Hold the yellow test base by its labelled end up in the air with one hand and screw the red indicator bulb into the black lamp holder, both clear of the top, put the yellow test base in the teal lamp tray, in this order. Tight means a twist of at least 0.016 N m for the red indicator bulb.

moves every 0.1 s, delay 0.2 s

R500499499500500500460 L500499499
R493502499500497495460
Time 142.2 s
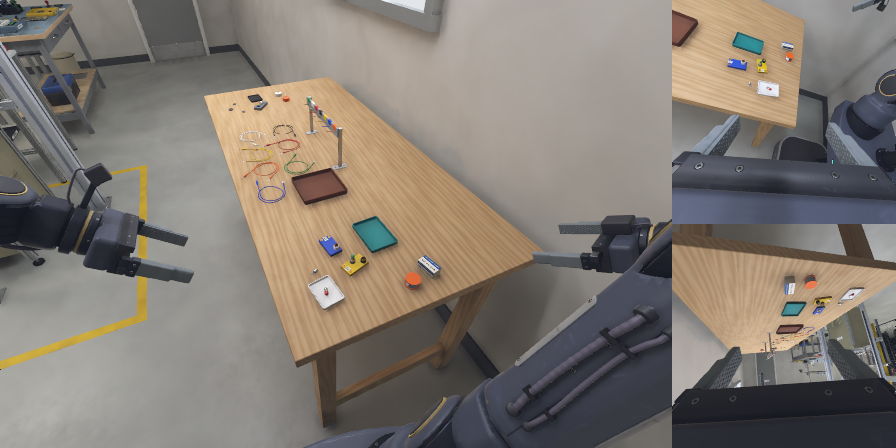C544 R597606351445559559425495434110e567538283 L434599334574564521546475415110e407540248

R483506499501493487460
R471511500501487478500 L499500498
R463515500500482472460
R455517501500477468460
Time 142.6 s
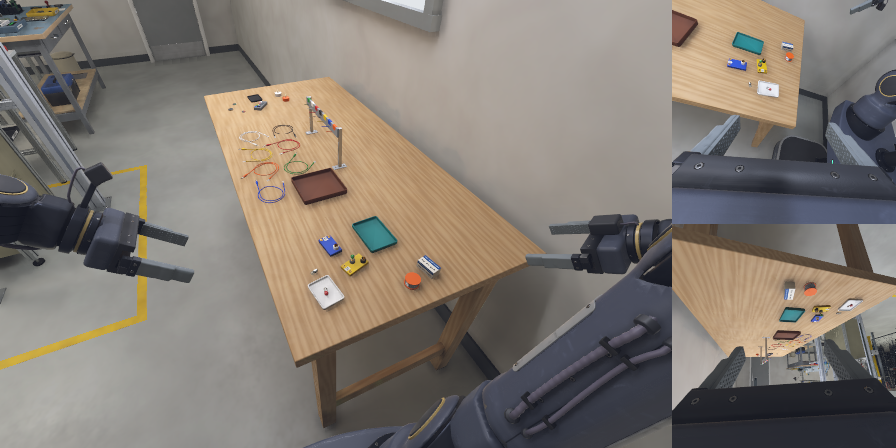C544 R592608351448565556429504429094e565537280 L434599334574564521546475415110e407540248

R451518501500472467460
R446520501499467467464
R445520502499465469500
R443520503499463471500
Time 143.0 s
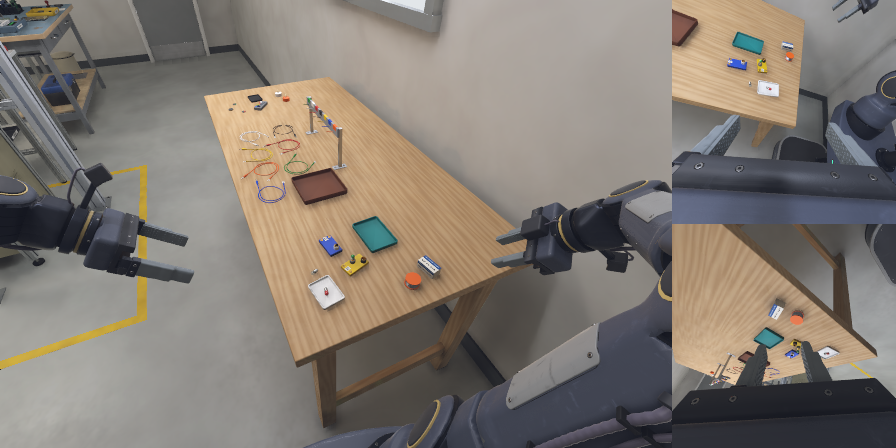C544 R576615352463582543460527413043e556533270 L434599334574564521546475415110e407540249

R441520503499461474500
R439521503498459477500
R440520503498459479500
R439520504499458482500
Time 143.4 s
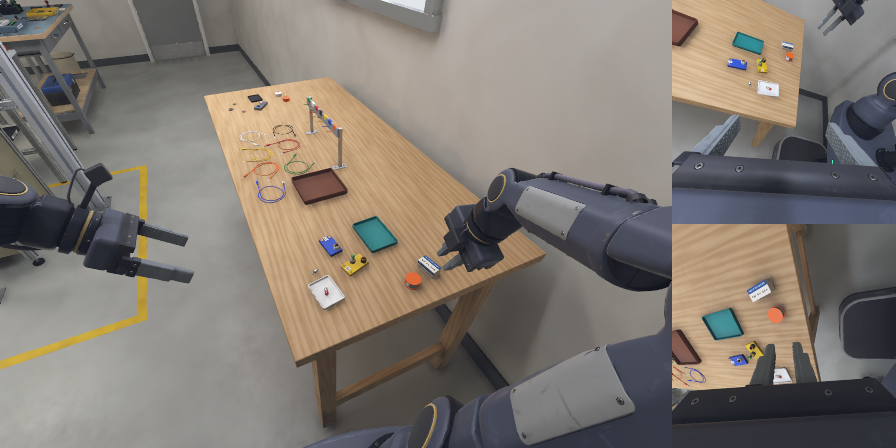C544 R549625354485595525530529409022e557533268 L434599334574564521546475415110e407540249

R438519504500457485500
R439519505501458488500
R437520506502458489500e502521564
R436522507503458491500e493525566
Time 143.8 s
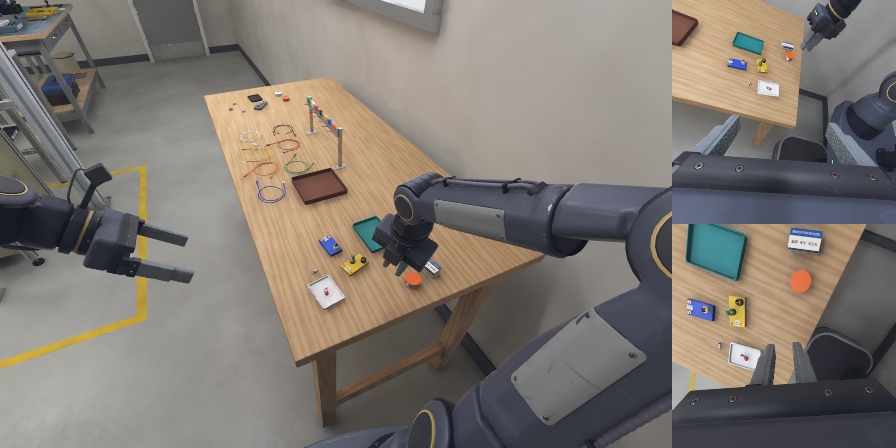C544 R524633355496598518582514444022e564537284 L434599334574564521546475415110e407540248

R437525508505459493500e484526563
R447533507505465494500e477526555
R461542506504475496500e476527548
R478542505503485498500e480524536
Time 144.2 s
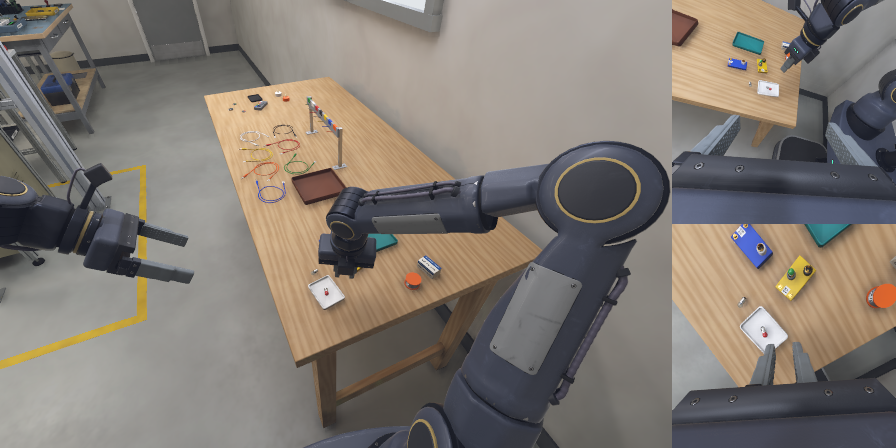C544 R498643358497598521600503499022e562547310 L434600334574564521546475415110e407540248

R492534504e488518523
R500521502
hold
R502501499500500500500
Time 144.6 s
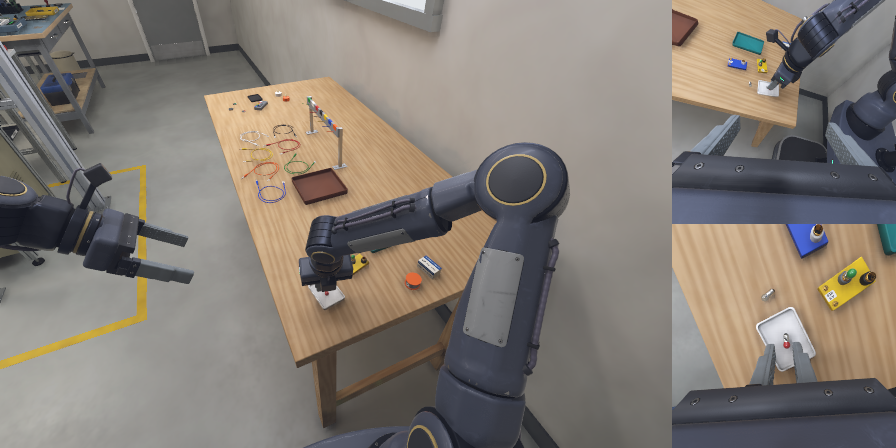C544 R489659360496597524598500518022e553556326 L434599334574564521546475415110e407540248

hold
hold
R501501500
R501504500
R501508501500501500500
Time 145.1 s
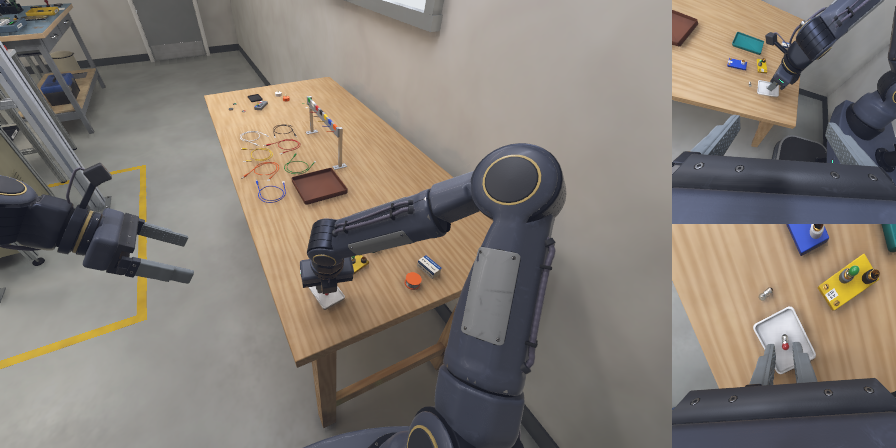C544 R490660360496597524598500518022e553557327 L434599334574564521546475415110e407540248

R501511501
R501511501
R501509500500501500500
R501505500
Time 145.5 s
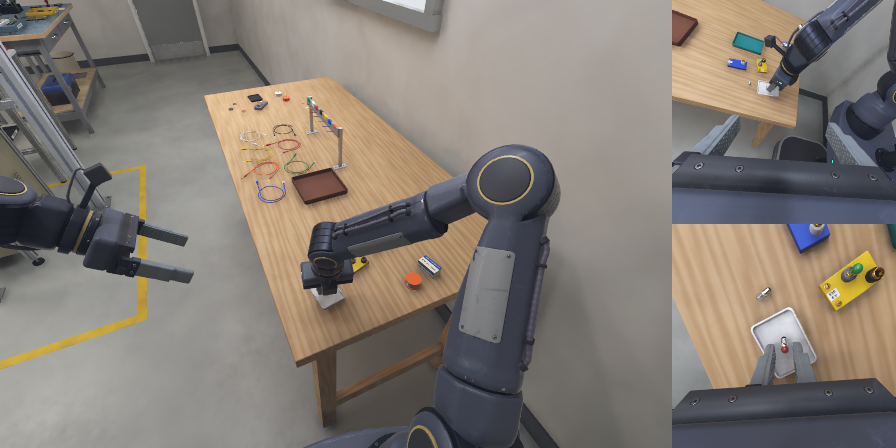C544 R490663361496597524598500517022e552558328 L434599334574564521546475415110e407540248

hold
hold
R500499499500500500493
hold
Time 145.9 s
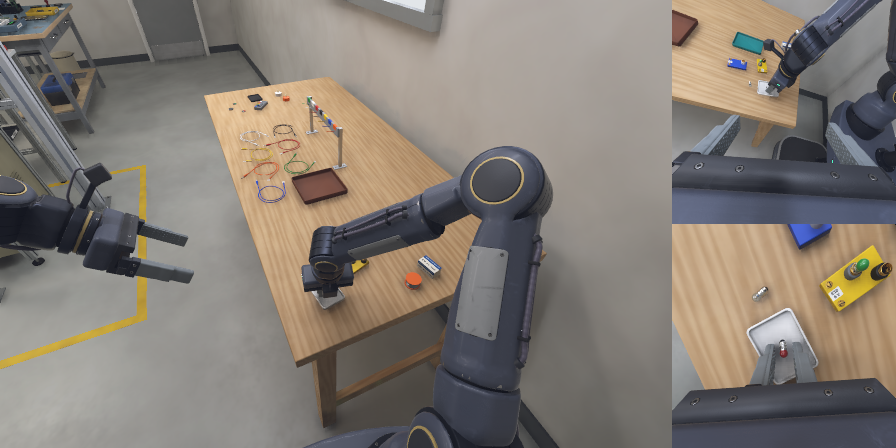C544 R490665361496597524599500517022e551560330 L434599334574564521546475415110e407540248

hold
hold
hold
R501500499500500500494
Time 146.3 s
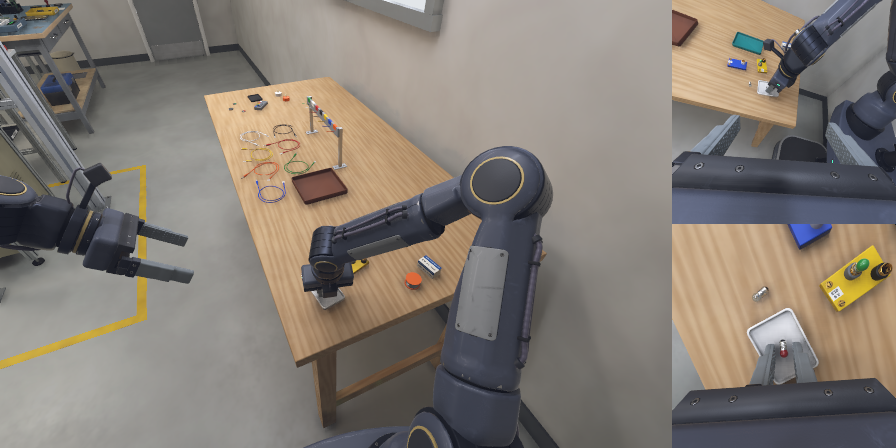C544 R490665361496597524599500517020e551560330 L434599334574564521546475415110e407540248

hold
R501500499500500500496
hold
hold
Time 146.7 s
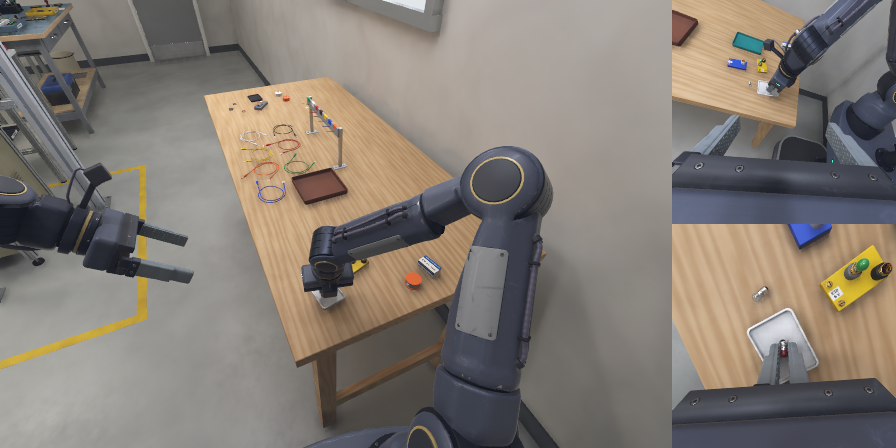C544 R490665361496597524599500517010e551560330 L434599334574564521546475415110e407540248

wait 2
R500490499 L508504503501499500460
R501477499500501501500 L516509509502498501460
R502459501500503504500 L529517517503498502460
R506450503498507509500 L538522523504497502500
R512455506493516518500e536487470 L546528527504495502460
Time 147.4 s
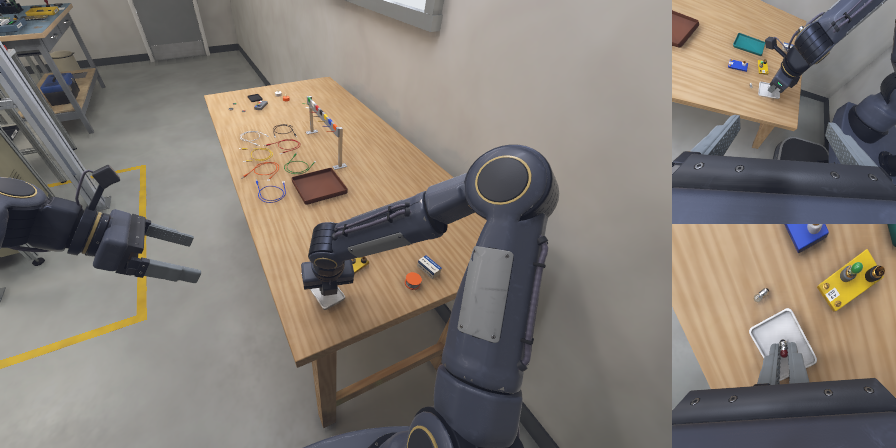C544 R490661361496597524599500516010e553557327 L437601336574564523547476415110e408540249

R517467509488524527500 L550530529505494503500
R519478511484527530500 L550530530505495503500
R520481512481527531500 L551531531505495503500
R520483512478526530500e541520491 L549531531505494503500
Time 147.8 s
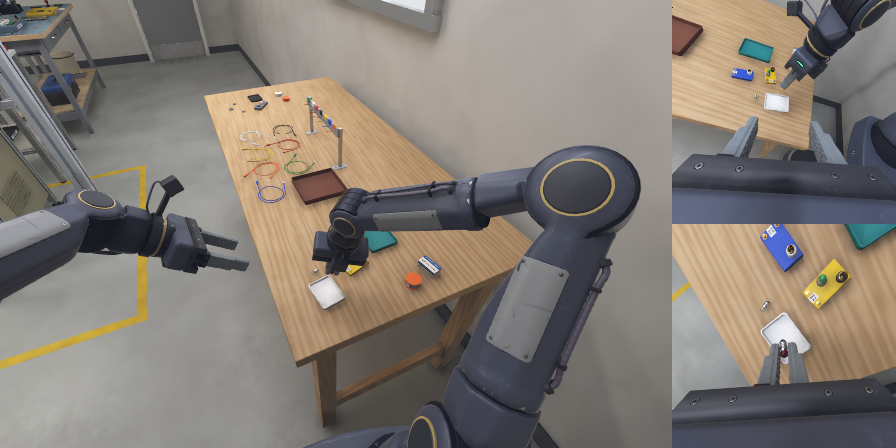C544 R494645364478596518597523495010e566552315 L454612347570565530552482417061e410541258

R520483511476525529500e539526496 L549531530506494503500
R520483510473523527500e535529500 L549530529506495503500
R520482510470521526500e531531503 L549531530505495503500
R520482510467518524500e525533507 L547531529505495502500
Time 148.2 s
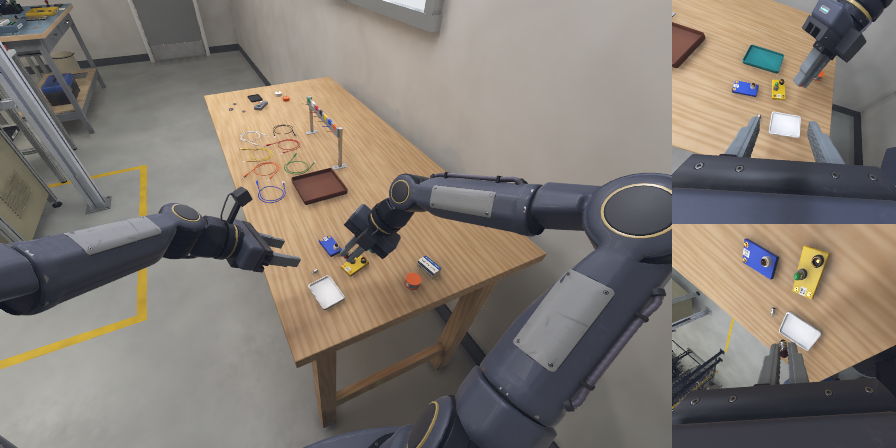C544 R502637368444583505571551451010e581558310 L474625360565565539558490419061e416546272

R521481510465516524500 L546535528505495502500
R521481509463513522500 L538540525504496502500
R520482508464511520500 L530542520503497501500
R517486507469507516500 L518536513
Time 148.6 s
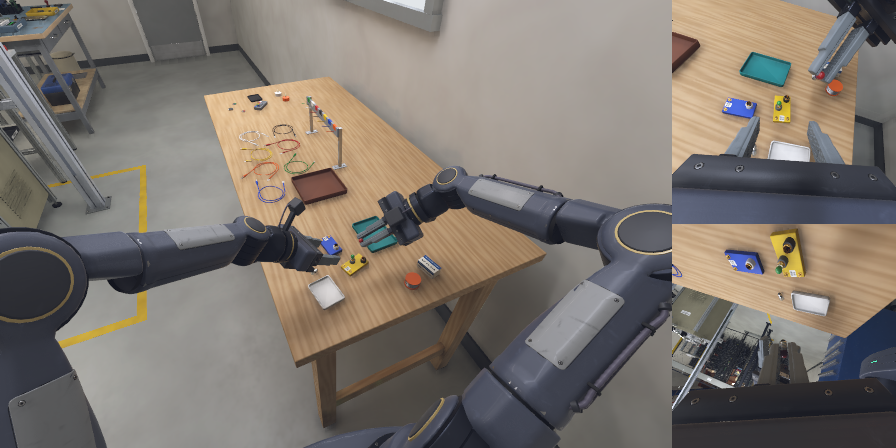C544 R511629373419558492535538414010e592570311 L493639372560565547564497423061e427555288

R512490504477504512500 L508525507
R505494501487501506500 L502512503
hold
hold
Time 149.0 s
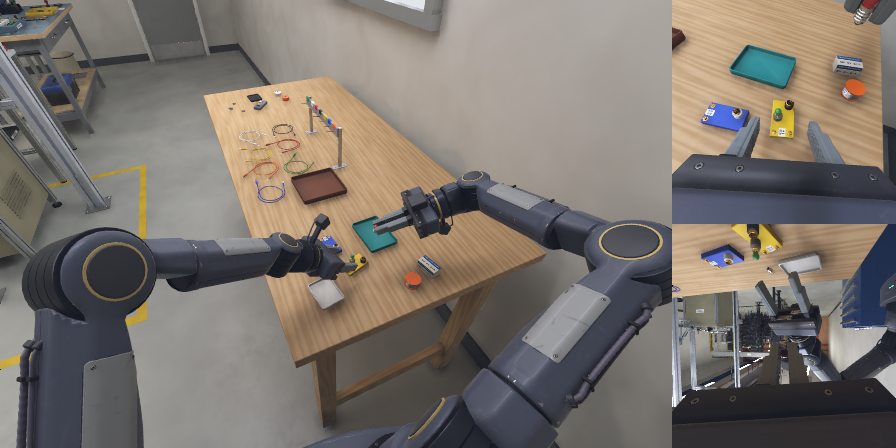C544 R518623377407532483520504402010e595580315 L502653378558565550566500424061e431566299

hold
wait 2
R499499498 L499498498
hold
hold
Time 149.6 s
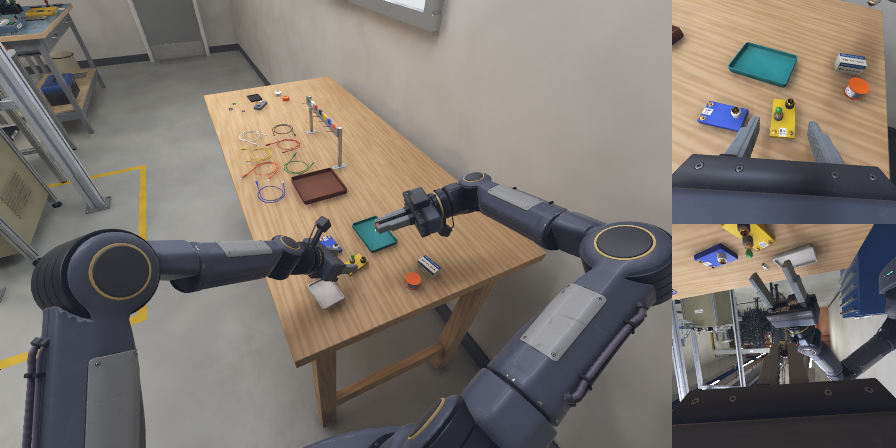C544 R519623377406529481520500402010e595581316 L502655379558564550566500425061e431568300

R499499498
hold
L499500499
L500505499
L502511501
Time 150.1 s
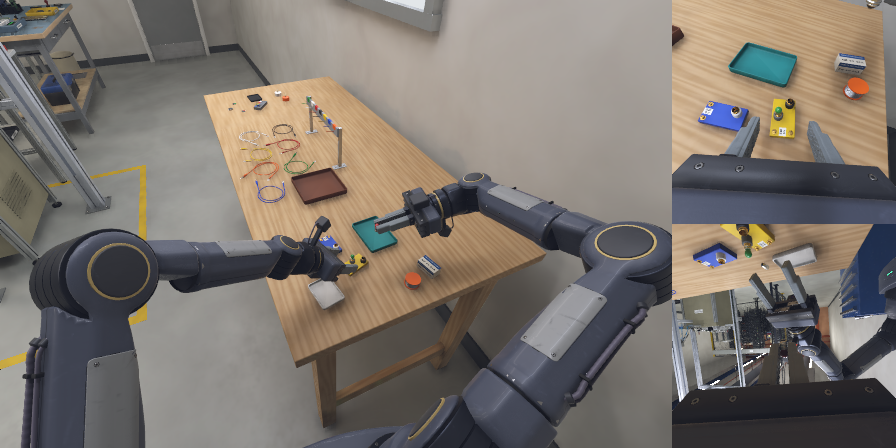C544 R519623377406529481520500402010e595580316 L502654378558564550566500425061e431568300

L503517502
L503518503
L503516502
L502514501
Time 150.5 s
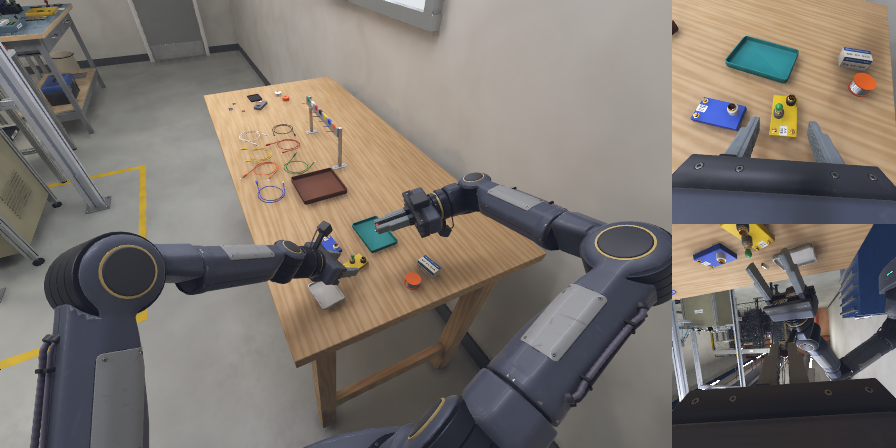C544 R519623377406529481520500402010e595580316 L503660379558564550566500425061e430571302

L501508500
hold
hold
L500499499500500500460
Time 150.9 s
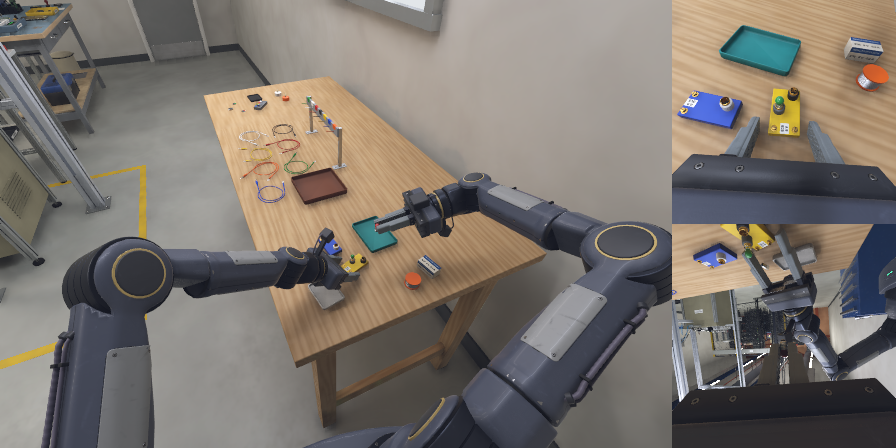C544 R519623377406529481520500402010e595580316 L504665380558564550566500425061e430577305

L500499499500500500460
L500499499500500500460
hold
hold
L499499499501500500460
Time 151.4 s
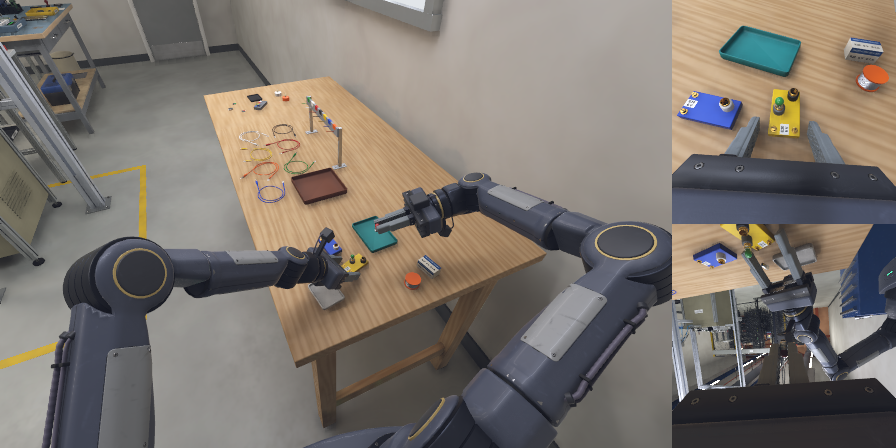C544 R519623377406529481520500402010e595580316 L504665380558564550566500425061e430577305

L499499499501500500490
L499499498500500500490
L500499498500500500490
L500499499
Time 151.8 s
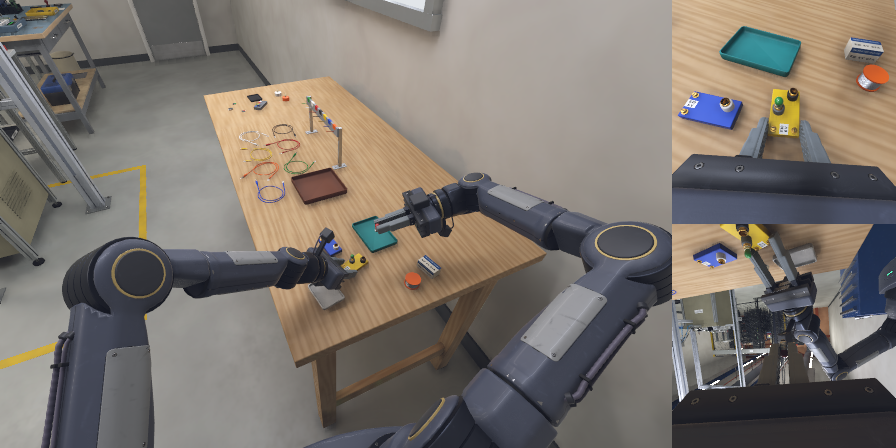C544 R519623377406529481520500402010e595580316 L504665380558564551566500425039e430577306

hold
hold
hold
hold
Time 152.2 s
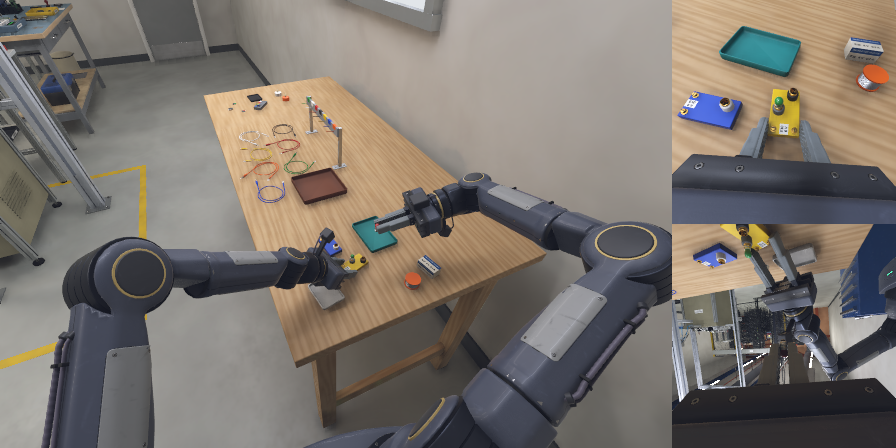C544 R519623377406529481520500402010e595580316 L504665380558564550566500425039e430577306

hold
L499491499
L499481498
L499465497500501500500
R498499498 L497454495500504500500
R493502497 L490450487500511500500
R487506496 L482456480500517500500
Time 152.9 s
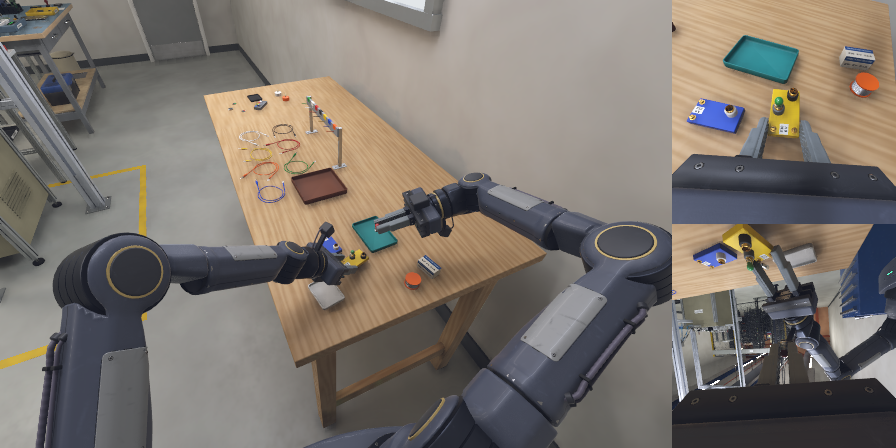C544 R519623377406529481520500402010e595580316 L504660380558564550565500424039e432571302

R481509495e500507505 L481470480500517500500
R478510495 L486481485500513500500
R480510496 L494491491500507500500
R484508496 L498497496500503500500
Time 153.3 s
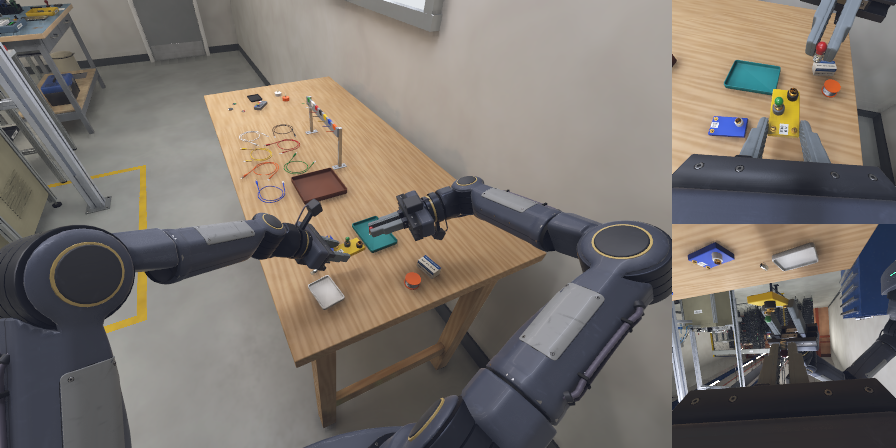C544 R514625376406529481520500402010e595581317 L499640374566564539550501413039e429559293

R491505497
hold
R499499498
hold
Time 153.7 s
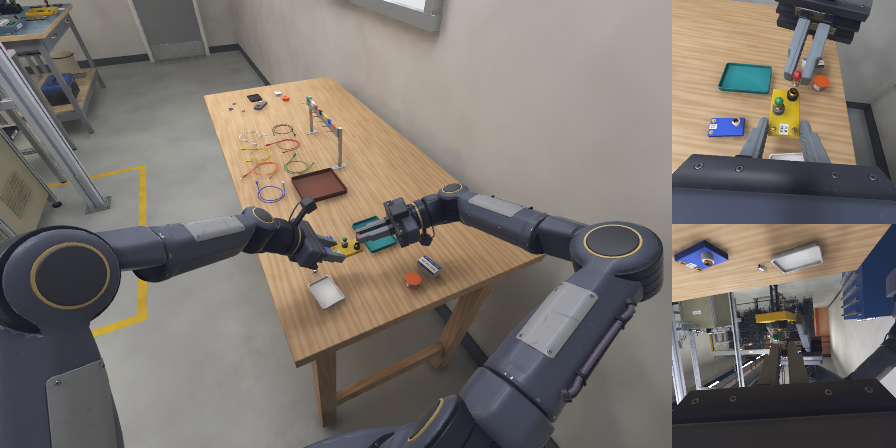C544 R508629375406529481520500402010e594583319 L497639372568565534544500410039e428559292

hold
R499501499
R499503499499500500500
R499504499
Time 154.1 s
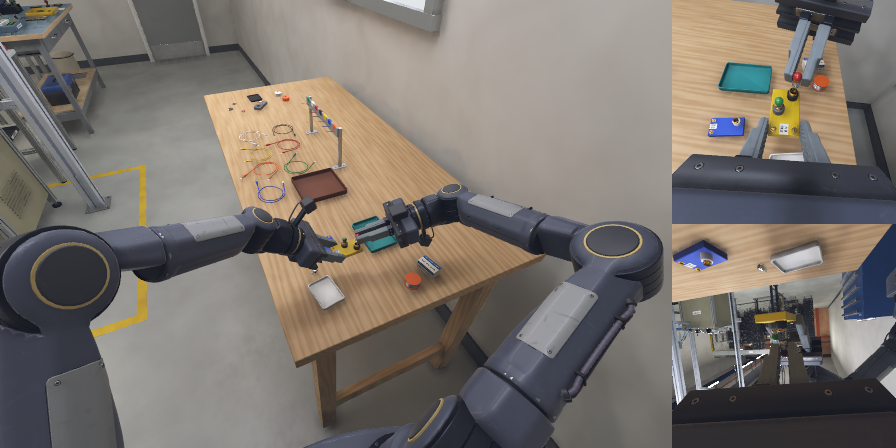C544 R508629374406529481520500402010e594583319 L497639372568564534544500410039e428559292

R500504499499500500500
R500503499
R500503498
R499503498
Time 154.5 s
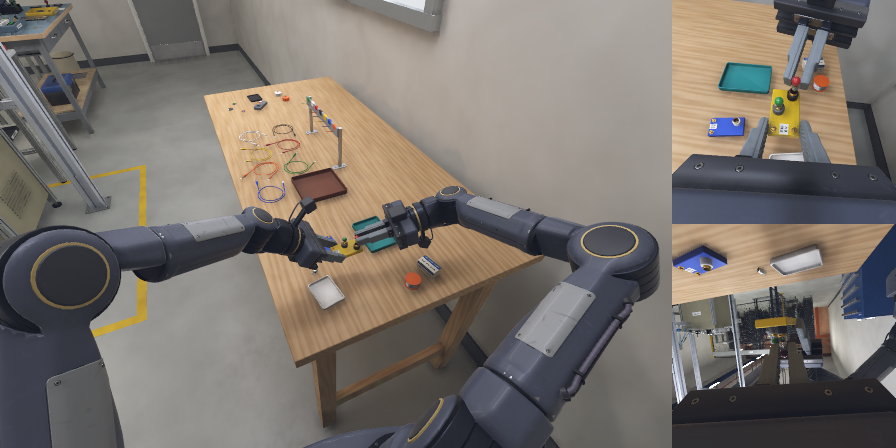C544 R508630375406529481520499402010e594584320 L497639372568565534544500410039e428559292

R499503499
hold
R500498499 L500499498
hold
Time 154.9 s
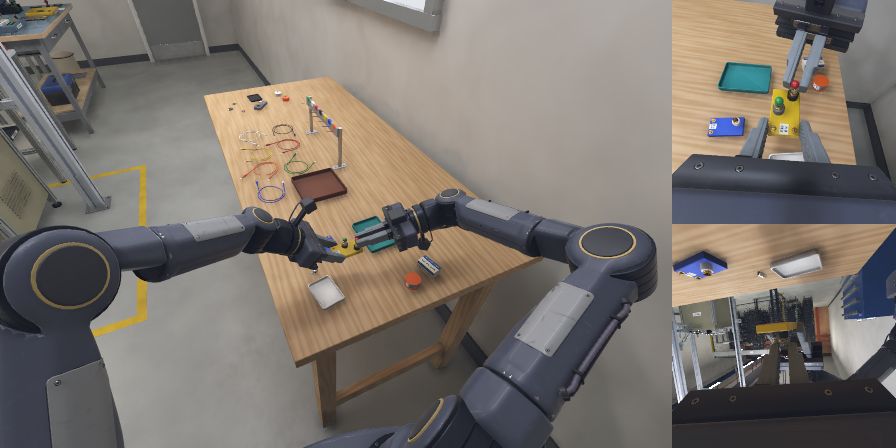C544 R508632375406529481519499402010e594585320 L497639372569565534544500410039e428559292

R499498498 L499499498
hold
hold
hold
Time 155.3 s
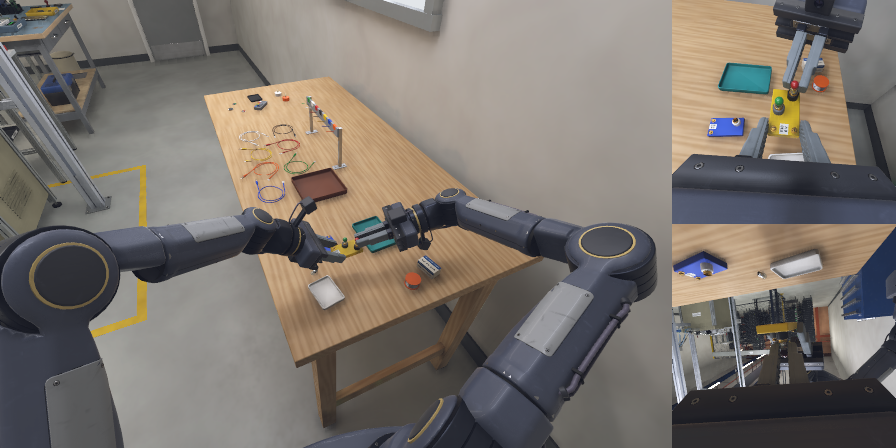C544 R508632375406529481520498402010e594585320 L497639372569564534544501410039e427559292

R500500499
R501500499
hold
hold
hold
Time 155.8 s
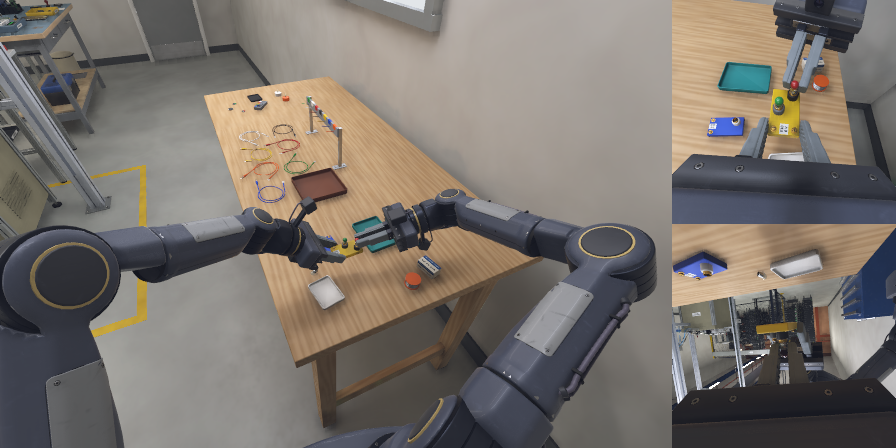C544 R508632374406529481520498402010e594585320 L497639372568565534544500410039e428559292

R500499498500500502500
R500499498500500505500
R500499498500500506500
R499500499501500505500
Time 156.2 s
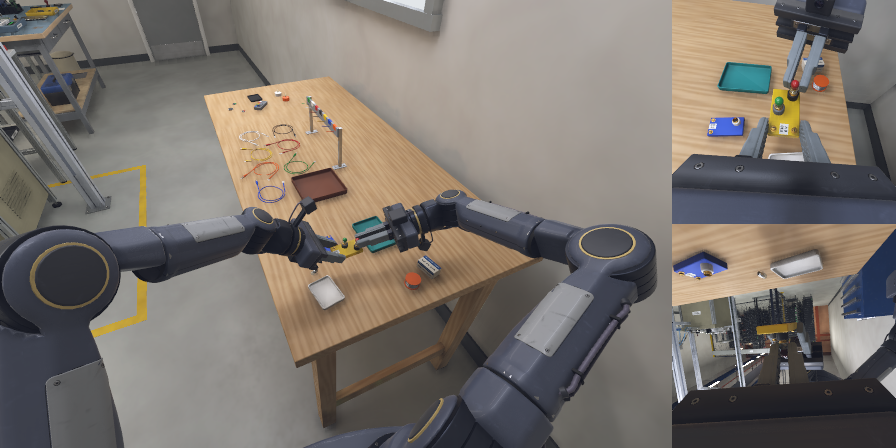C544 R508632375406528481520499402010e595586320 L497639372569564534544500410039e428559292

R499500499501500503500
hold
hold
R500499498500500500510
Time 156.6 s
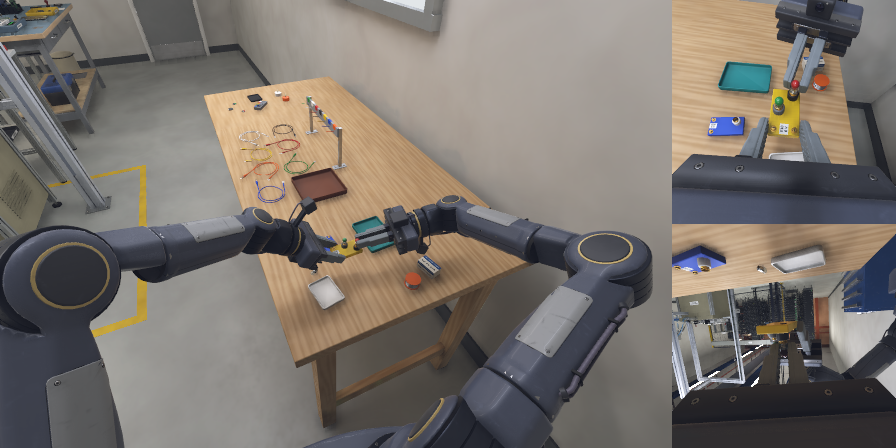C544 R508633374404521481520501402010e596589320 L497639372568565534544501410039e428559292

R500500498500500500509
hold
hold
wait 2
R499498499501499499500
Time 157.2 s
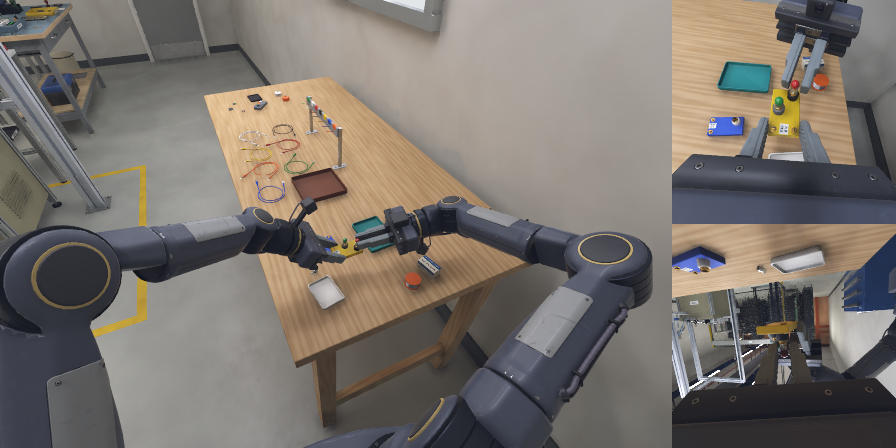C544 R508633374404521481520500402019e596590320 L497639372568565534544501410039e428559292

R499498499504495497500
R499499499509490495500
R499499499515484492500
R499499499520479489500
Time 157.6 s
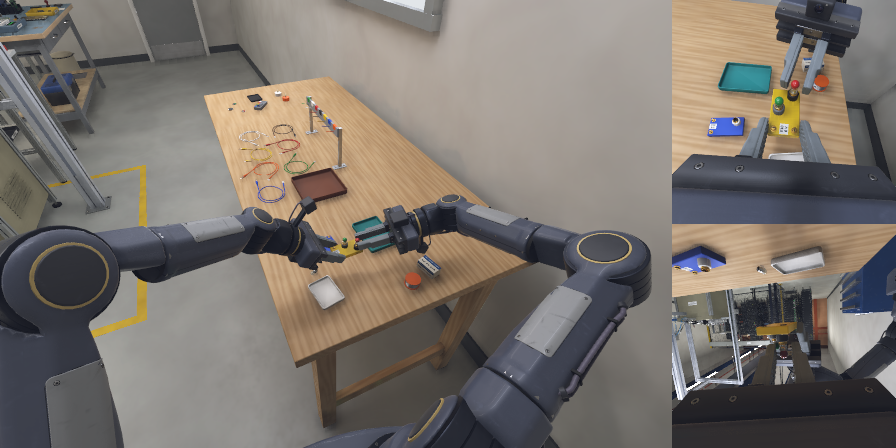C544 R508633374405523479522502403019e595589321 L497639372568564534544500410039e427559292

R499498499522477488500
R499499498522477488500
R500499498522476487500
R500499498522476487500e478488511
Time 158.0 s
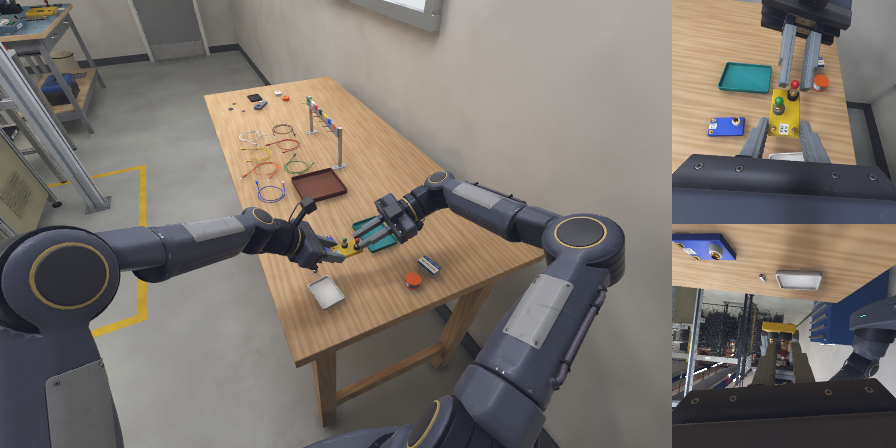C544 R508633375415539465545518412019e587585327 L497639372568564534544500410039e427559292

R499499499522477488500
R499499499522476488500
R500499499522476487500
R500499499522477488500
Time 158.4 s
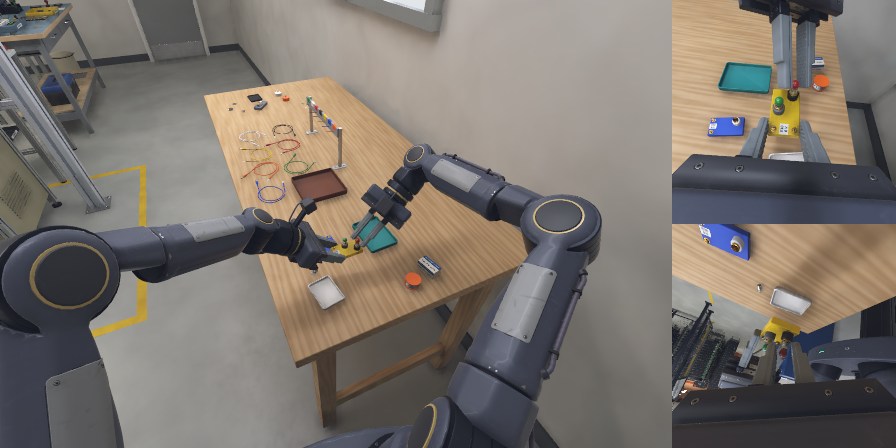C544 R508633374441568457577532445019e579580331 L497639372568564534544500410039e428559292

R500499498522477488500
R500500498522476487500
R499499499522476487500
R499499499522477488500e492484491
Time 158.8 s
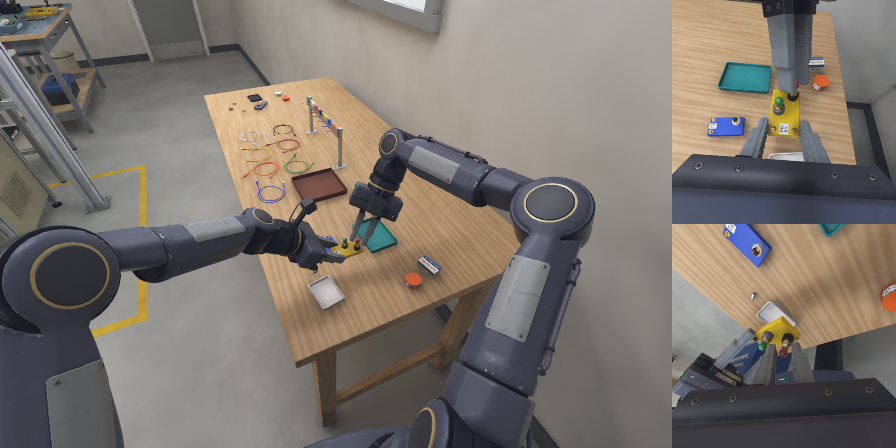C544 R508633374467588466594529484019e572572330 L497639372568565534544500410039e428559292

R500499499522477488500
R500499499521474489500
R500499499514463494500
R500499498506451498500e505506503
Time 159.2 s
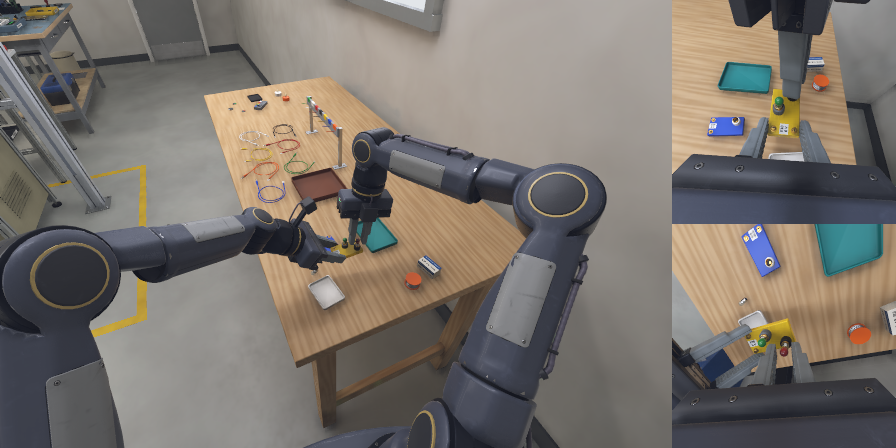C544 R508633374489598485597513519019e568564326 L498639372568564534544500410039e428559292

R500500499501444500500
R500500499500442500500
R499499499500442500500e507515508
R499499498501443500500
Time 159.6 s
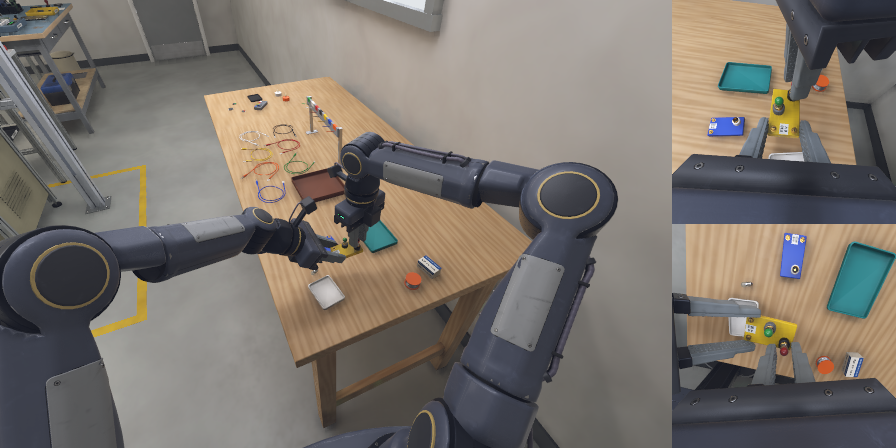C544 R509633375500600500571500570019e569564326 L497639372568564534544500410039e428559292

R500499498501441500500e507516508
R500499499501442500500
R499499499500442500500
R499499499500442499500e504516509
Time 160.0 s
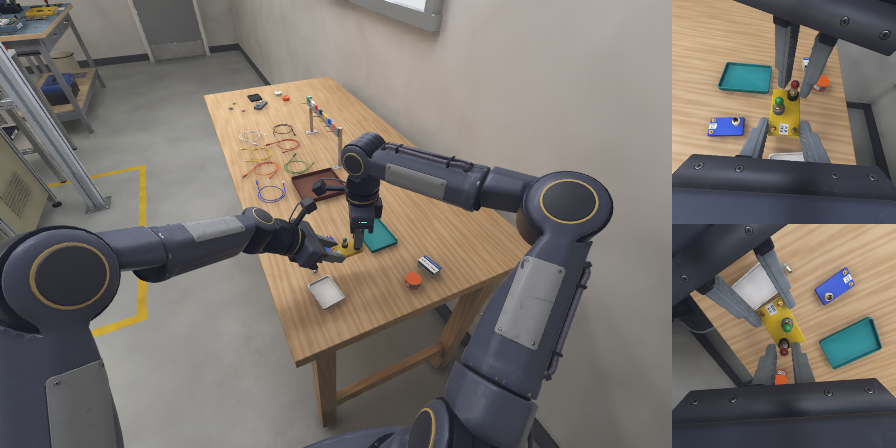C544 R509633375499600500487500599019e572569328 L497639372568564534544500410039e428559292

R499499498501442499500
R500499498501442500500
R500499499501442500500e503516507
R500499499500441500500
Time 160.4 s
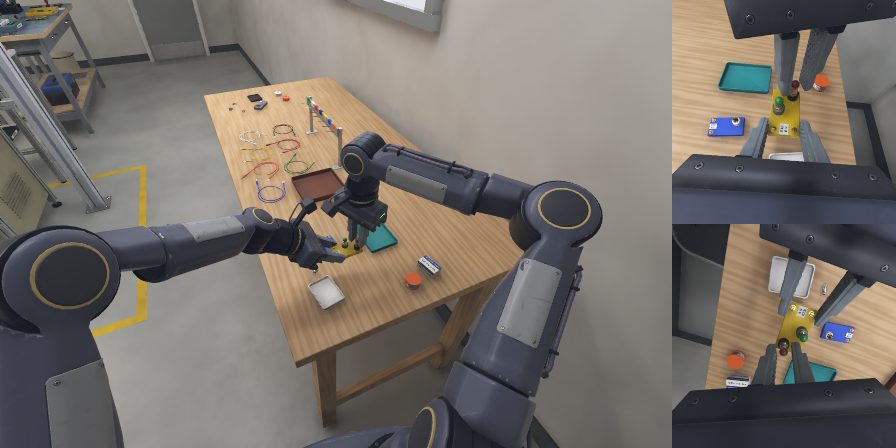C544 R508633375500600500419500558019e574575331 L497639372568564534544500410039e428559292

R499500499500442500500
R499499498500446500500e501514507
R499499498501465500500
hold
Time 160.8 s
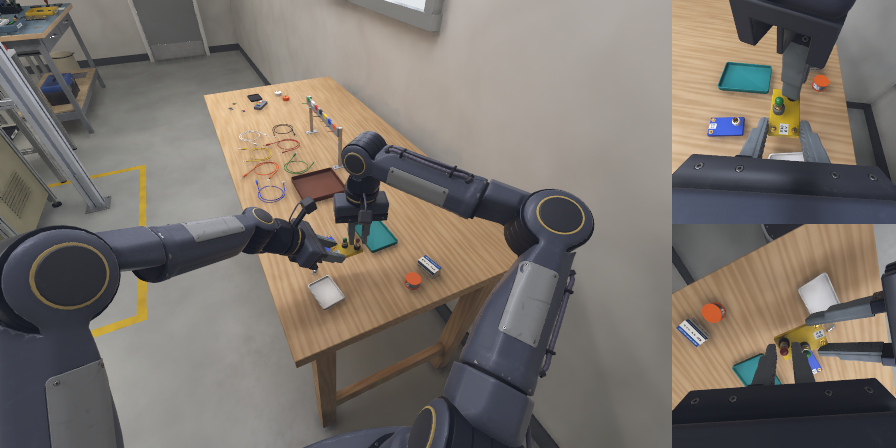C544 R509633375499600500402499479019e575580333 L497639372568564534544500410039e428559292

hold
R500499499500500500500
hold
hold
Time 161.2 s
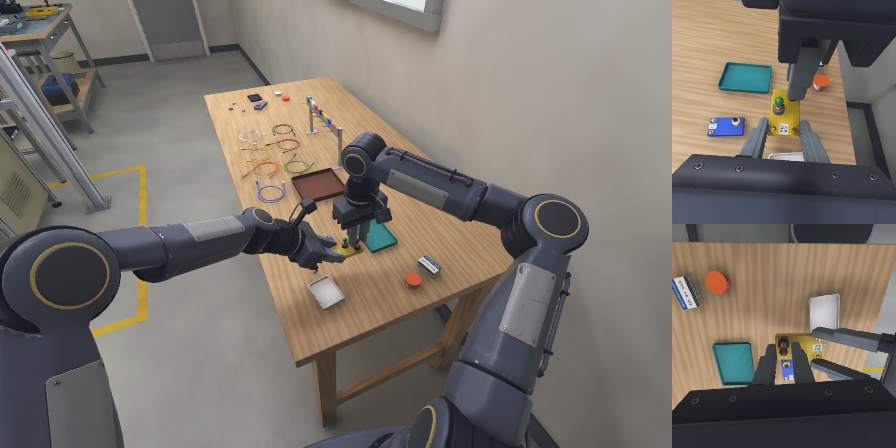C544 R508633374499600500413499450019e576583335 L497639372568564534544500410039e428559292

R499499498500500500494
hold
hold
R500499499500500500495
R500499499500500500496
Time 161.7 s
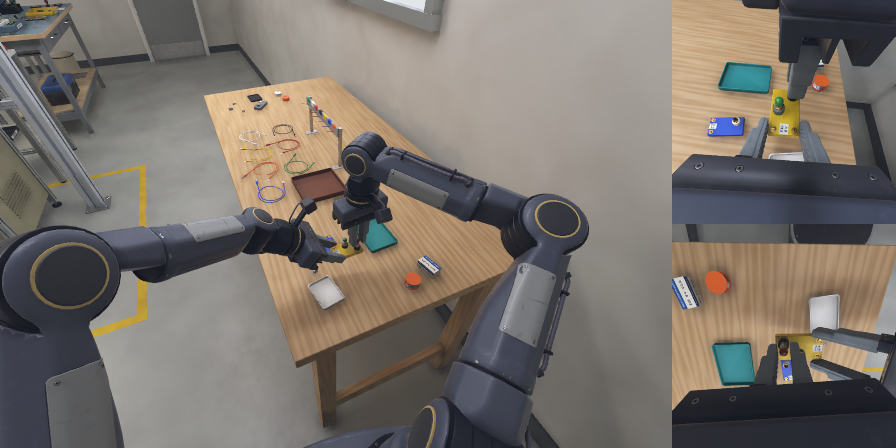C544 R508633374499600500413499450013e576583335 L497639372568564534544500410039e428559292

hold
R500499498500500500497
hold
hold
R499499499
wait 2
R500499498500504500500
R500499498500523500500
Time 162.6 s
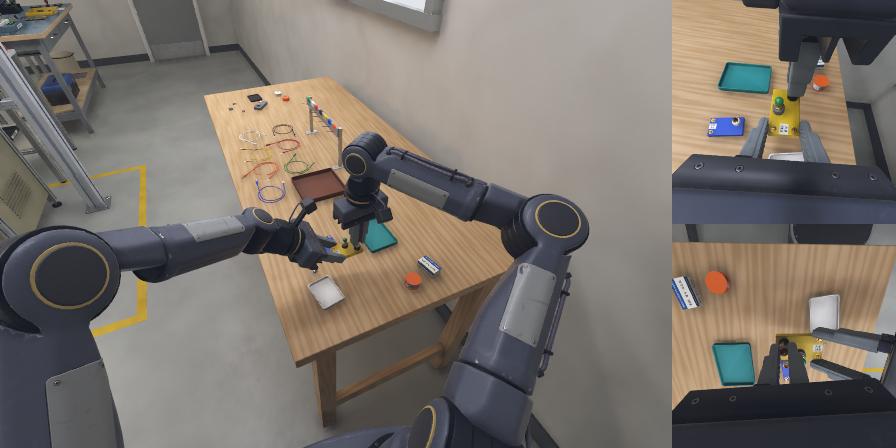C544 R509633374499600500413499450010e576583334 L497639372569564534544500410039e428559292

R500499499500544499500e497491497
R499499499500555499500
R499500499500557500500
R500499498500557500500e497487495
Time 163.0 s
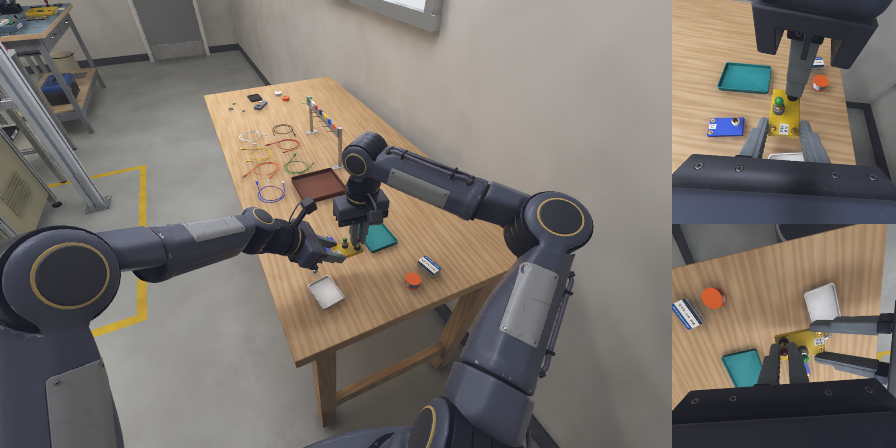C544 R509633374499600500405499469010e576581333 L498639372569564534544500410039e428559292

R500499498500558500500
R500499498499558500500
R499499499499559500500e494487495
R499499499499558500500
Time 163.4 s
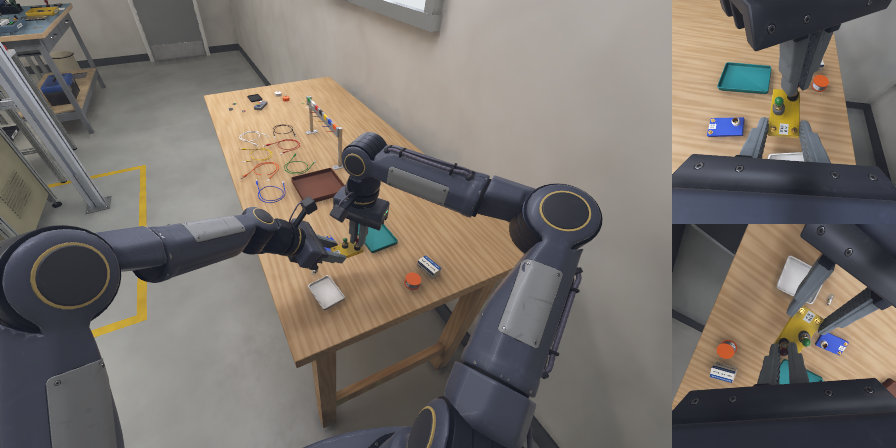C544 R509633374499600500417499556010e575575331 L498639372569565534544500410039e428559292

R500499499500558499500e494488495
R500499498500558499500
R500499498500558500500
R500499498499558500500e493489495
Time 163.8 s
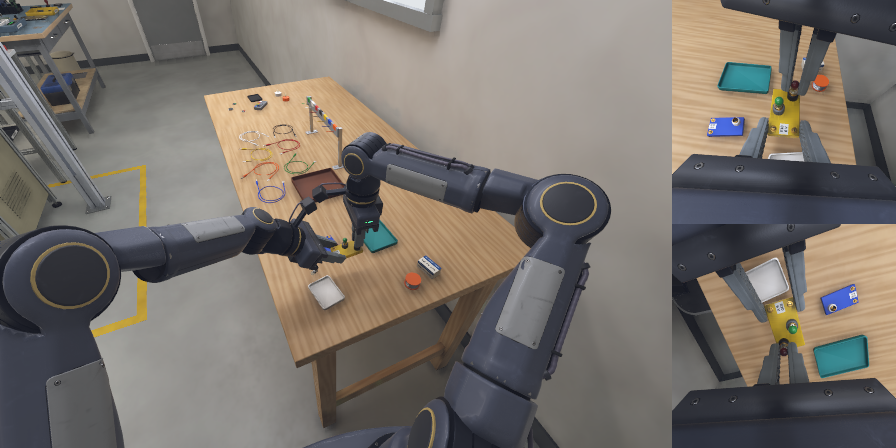C544 R509633375499600500485500599010e572569328 L498639372569564534544500410039e428559292

R500499498499558500500
R499500499499558500500
R499499499500557500500e492489495
R500499498500557500500
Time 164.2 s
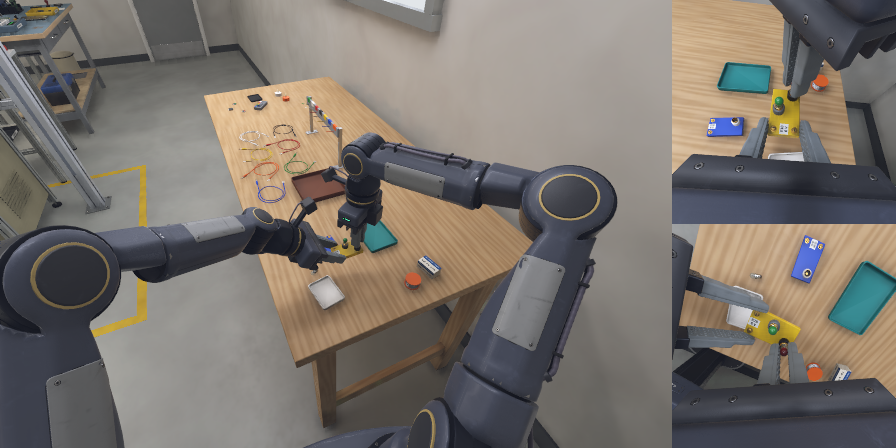C544 R509633374499600500563501578010e570564325 L498639372569565534544500410039e428559292

R500499498500557500500
R500499498499558500500e491492496
R499499498499554500507
R500499499500536500500
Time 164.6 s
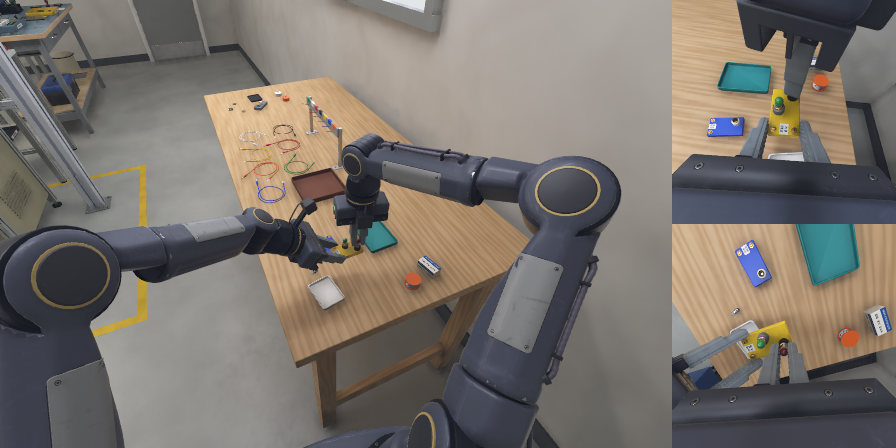C544 R509633375499600501600501508010e566559322 L498639372569565534544500410039e428559292

R499499499500514500500
hold
R500499499500496500500
R500499498500477500500
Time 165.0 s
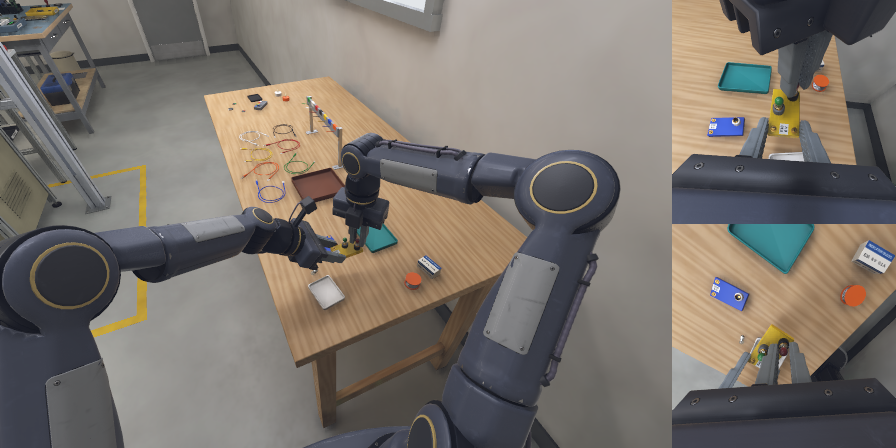C544 R509633375499600500590501457017e564556321 L497639372568564534544501410039e428559292

R500499498501456500500e507510506
R499500499501445500500
R500499499500443500500 L500499499
R499499499500443500500e507512509
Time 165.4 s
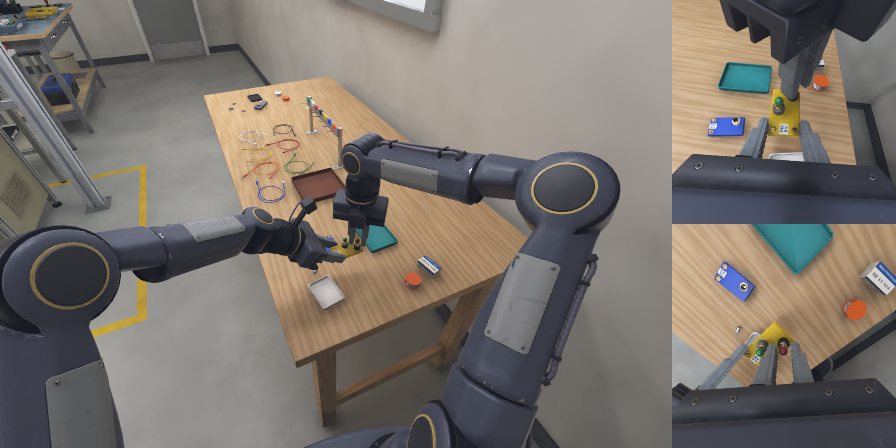C544 R509633374499600500599501487017e565558322 L497639372568564534544500410039e428559292

R500499499501443500500
R499499499501443500500e508514508
R499499498501441499500
R499499499501442499500e506515509
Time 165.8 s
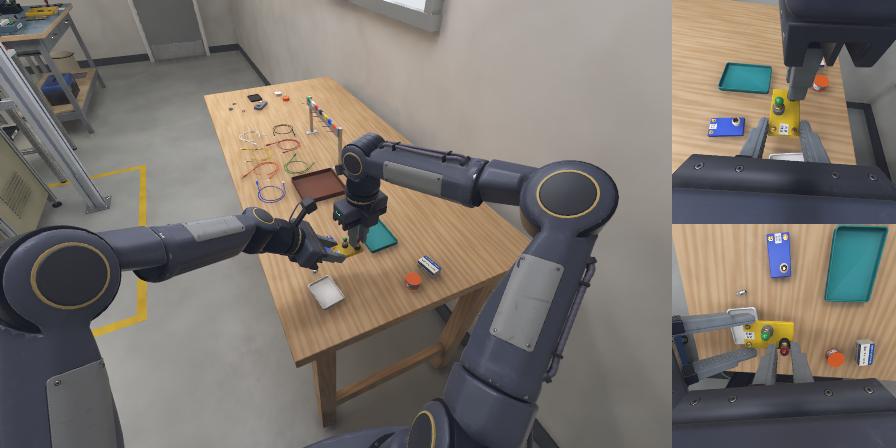C544 R509633375499600500578501562017e569562325 L498639372568564534544500410039e428559292

R500499498501441500500
R500500498500442500500
R500500498500443500500e505516509
R499499499501443500500
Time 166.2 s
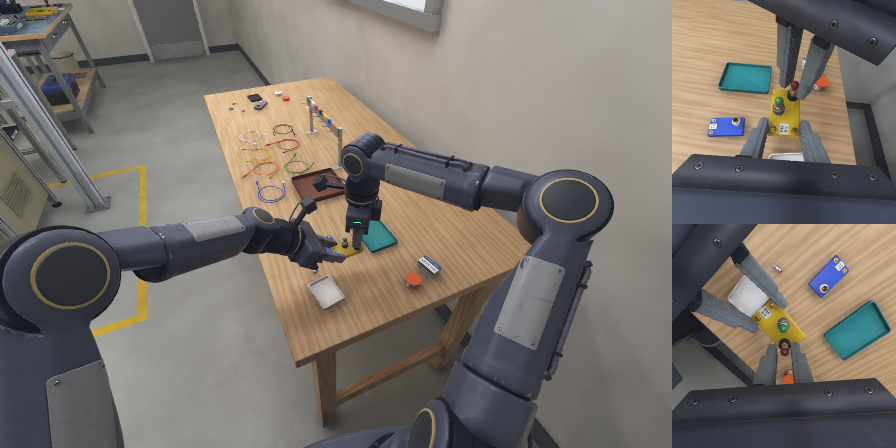C544 R509633374499600500506500600017e572568327 L498639372568564534544500410039e428559292

R499499499501443500500e504516508
R499499499501442499500
R499499499501441499500e503517509
R500499499500442500500
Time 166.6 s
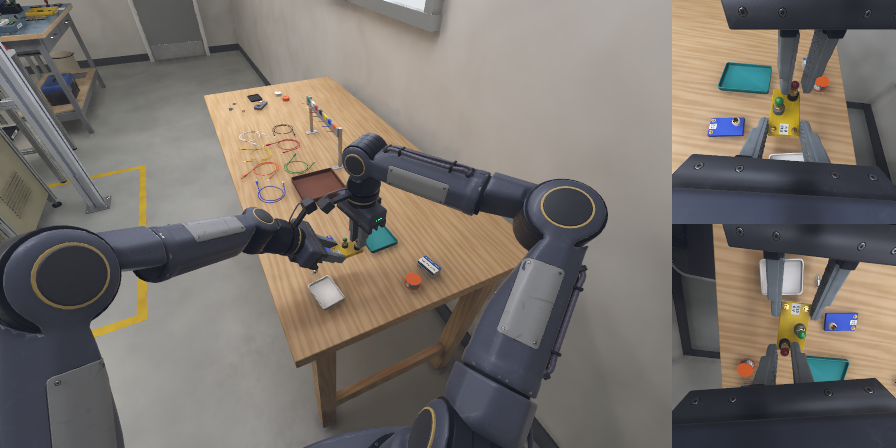C544 R509633374499600500440499580017e574574330 L498639372568565534544500410039e428559292

R500500498500442500494
R499499499501442500500e501515507
R499499498501446500500
R500499499500464500500
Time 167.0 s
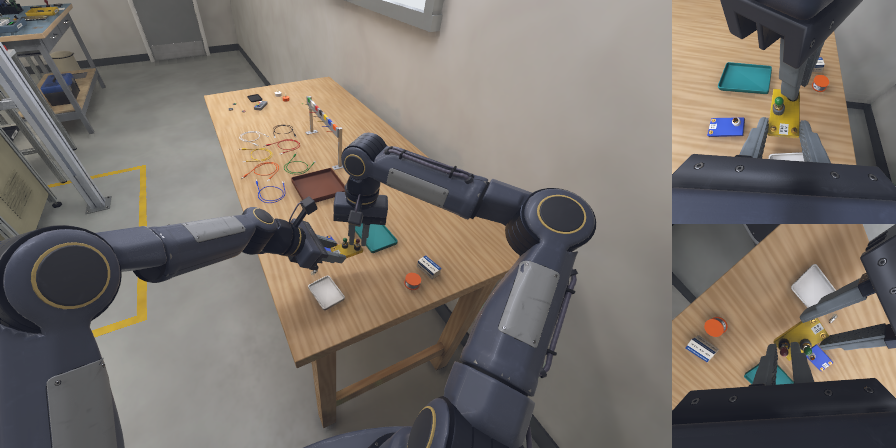C544 R509633375499600500401499510017e575580333 L498639372568564534544500410039e428559292

R500499499500486500497
R499499499500498500500
R499499498500504500497
R499499499500523500500e499497499
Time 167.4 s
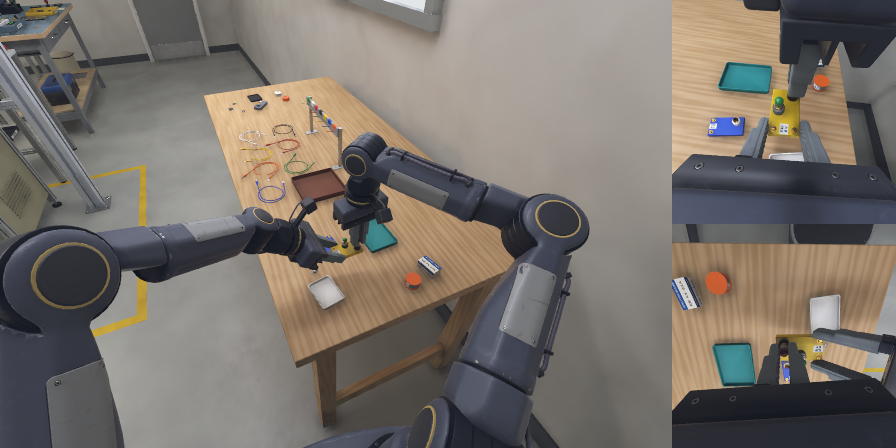C544 R509633374499600500413499450011e576583334 L497639372568565534544500410039e428559292

R499499499500544500500
R499499499500556500500e497489496
R499499498500558500500
R499500499500558500500
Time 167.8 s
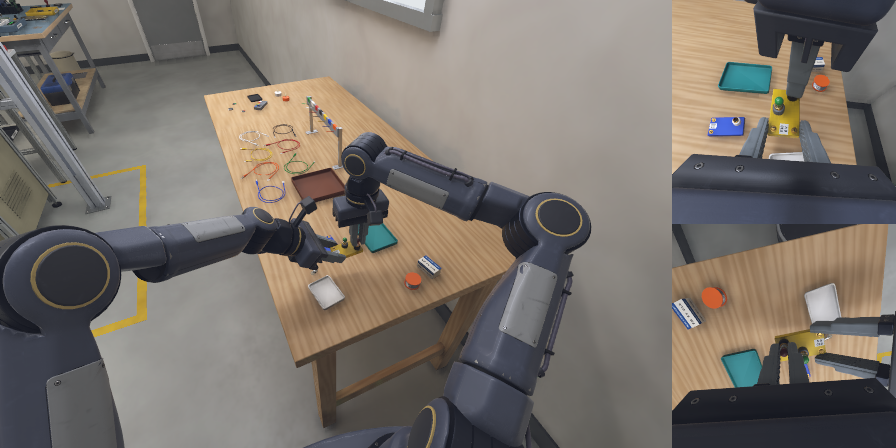C544 R509633374499600500402499478010e576581334 L497639372568565534544500410039e428559292

R500499499500558500500e496487495
R500499499500558500500
R500500499500557500500
R500499498499557500500e494488495
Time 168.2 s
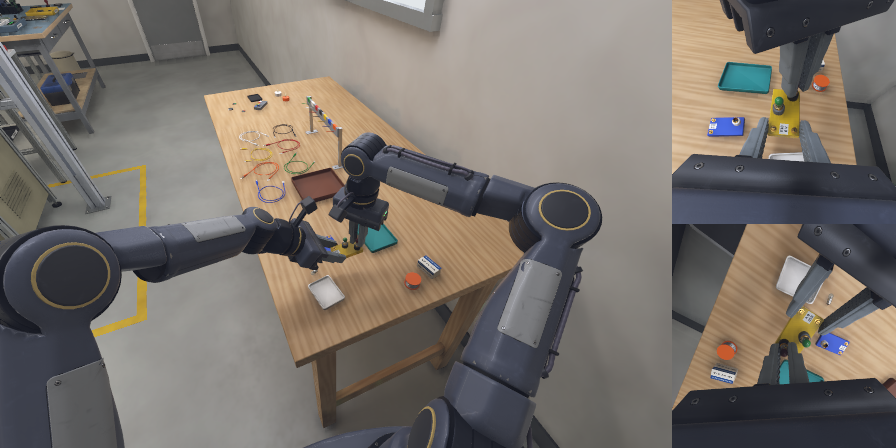C544 R509633374499600500418499557010e574575331 L498639372568565534544500410039e428559292

R500499498499558500500
R500499499500557500500
R500499499500557499500e493488495
R500499498500558499500
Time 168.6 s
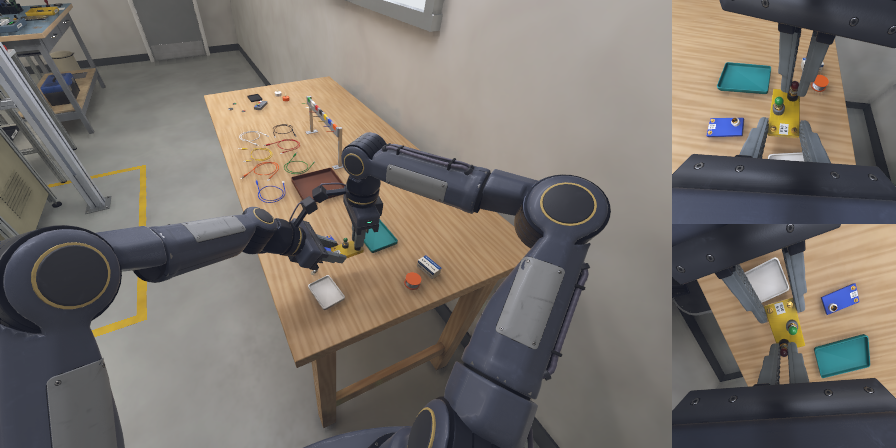C544 R509633374499600500486500599010e572570328 L498639372569565534544500410039e428559292

R500500498499558500500 L498499499500500500500
R500499498499557500500e493489495
R500499498499557500500
R500499498500557500500 L499499500
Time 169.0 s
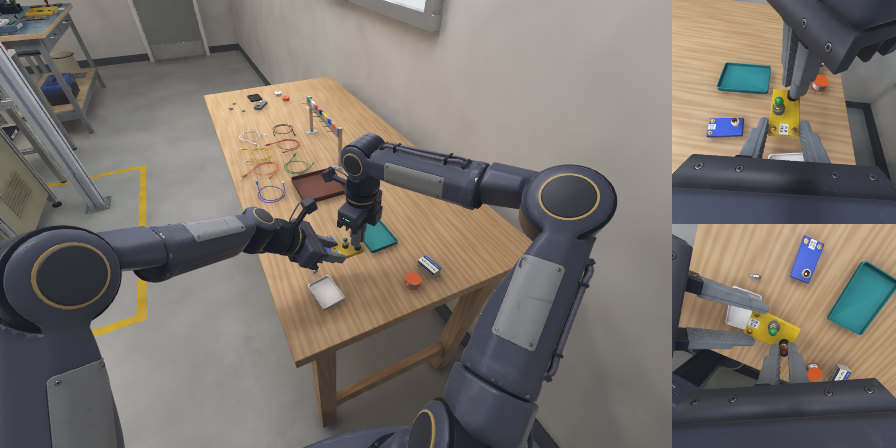C544 R509633375499600500563500578010e569564325 L498639372569565533543500410039e428559292

R499500498500557500500e492491495
R499499498499557500500
R499499498499554500500
R499499498500534500500
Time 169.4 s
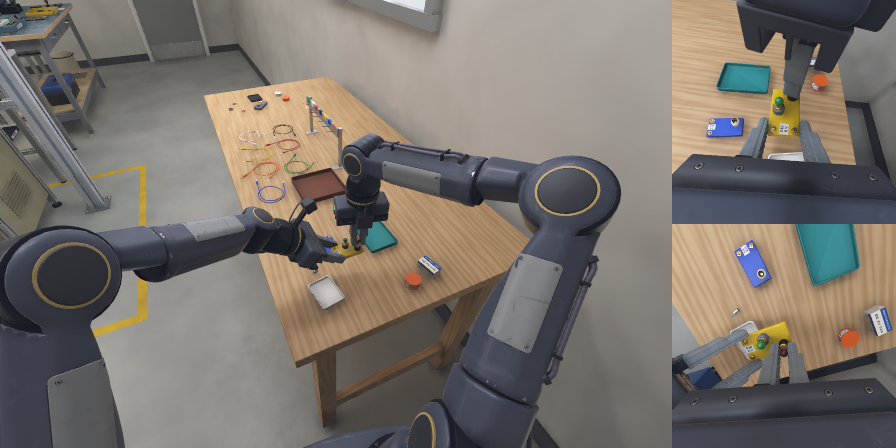C544 R509633375499600501600501508010e566559323 L498639372569565533543500410039e428559293

R499499497500513500500
hold
hold
R499499498500499500507
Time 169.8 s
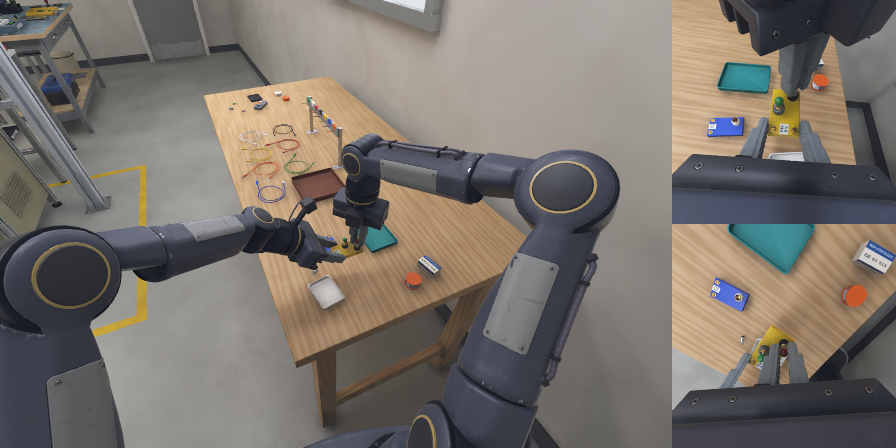C544 R509633375499600501590501457010e564556321 L498639372569565533543500410039e428559293

hold
hold
hold
R499499498500496500500
R499499499500477500500e505507506
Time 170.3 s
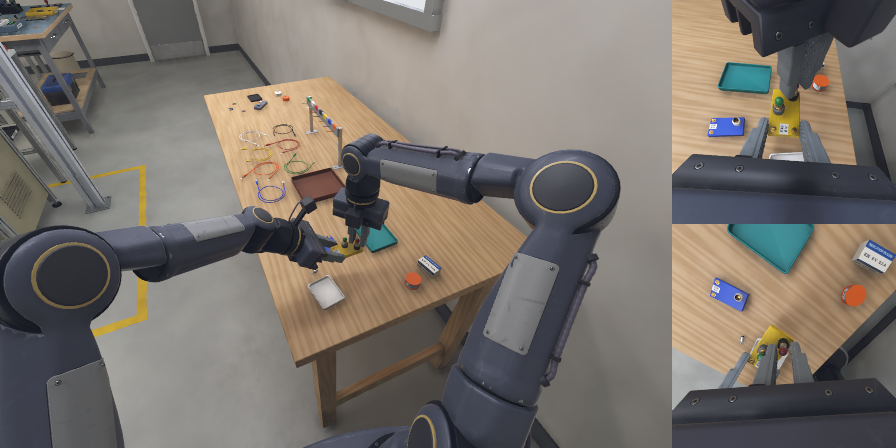C544 R509633375499600501590501457017e564556321 L497639372569565534544500410039e428559292

R500500499500456500500
R500500499500444500500
R500499498501442499500e508513508
R499499499501443500500
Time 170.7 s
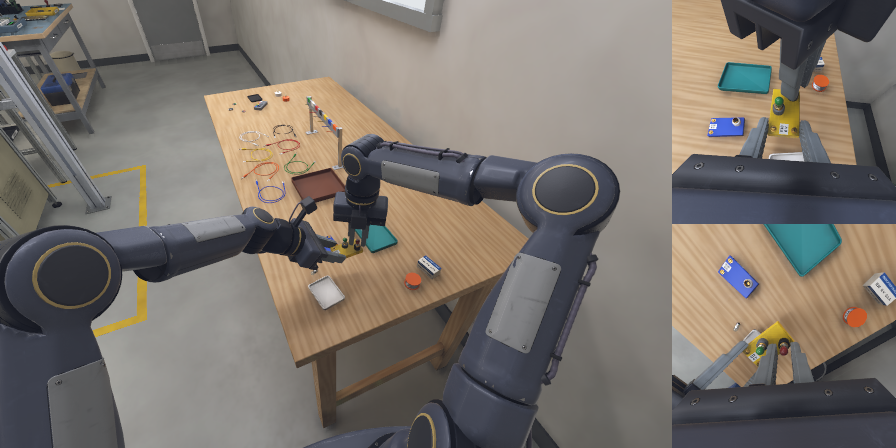C544 R509634375499600500600501497017e566558322 L498639372569565534544500410039e428559293

R500499499500442500500
R499499499500442500500e506514508
R499499498501443499500
R500500499501443500500e507515508
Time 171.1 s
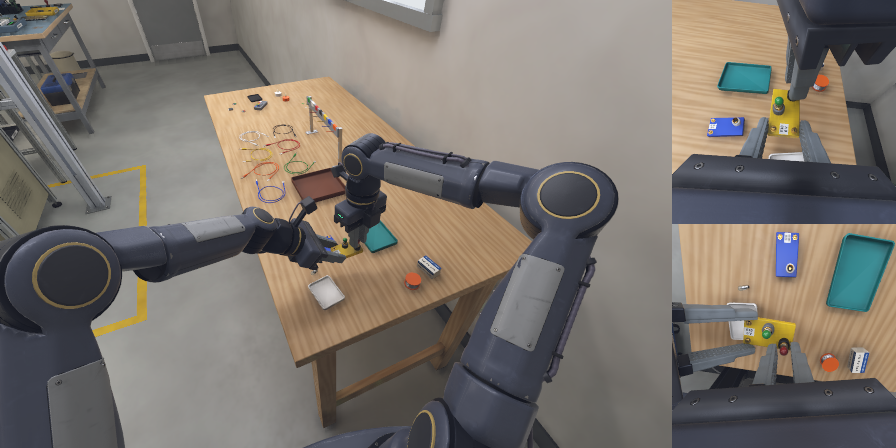C544 R509633374499600500570501571017e569563325 L498639372569565534544500410039e428559292

R499499499501443500500
R500499499500442500500e506516509
R499499498501442499500
R500499498501442500500e505516509
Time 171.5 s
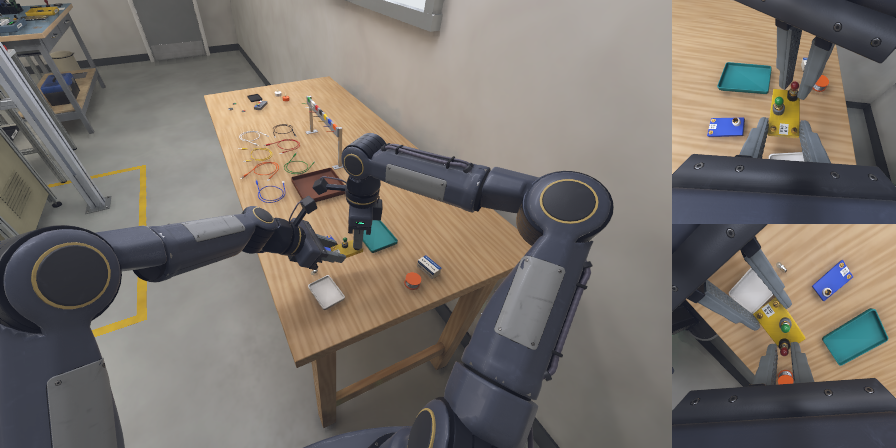C544 R509633375499600500497500600017e572568328 L498639372569565534544500410039e428559292

R499499498501442500500
R500500499500442500500e504517508
R499500499500442500500
R499499499501442500500e502516508
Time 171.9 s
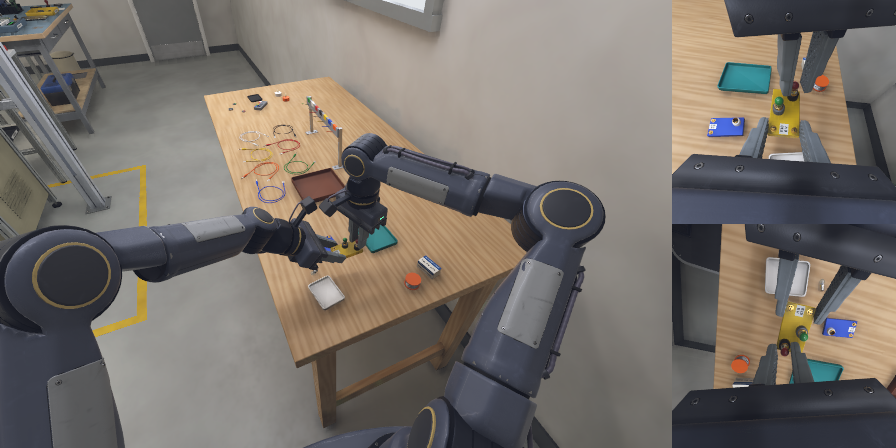C544 R509633374499600500425499566017e574574330 L498639372569565534544500410039e428559293

R499498498501441500494
R500499498501442500500e502515507
R500499499501445500500
R499500499500466500500
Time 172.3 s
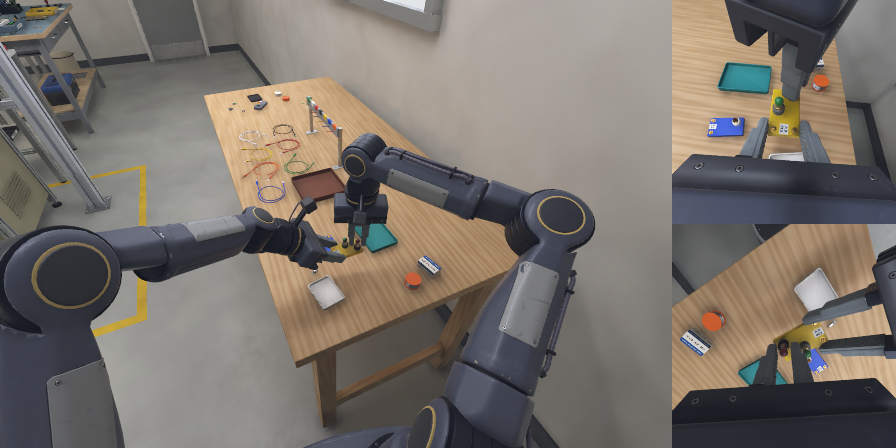C544 R509633374499600500401499489017e575580333 L498639372569565534544500410039e428559292

R499499499500487499496
R499499499500498500497
R499499499500504500500
R500499498500523500497e500498499
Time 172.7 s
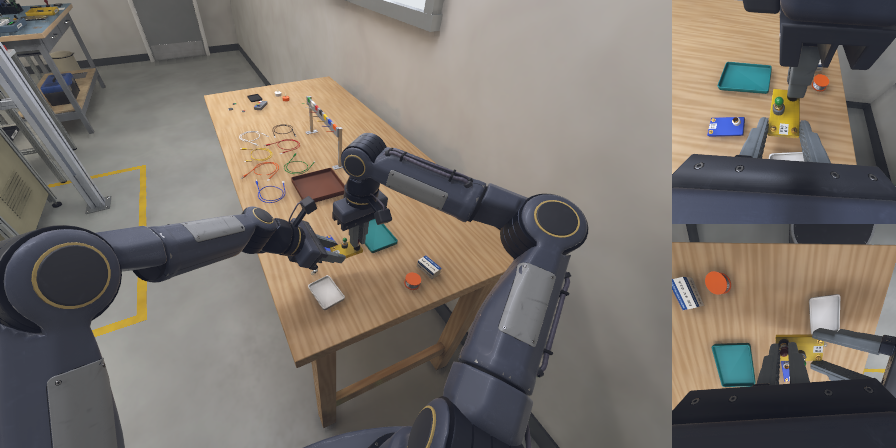C544 R509633374500600500413500450010e576583335 L497639372569565534544500410039e428559292

R499499498500544500500
R499499499500556500500
R499499499500558500500e497487495
R499499499500558500500
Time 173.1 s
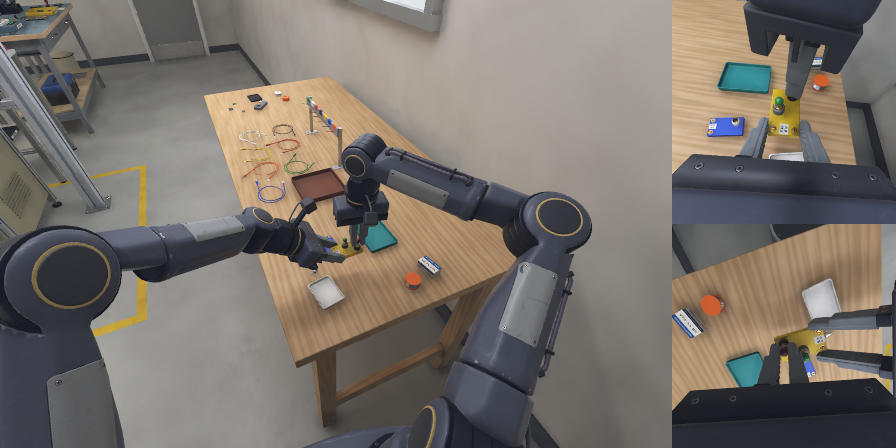C544 R509633374499600500401499488010e576582334 L497639372569565534544500410039e428559292

R500500498500558500500e496488495
R500499499500558500500
R500499499500558500500e495488495
R500499499499558500500
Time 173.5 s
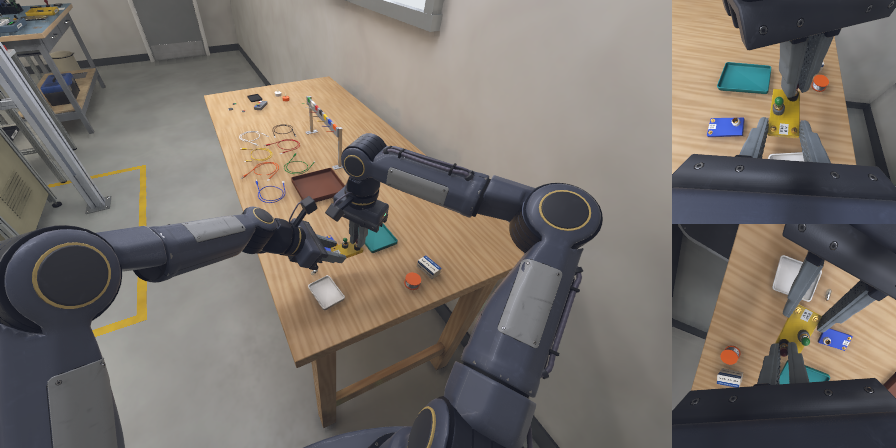C544 R509633374499600500424499565010e575576331 L498639372569565533544500410039e428559293

R500500498499558500500
R500499498499558499500e493487495
R500499498500557499500
R499499499500558500500
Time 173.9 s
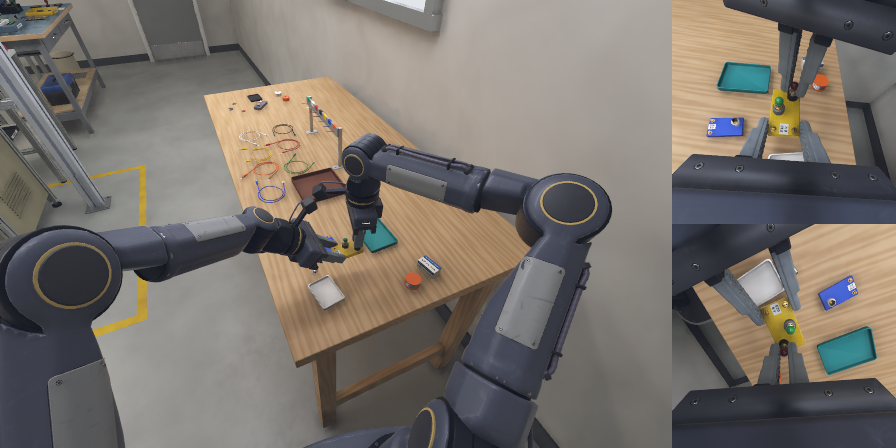C544 R509633374499600500496500600010e572570328 L498639372569565533543500410039e428559292

R500499498500557500500e493489495
R500499498499558500500
R500500498499557500500
R499499498499557500500e491490495
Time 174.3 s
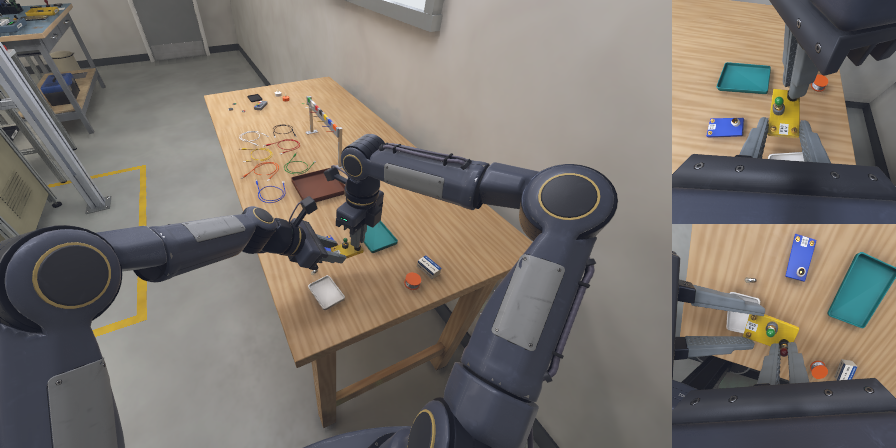C544 R509634375499600501563500578010e570564326 L498639372569565533543500410039e428559293

R499499498499559500500
R499499498499557500500
R499499498500554500507e493492496
R499499498500535500500
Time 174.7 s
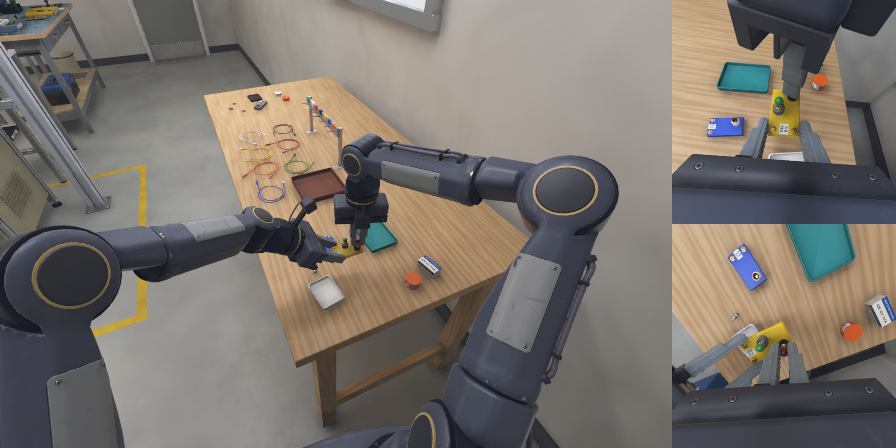C544 R509633375499600500600501498010e566559323 L498639372569565533543500410039e428559292

R499499498500513500500
R500499498500502500500
R500499498500496500500
R500499499500477500500
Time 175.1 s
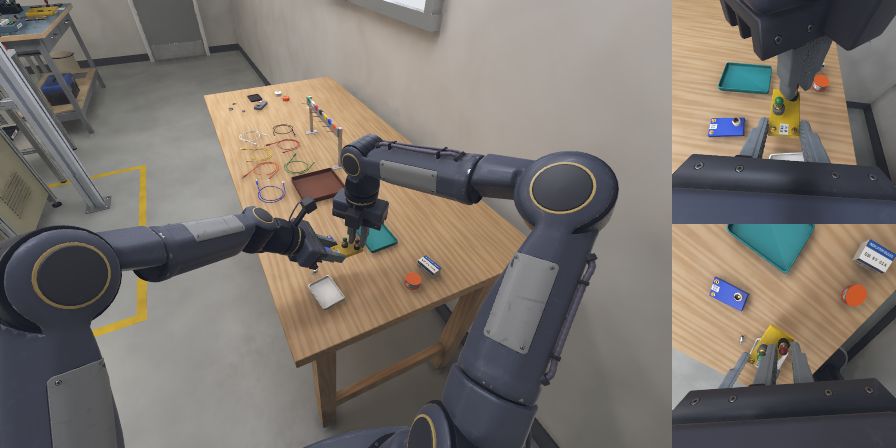C544 R509634375499600500590501457017e564557322 L497639372569565534544500410039e428559292

R499500499500456500500
R499500499500445500500e508512508
R500499499501442500500
R500499499501442500500e509513508
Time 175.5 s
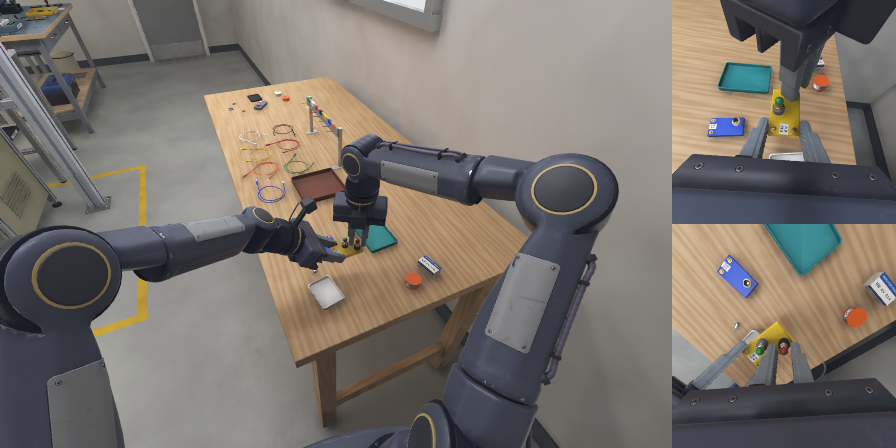C544 R509634374499600500600501496017e565558322 L498639372569565534544500410039e428559292

R499499498501443500500
R499499498500443500500e507515509
R499499498500442499500
R500500499501443500500
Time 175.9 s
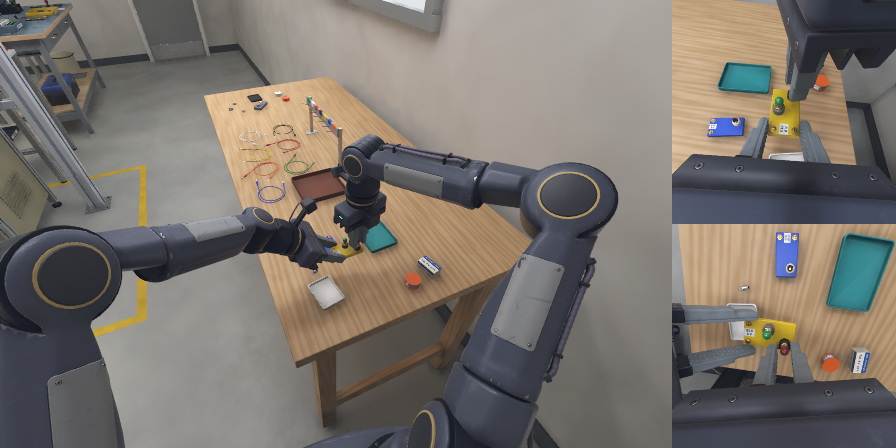C544 R508634374499600500570501571017e569563325 L498639372569565534544500410039e428559293

R499499499501442500500e506515508
R500499499501443500500
R499499499501442500500
R500499499501442499500e505516508
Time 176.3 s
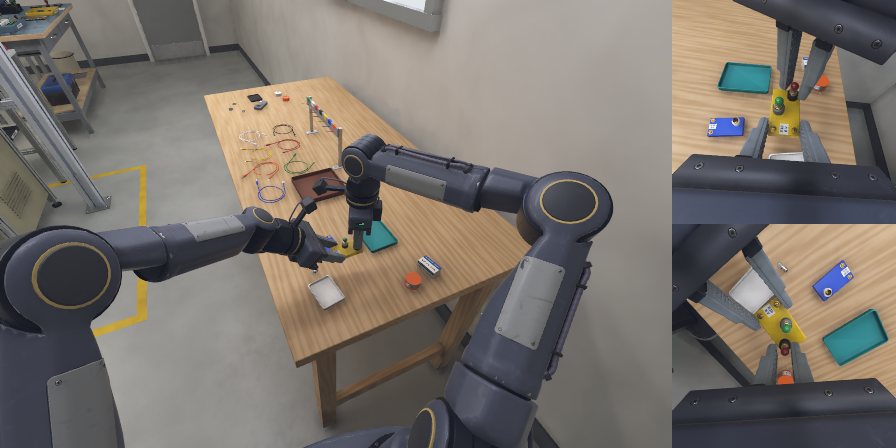C544 R508634374499600500497500600017e572568328 L498639372569565534544500410039e428559293

R499499498500442499500
R499500498500442500500
R500500499500442500500e504515507
R500499499501442500500
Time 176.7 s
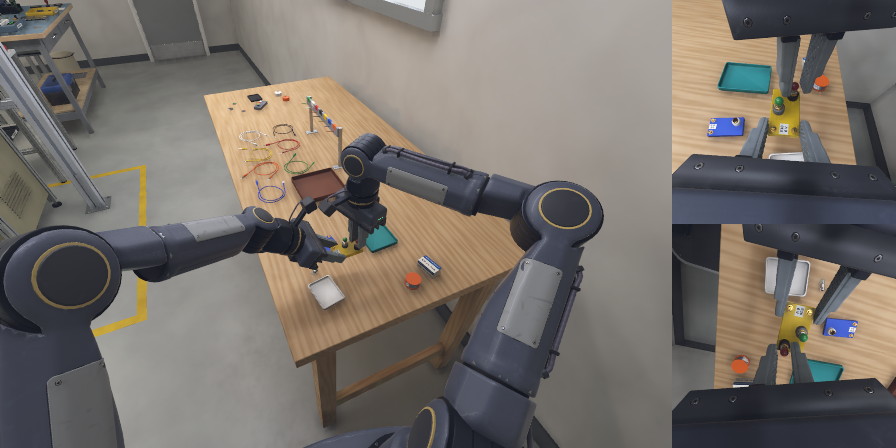C544 R508633374500600500424500566017e574574331 L498639372569565534544500410039e428559292

R499499499501443500494e502516508
R499499498501442500500
R500499498500447500500e502515506
R499499498500465500497
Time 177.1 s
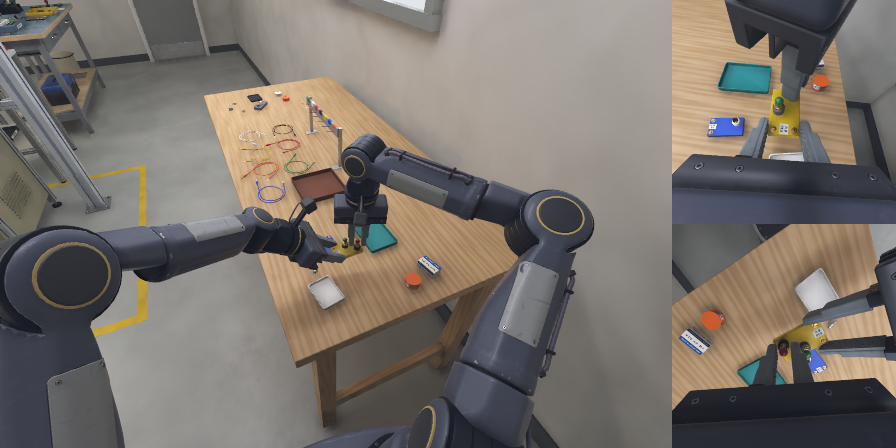C544 R508634375499600500400499499017e575580333 L498639372569565534544500410039e428559292

R499499499500487500500
R499499499501497500497
R499499499500500500500
hold
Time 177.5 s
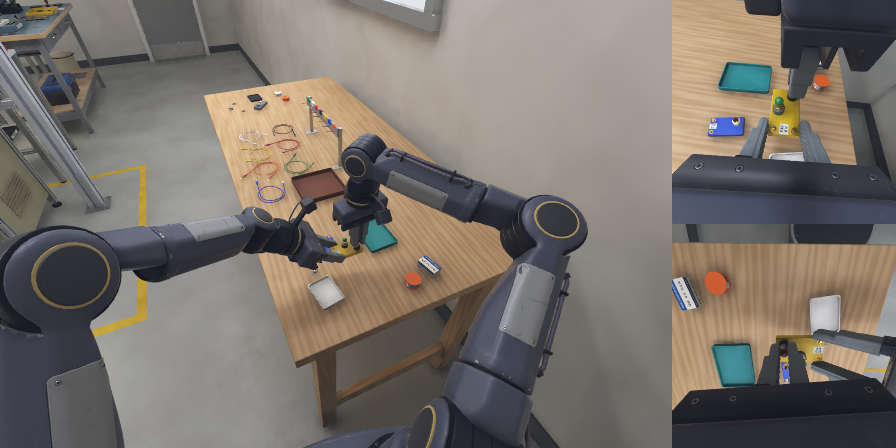C544 R509634374499600500413499450010e576584335 L497639372568565534544500410039e428559292

hold
hold
R499499499501523500500
R499499499500546500500e498490496
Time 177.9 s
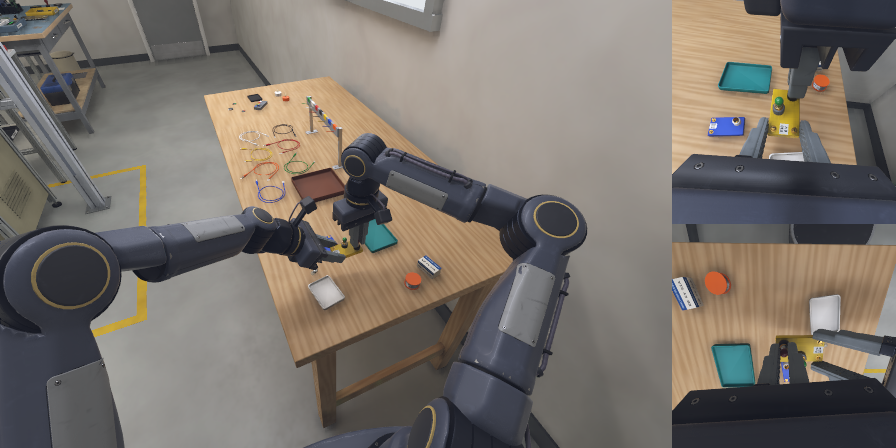C544 R509634374499600500413499450010e576584335 L497639372568565534544500410039e428559292

R499499499500558500500
R499499499500558500500e497488495
R500499499500559500500
R500500499500559500500e497488495
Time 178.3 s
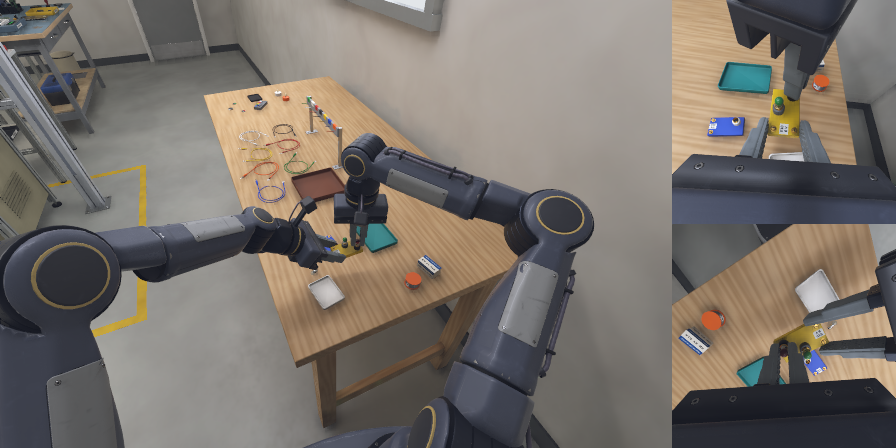C544 R509634374499600500400499498010e575580333 L497639372569565534544500410039e428559292

R500499499500558500500
R500499499500558499500e495487495
R500499498500559499500
R500499499500558500500
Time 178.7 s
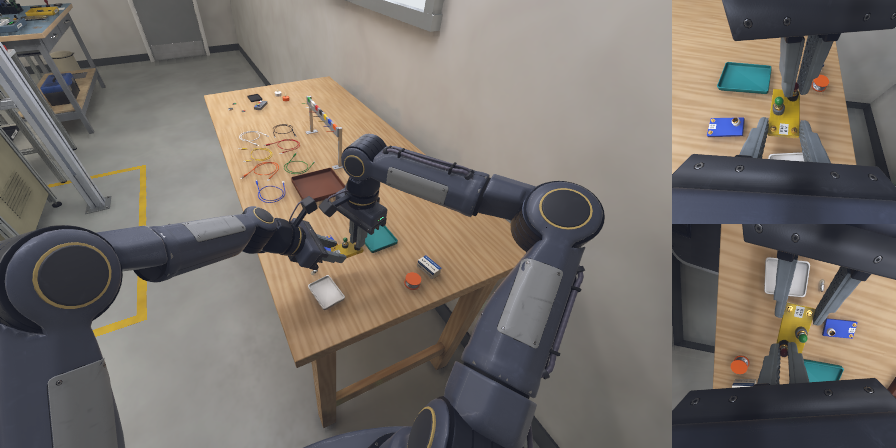C544 R509634374499600500440499580010e574574331 L498639372569565533544500410039e428559292

R500499499500558500500e494488495
R500499498499559500500
R500500498499559500500
R500499498499559500500e492488494
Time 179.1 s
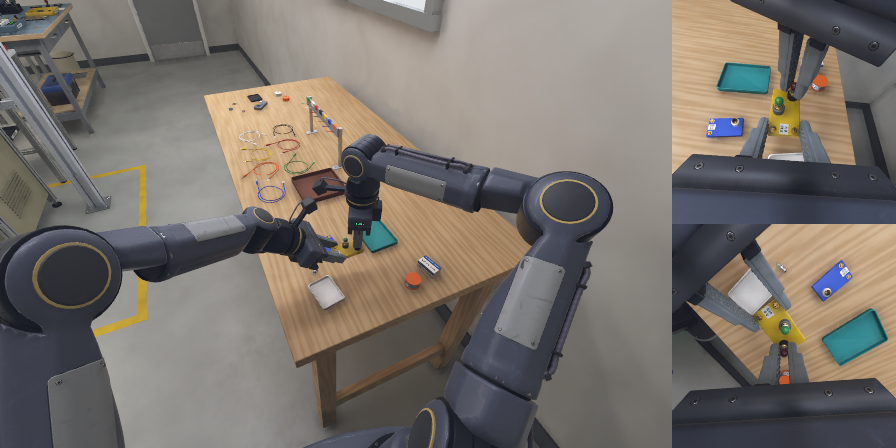C544 R508634375499600501517500598010e572568328 L498639372569565533543500410039e428559293

R500499498499557500500
R500499498499558500500
R499499498500554499500e492490496
R499499497500549500500
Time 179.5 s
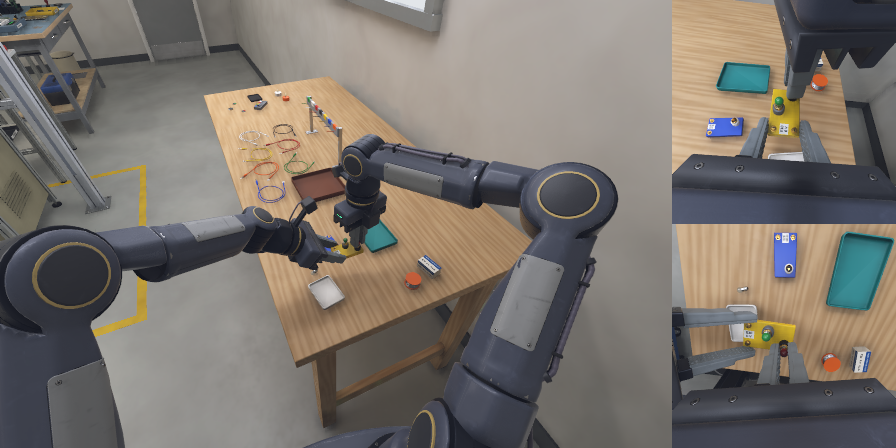C544 R509634375499600500585501553010e569563325 L498639372569565533543500410039e428559292

R499499497499543500500
R499499497499539500500
R499499498499533500500
R499499498500528500500e497498499
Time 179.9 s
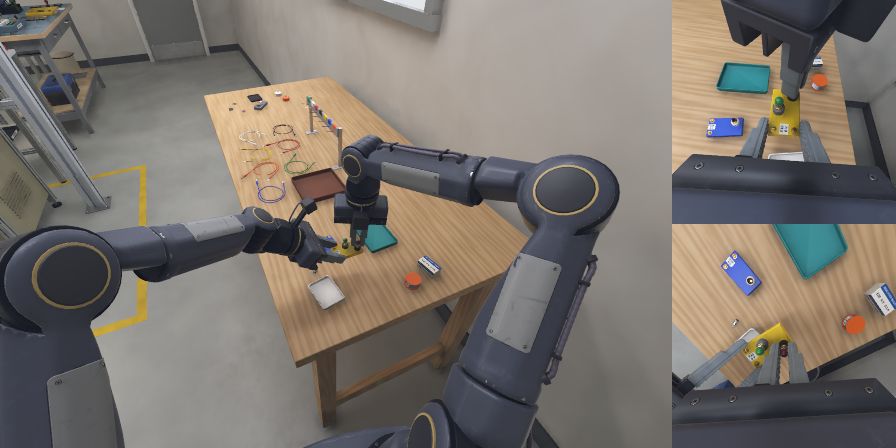C544 R509634375499600500599501489010e566559323 L498639372569565533543500410039e428559293

R499499498500516500500
R499499498500506500500
hold
hold
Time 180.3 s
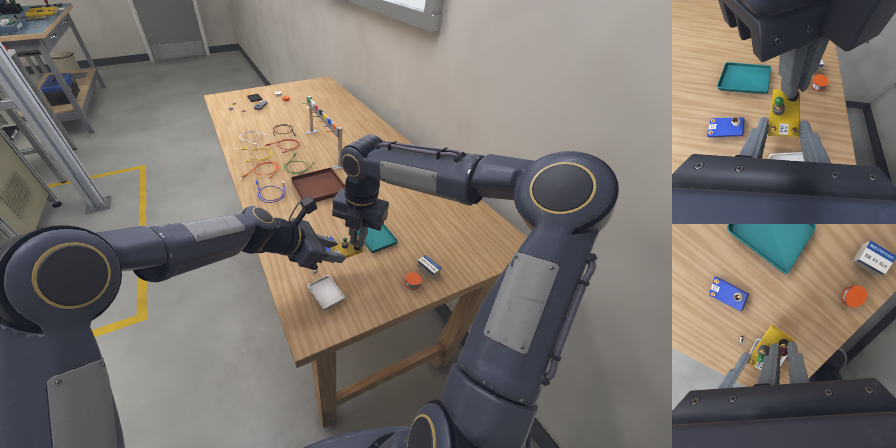C544 R509634375500600500591501458010e564557322 L498639372569565533543500410039e428559292

R499499498500500500510
hold
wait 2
R500498499
R500492499
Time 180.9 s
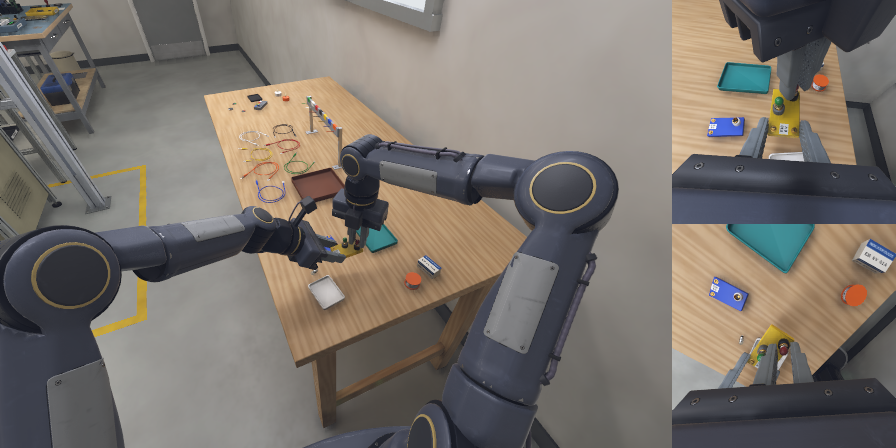C544 R509634374500600500590500457016e564557322 L497639372569565533543500410039e428559292

R502484500501500500500
R511475504504500500500
R523472510508500499500 L500499499
R538477517514500499500 L504500504
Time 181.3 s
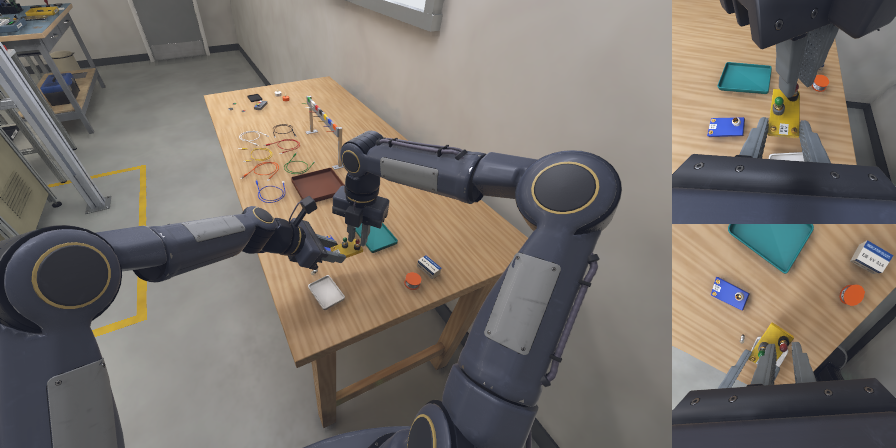C544 R509631374500600501591501458020e564556321 L498639372569565534544500410039e428559292

R548487522518500499500 L510502512500499500500
R551494522518500499500e516488468 L519504524500498500500
R547495521517500499500e513491472 L525506535500497500500
R536495516513500499500 L531508542
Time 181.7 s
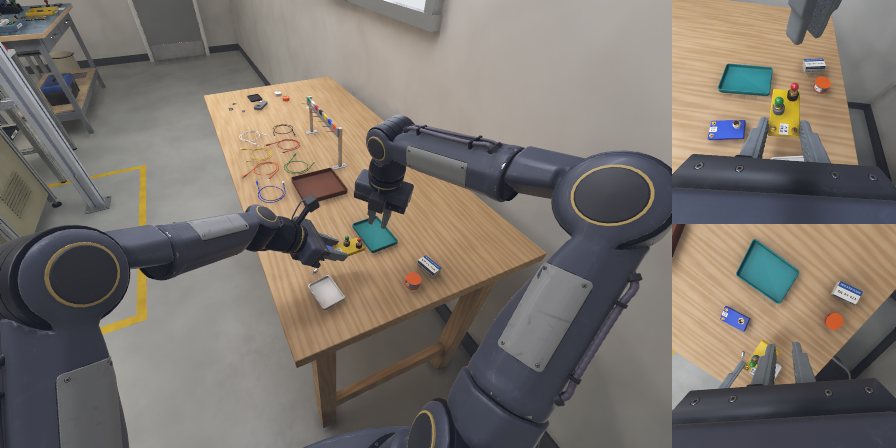C544 R523622381500598518591507458020e569550309 L499639375569565534544500410039e430560294

R522496509509500500500 L532508545501497500500
R510497504 L532510545501497500500
L532512543501497499500
L524522532501497499500
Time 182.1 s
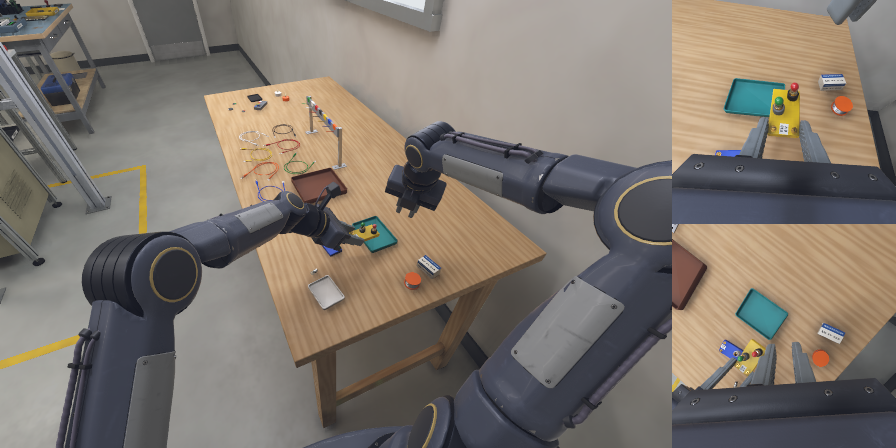C544 R538621389501593536591515460020e572546300 L511642391567565535547500412039e444572303

L517533522
L508532512
L502524504
L499512500
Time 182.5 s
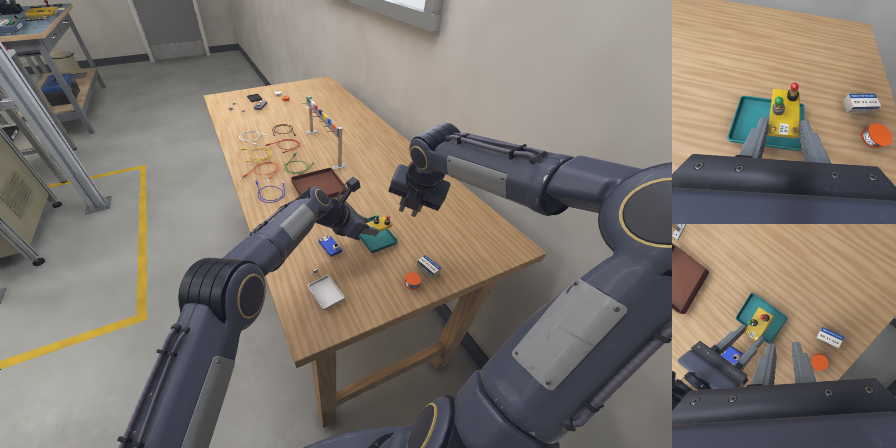C544 R539621389501593537591515460020e572546299 L521652405566565538549500413039e458593311

hold
hold
L499504498
L499508499500501500500
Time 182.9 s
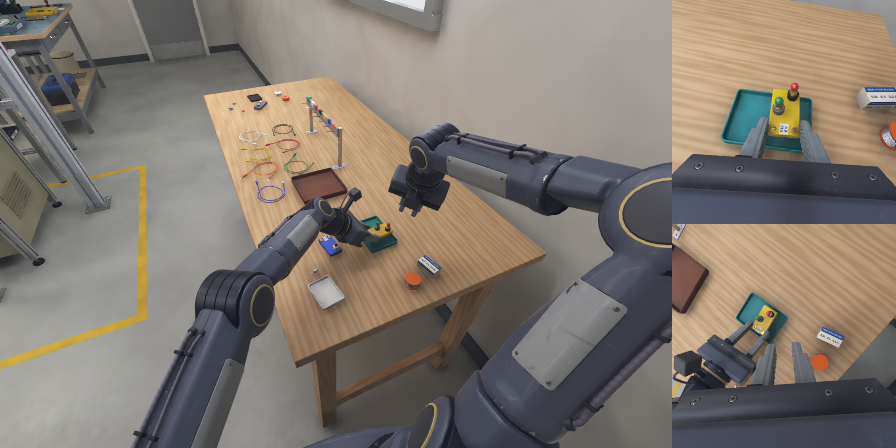C544 R539621389501593537591515460020e572546299 L522659407566564538550500413039e459600312

L498511499
L498510499500501500500
R500499498 L499507499
L499505499
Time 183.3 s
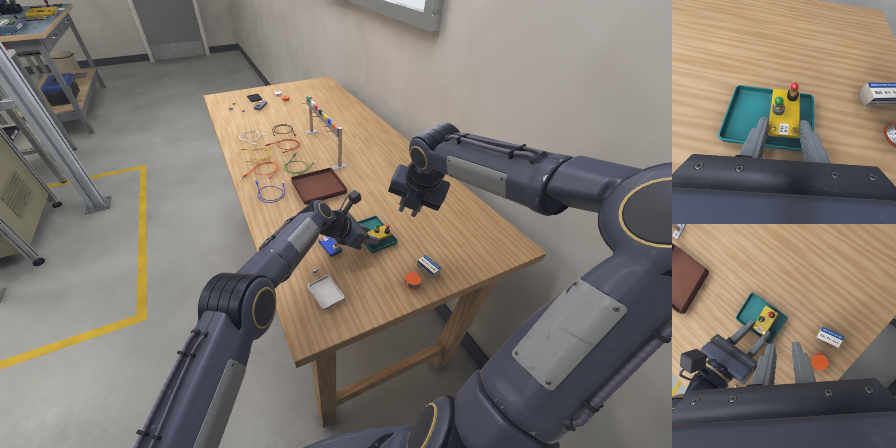C544 R539621389501593537591515460020e572546299 L522662407567565537549500413039e459602313

hold
L499501498
hold
hold
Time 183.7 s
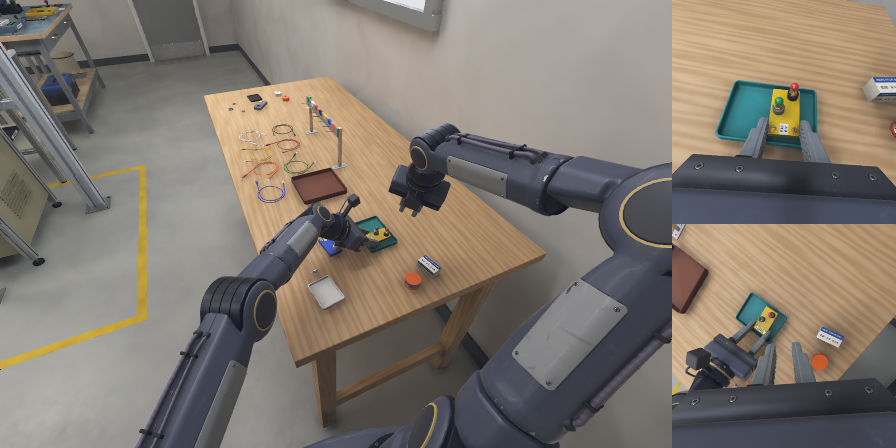C544 R539621389501593537591515460020e572546299 L522664407567564537549500413039e459605313

L499499498500500500500
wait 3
L500499499500500500510
hold
hold
L499499498
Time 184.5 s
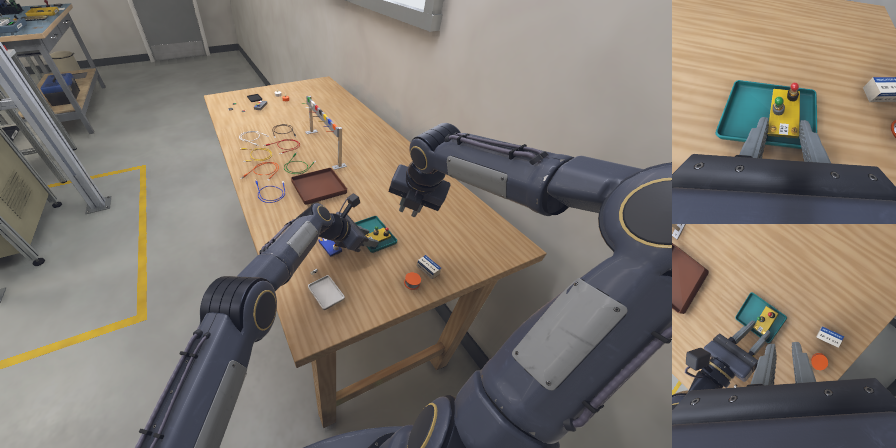C544 R539621389501593537591515460020e572546299 L522664407567564537549500413039e459605313

hold
hold
L499496498
L498489497
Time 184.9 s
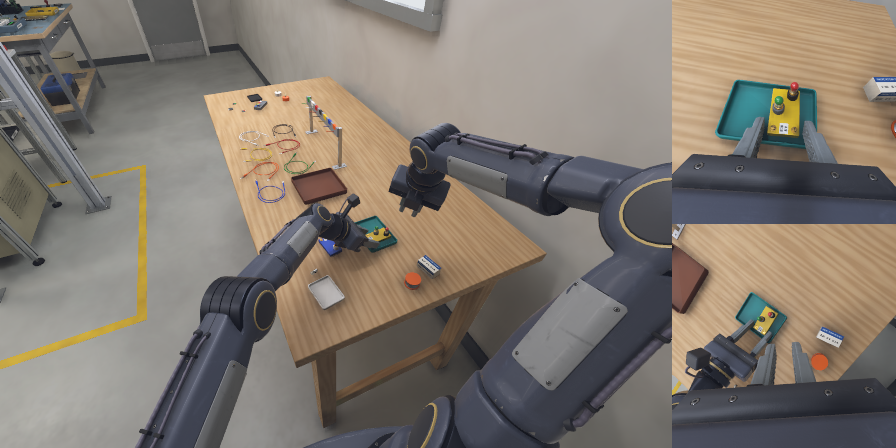C544 R539621389501593537591515460020e572546299 L522664407567564537549500413049e459605313

L492480494500502502500
L480469488499505506500
L467465482497509510500
L456466477496513514500
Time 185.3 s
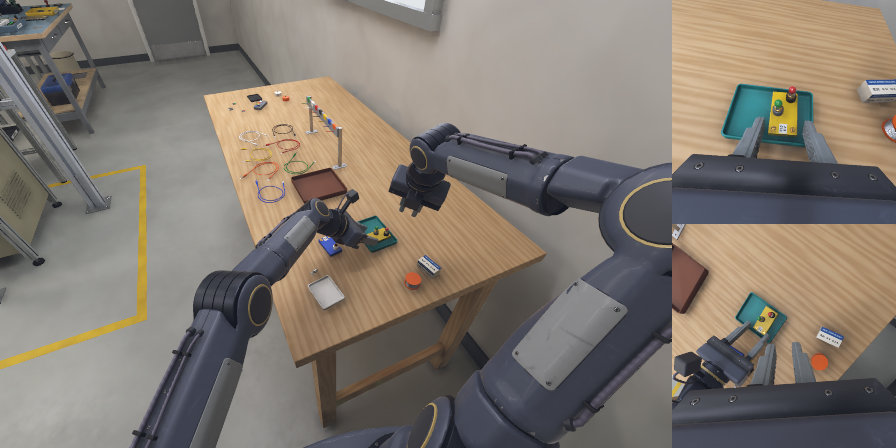C544 R539621389501593537591515460020e572546299 L520659406566566536547501412049e458601313

L449471475495516516500
L448473474494517516500
L455477477494515513500
L466482482495511510500
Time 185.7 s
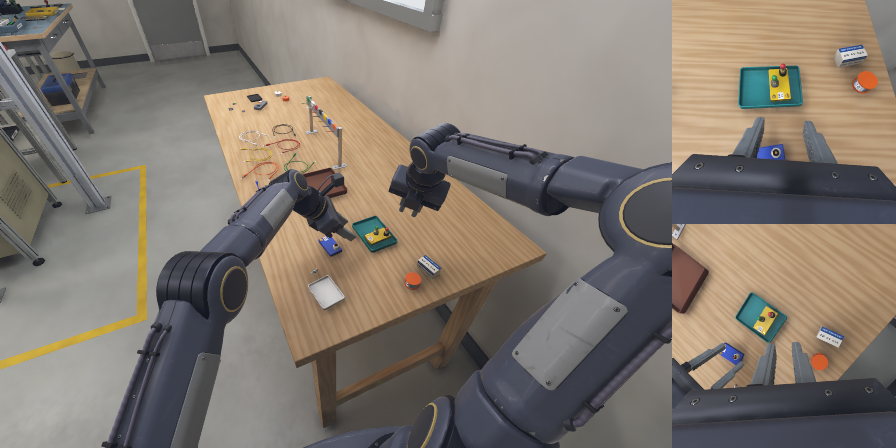C544 R539621389501593537591515460020e572546299 L502646397558579521530503405049e452586310

L479489488497507507500
L490495493
L497499497499501501500
L499499498
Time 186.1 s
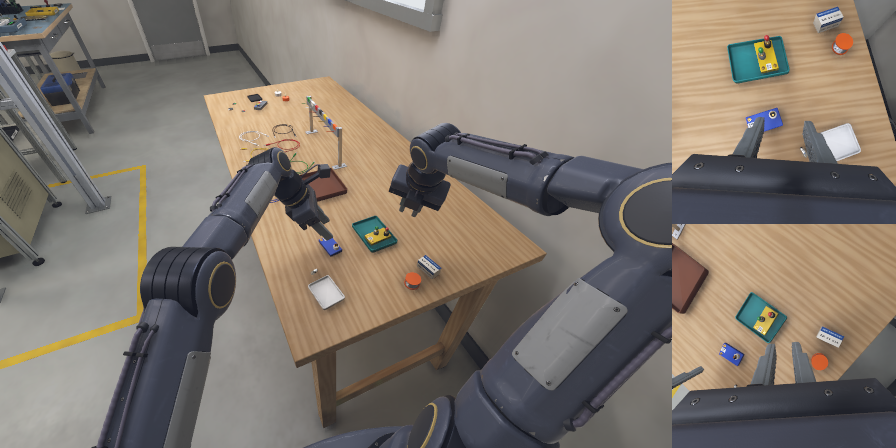C544 R539621389501593537591515460020e572546299 L491640392550586509517501401049e449583309

hold
hold
hold
hold
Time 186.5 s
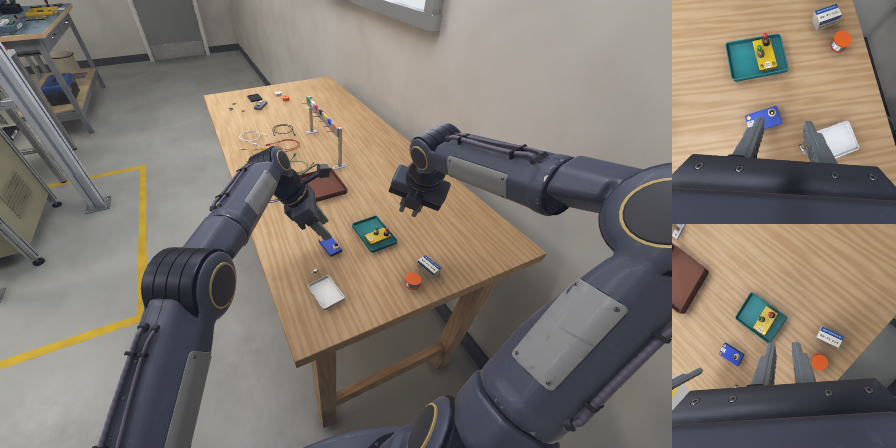C544 R539621389501593537591515460020e572546299 L490639391549587508516500401049e449583309

hold
hold
hold
hold
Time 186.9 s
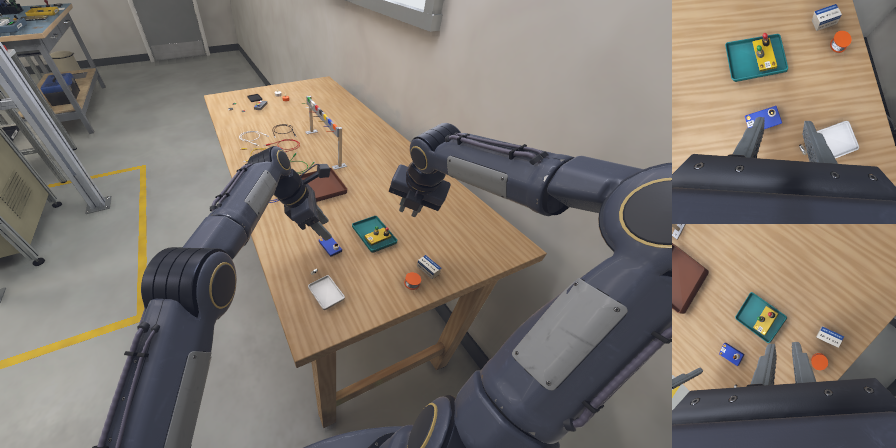C544 R539621389501593537591515460020e572546299 L490639391549587508516500401049e449583309

hold
hold
hold
hold
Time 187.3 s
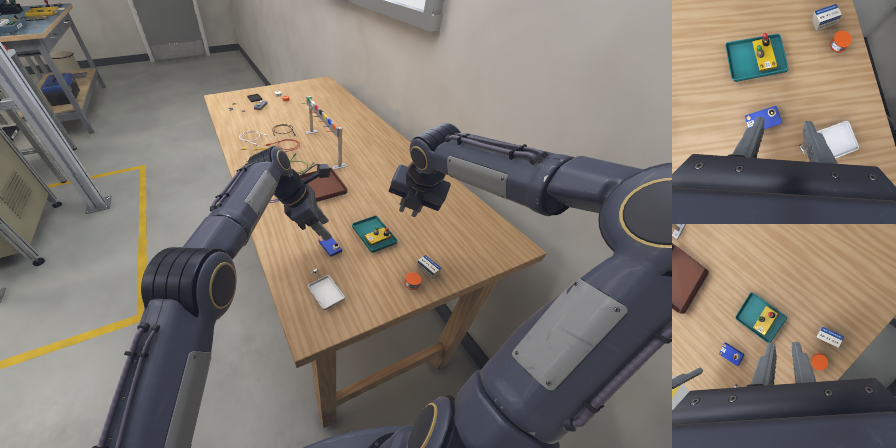C544 R539621389501593537591515460020e572546299 L490639391549587508516500401049e449583309

done
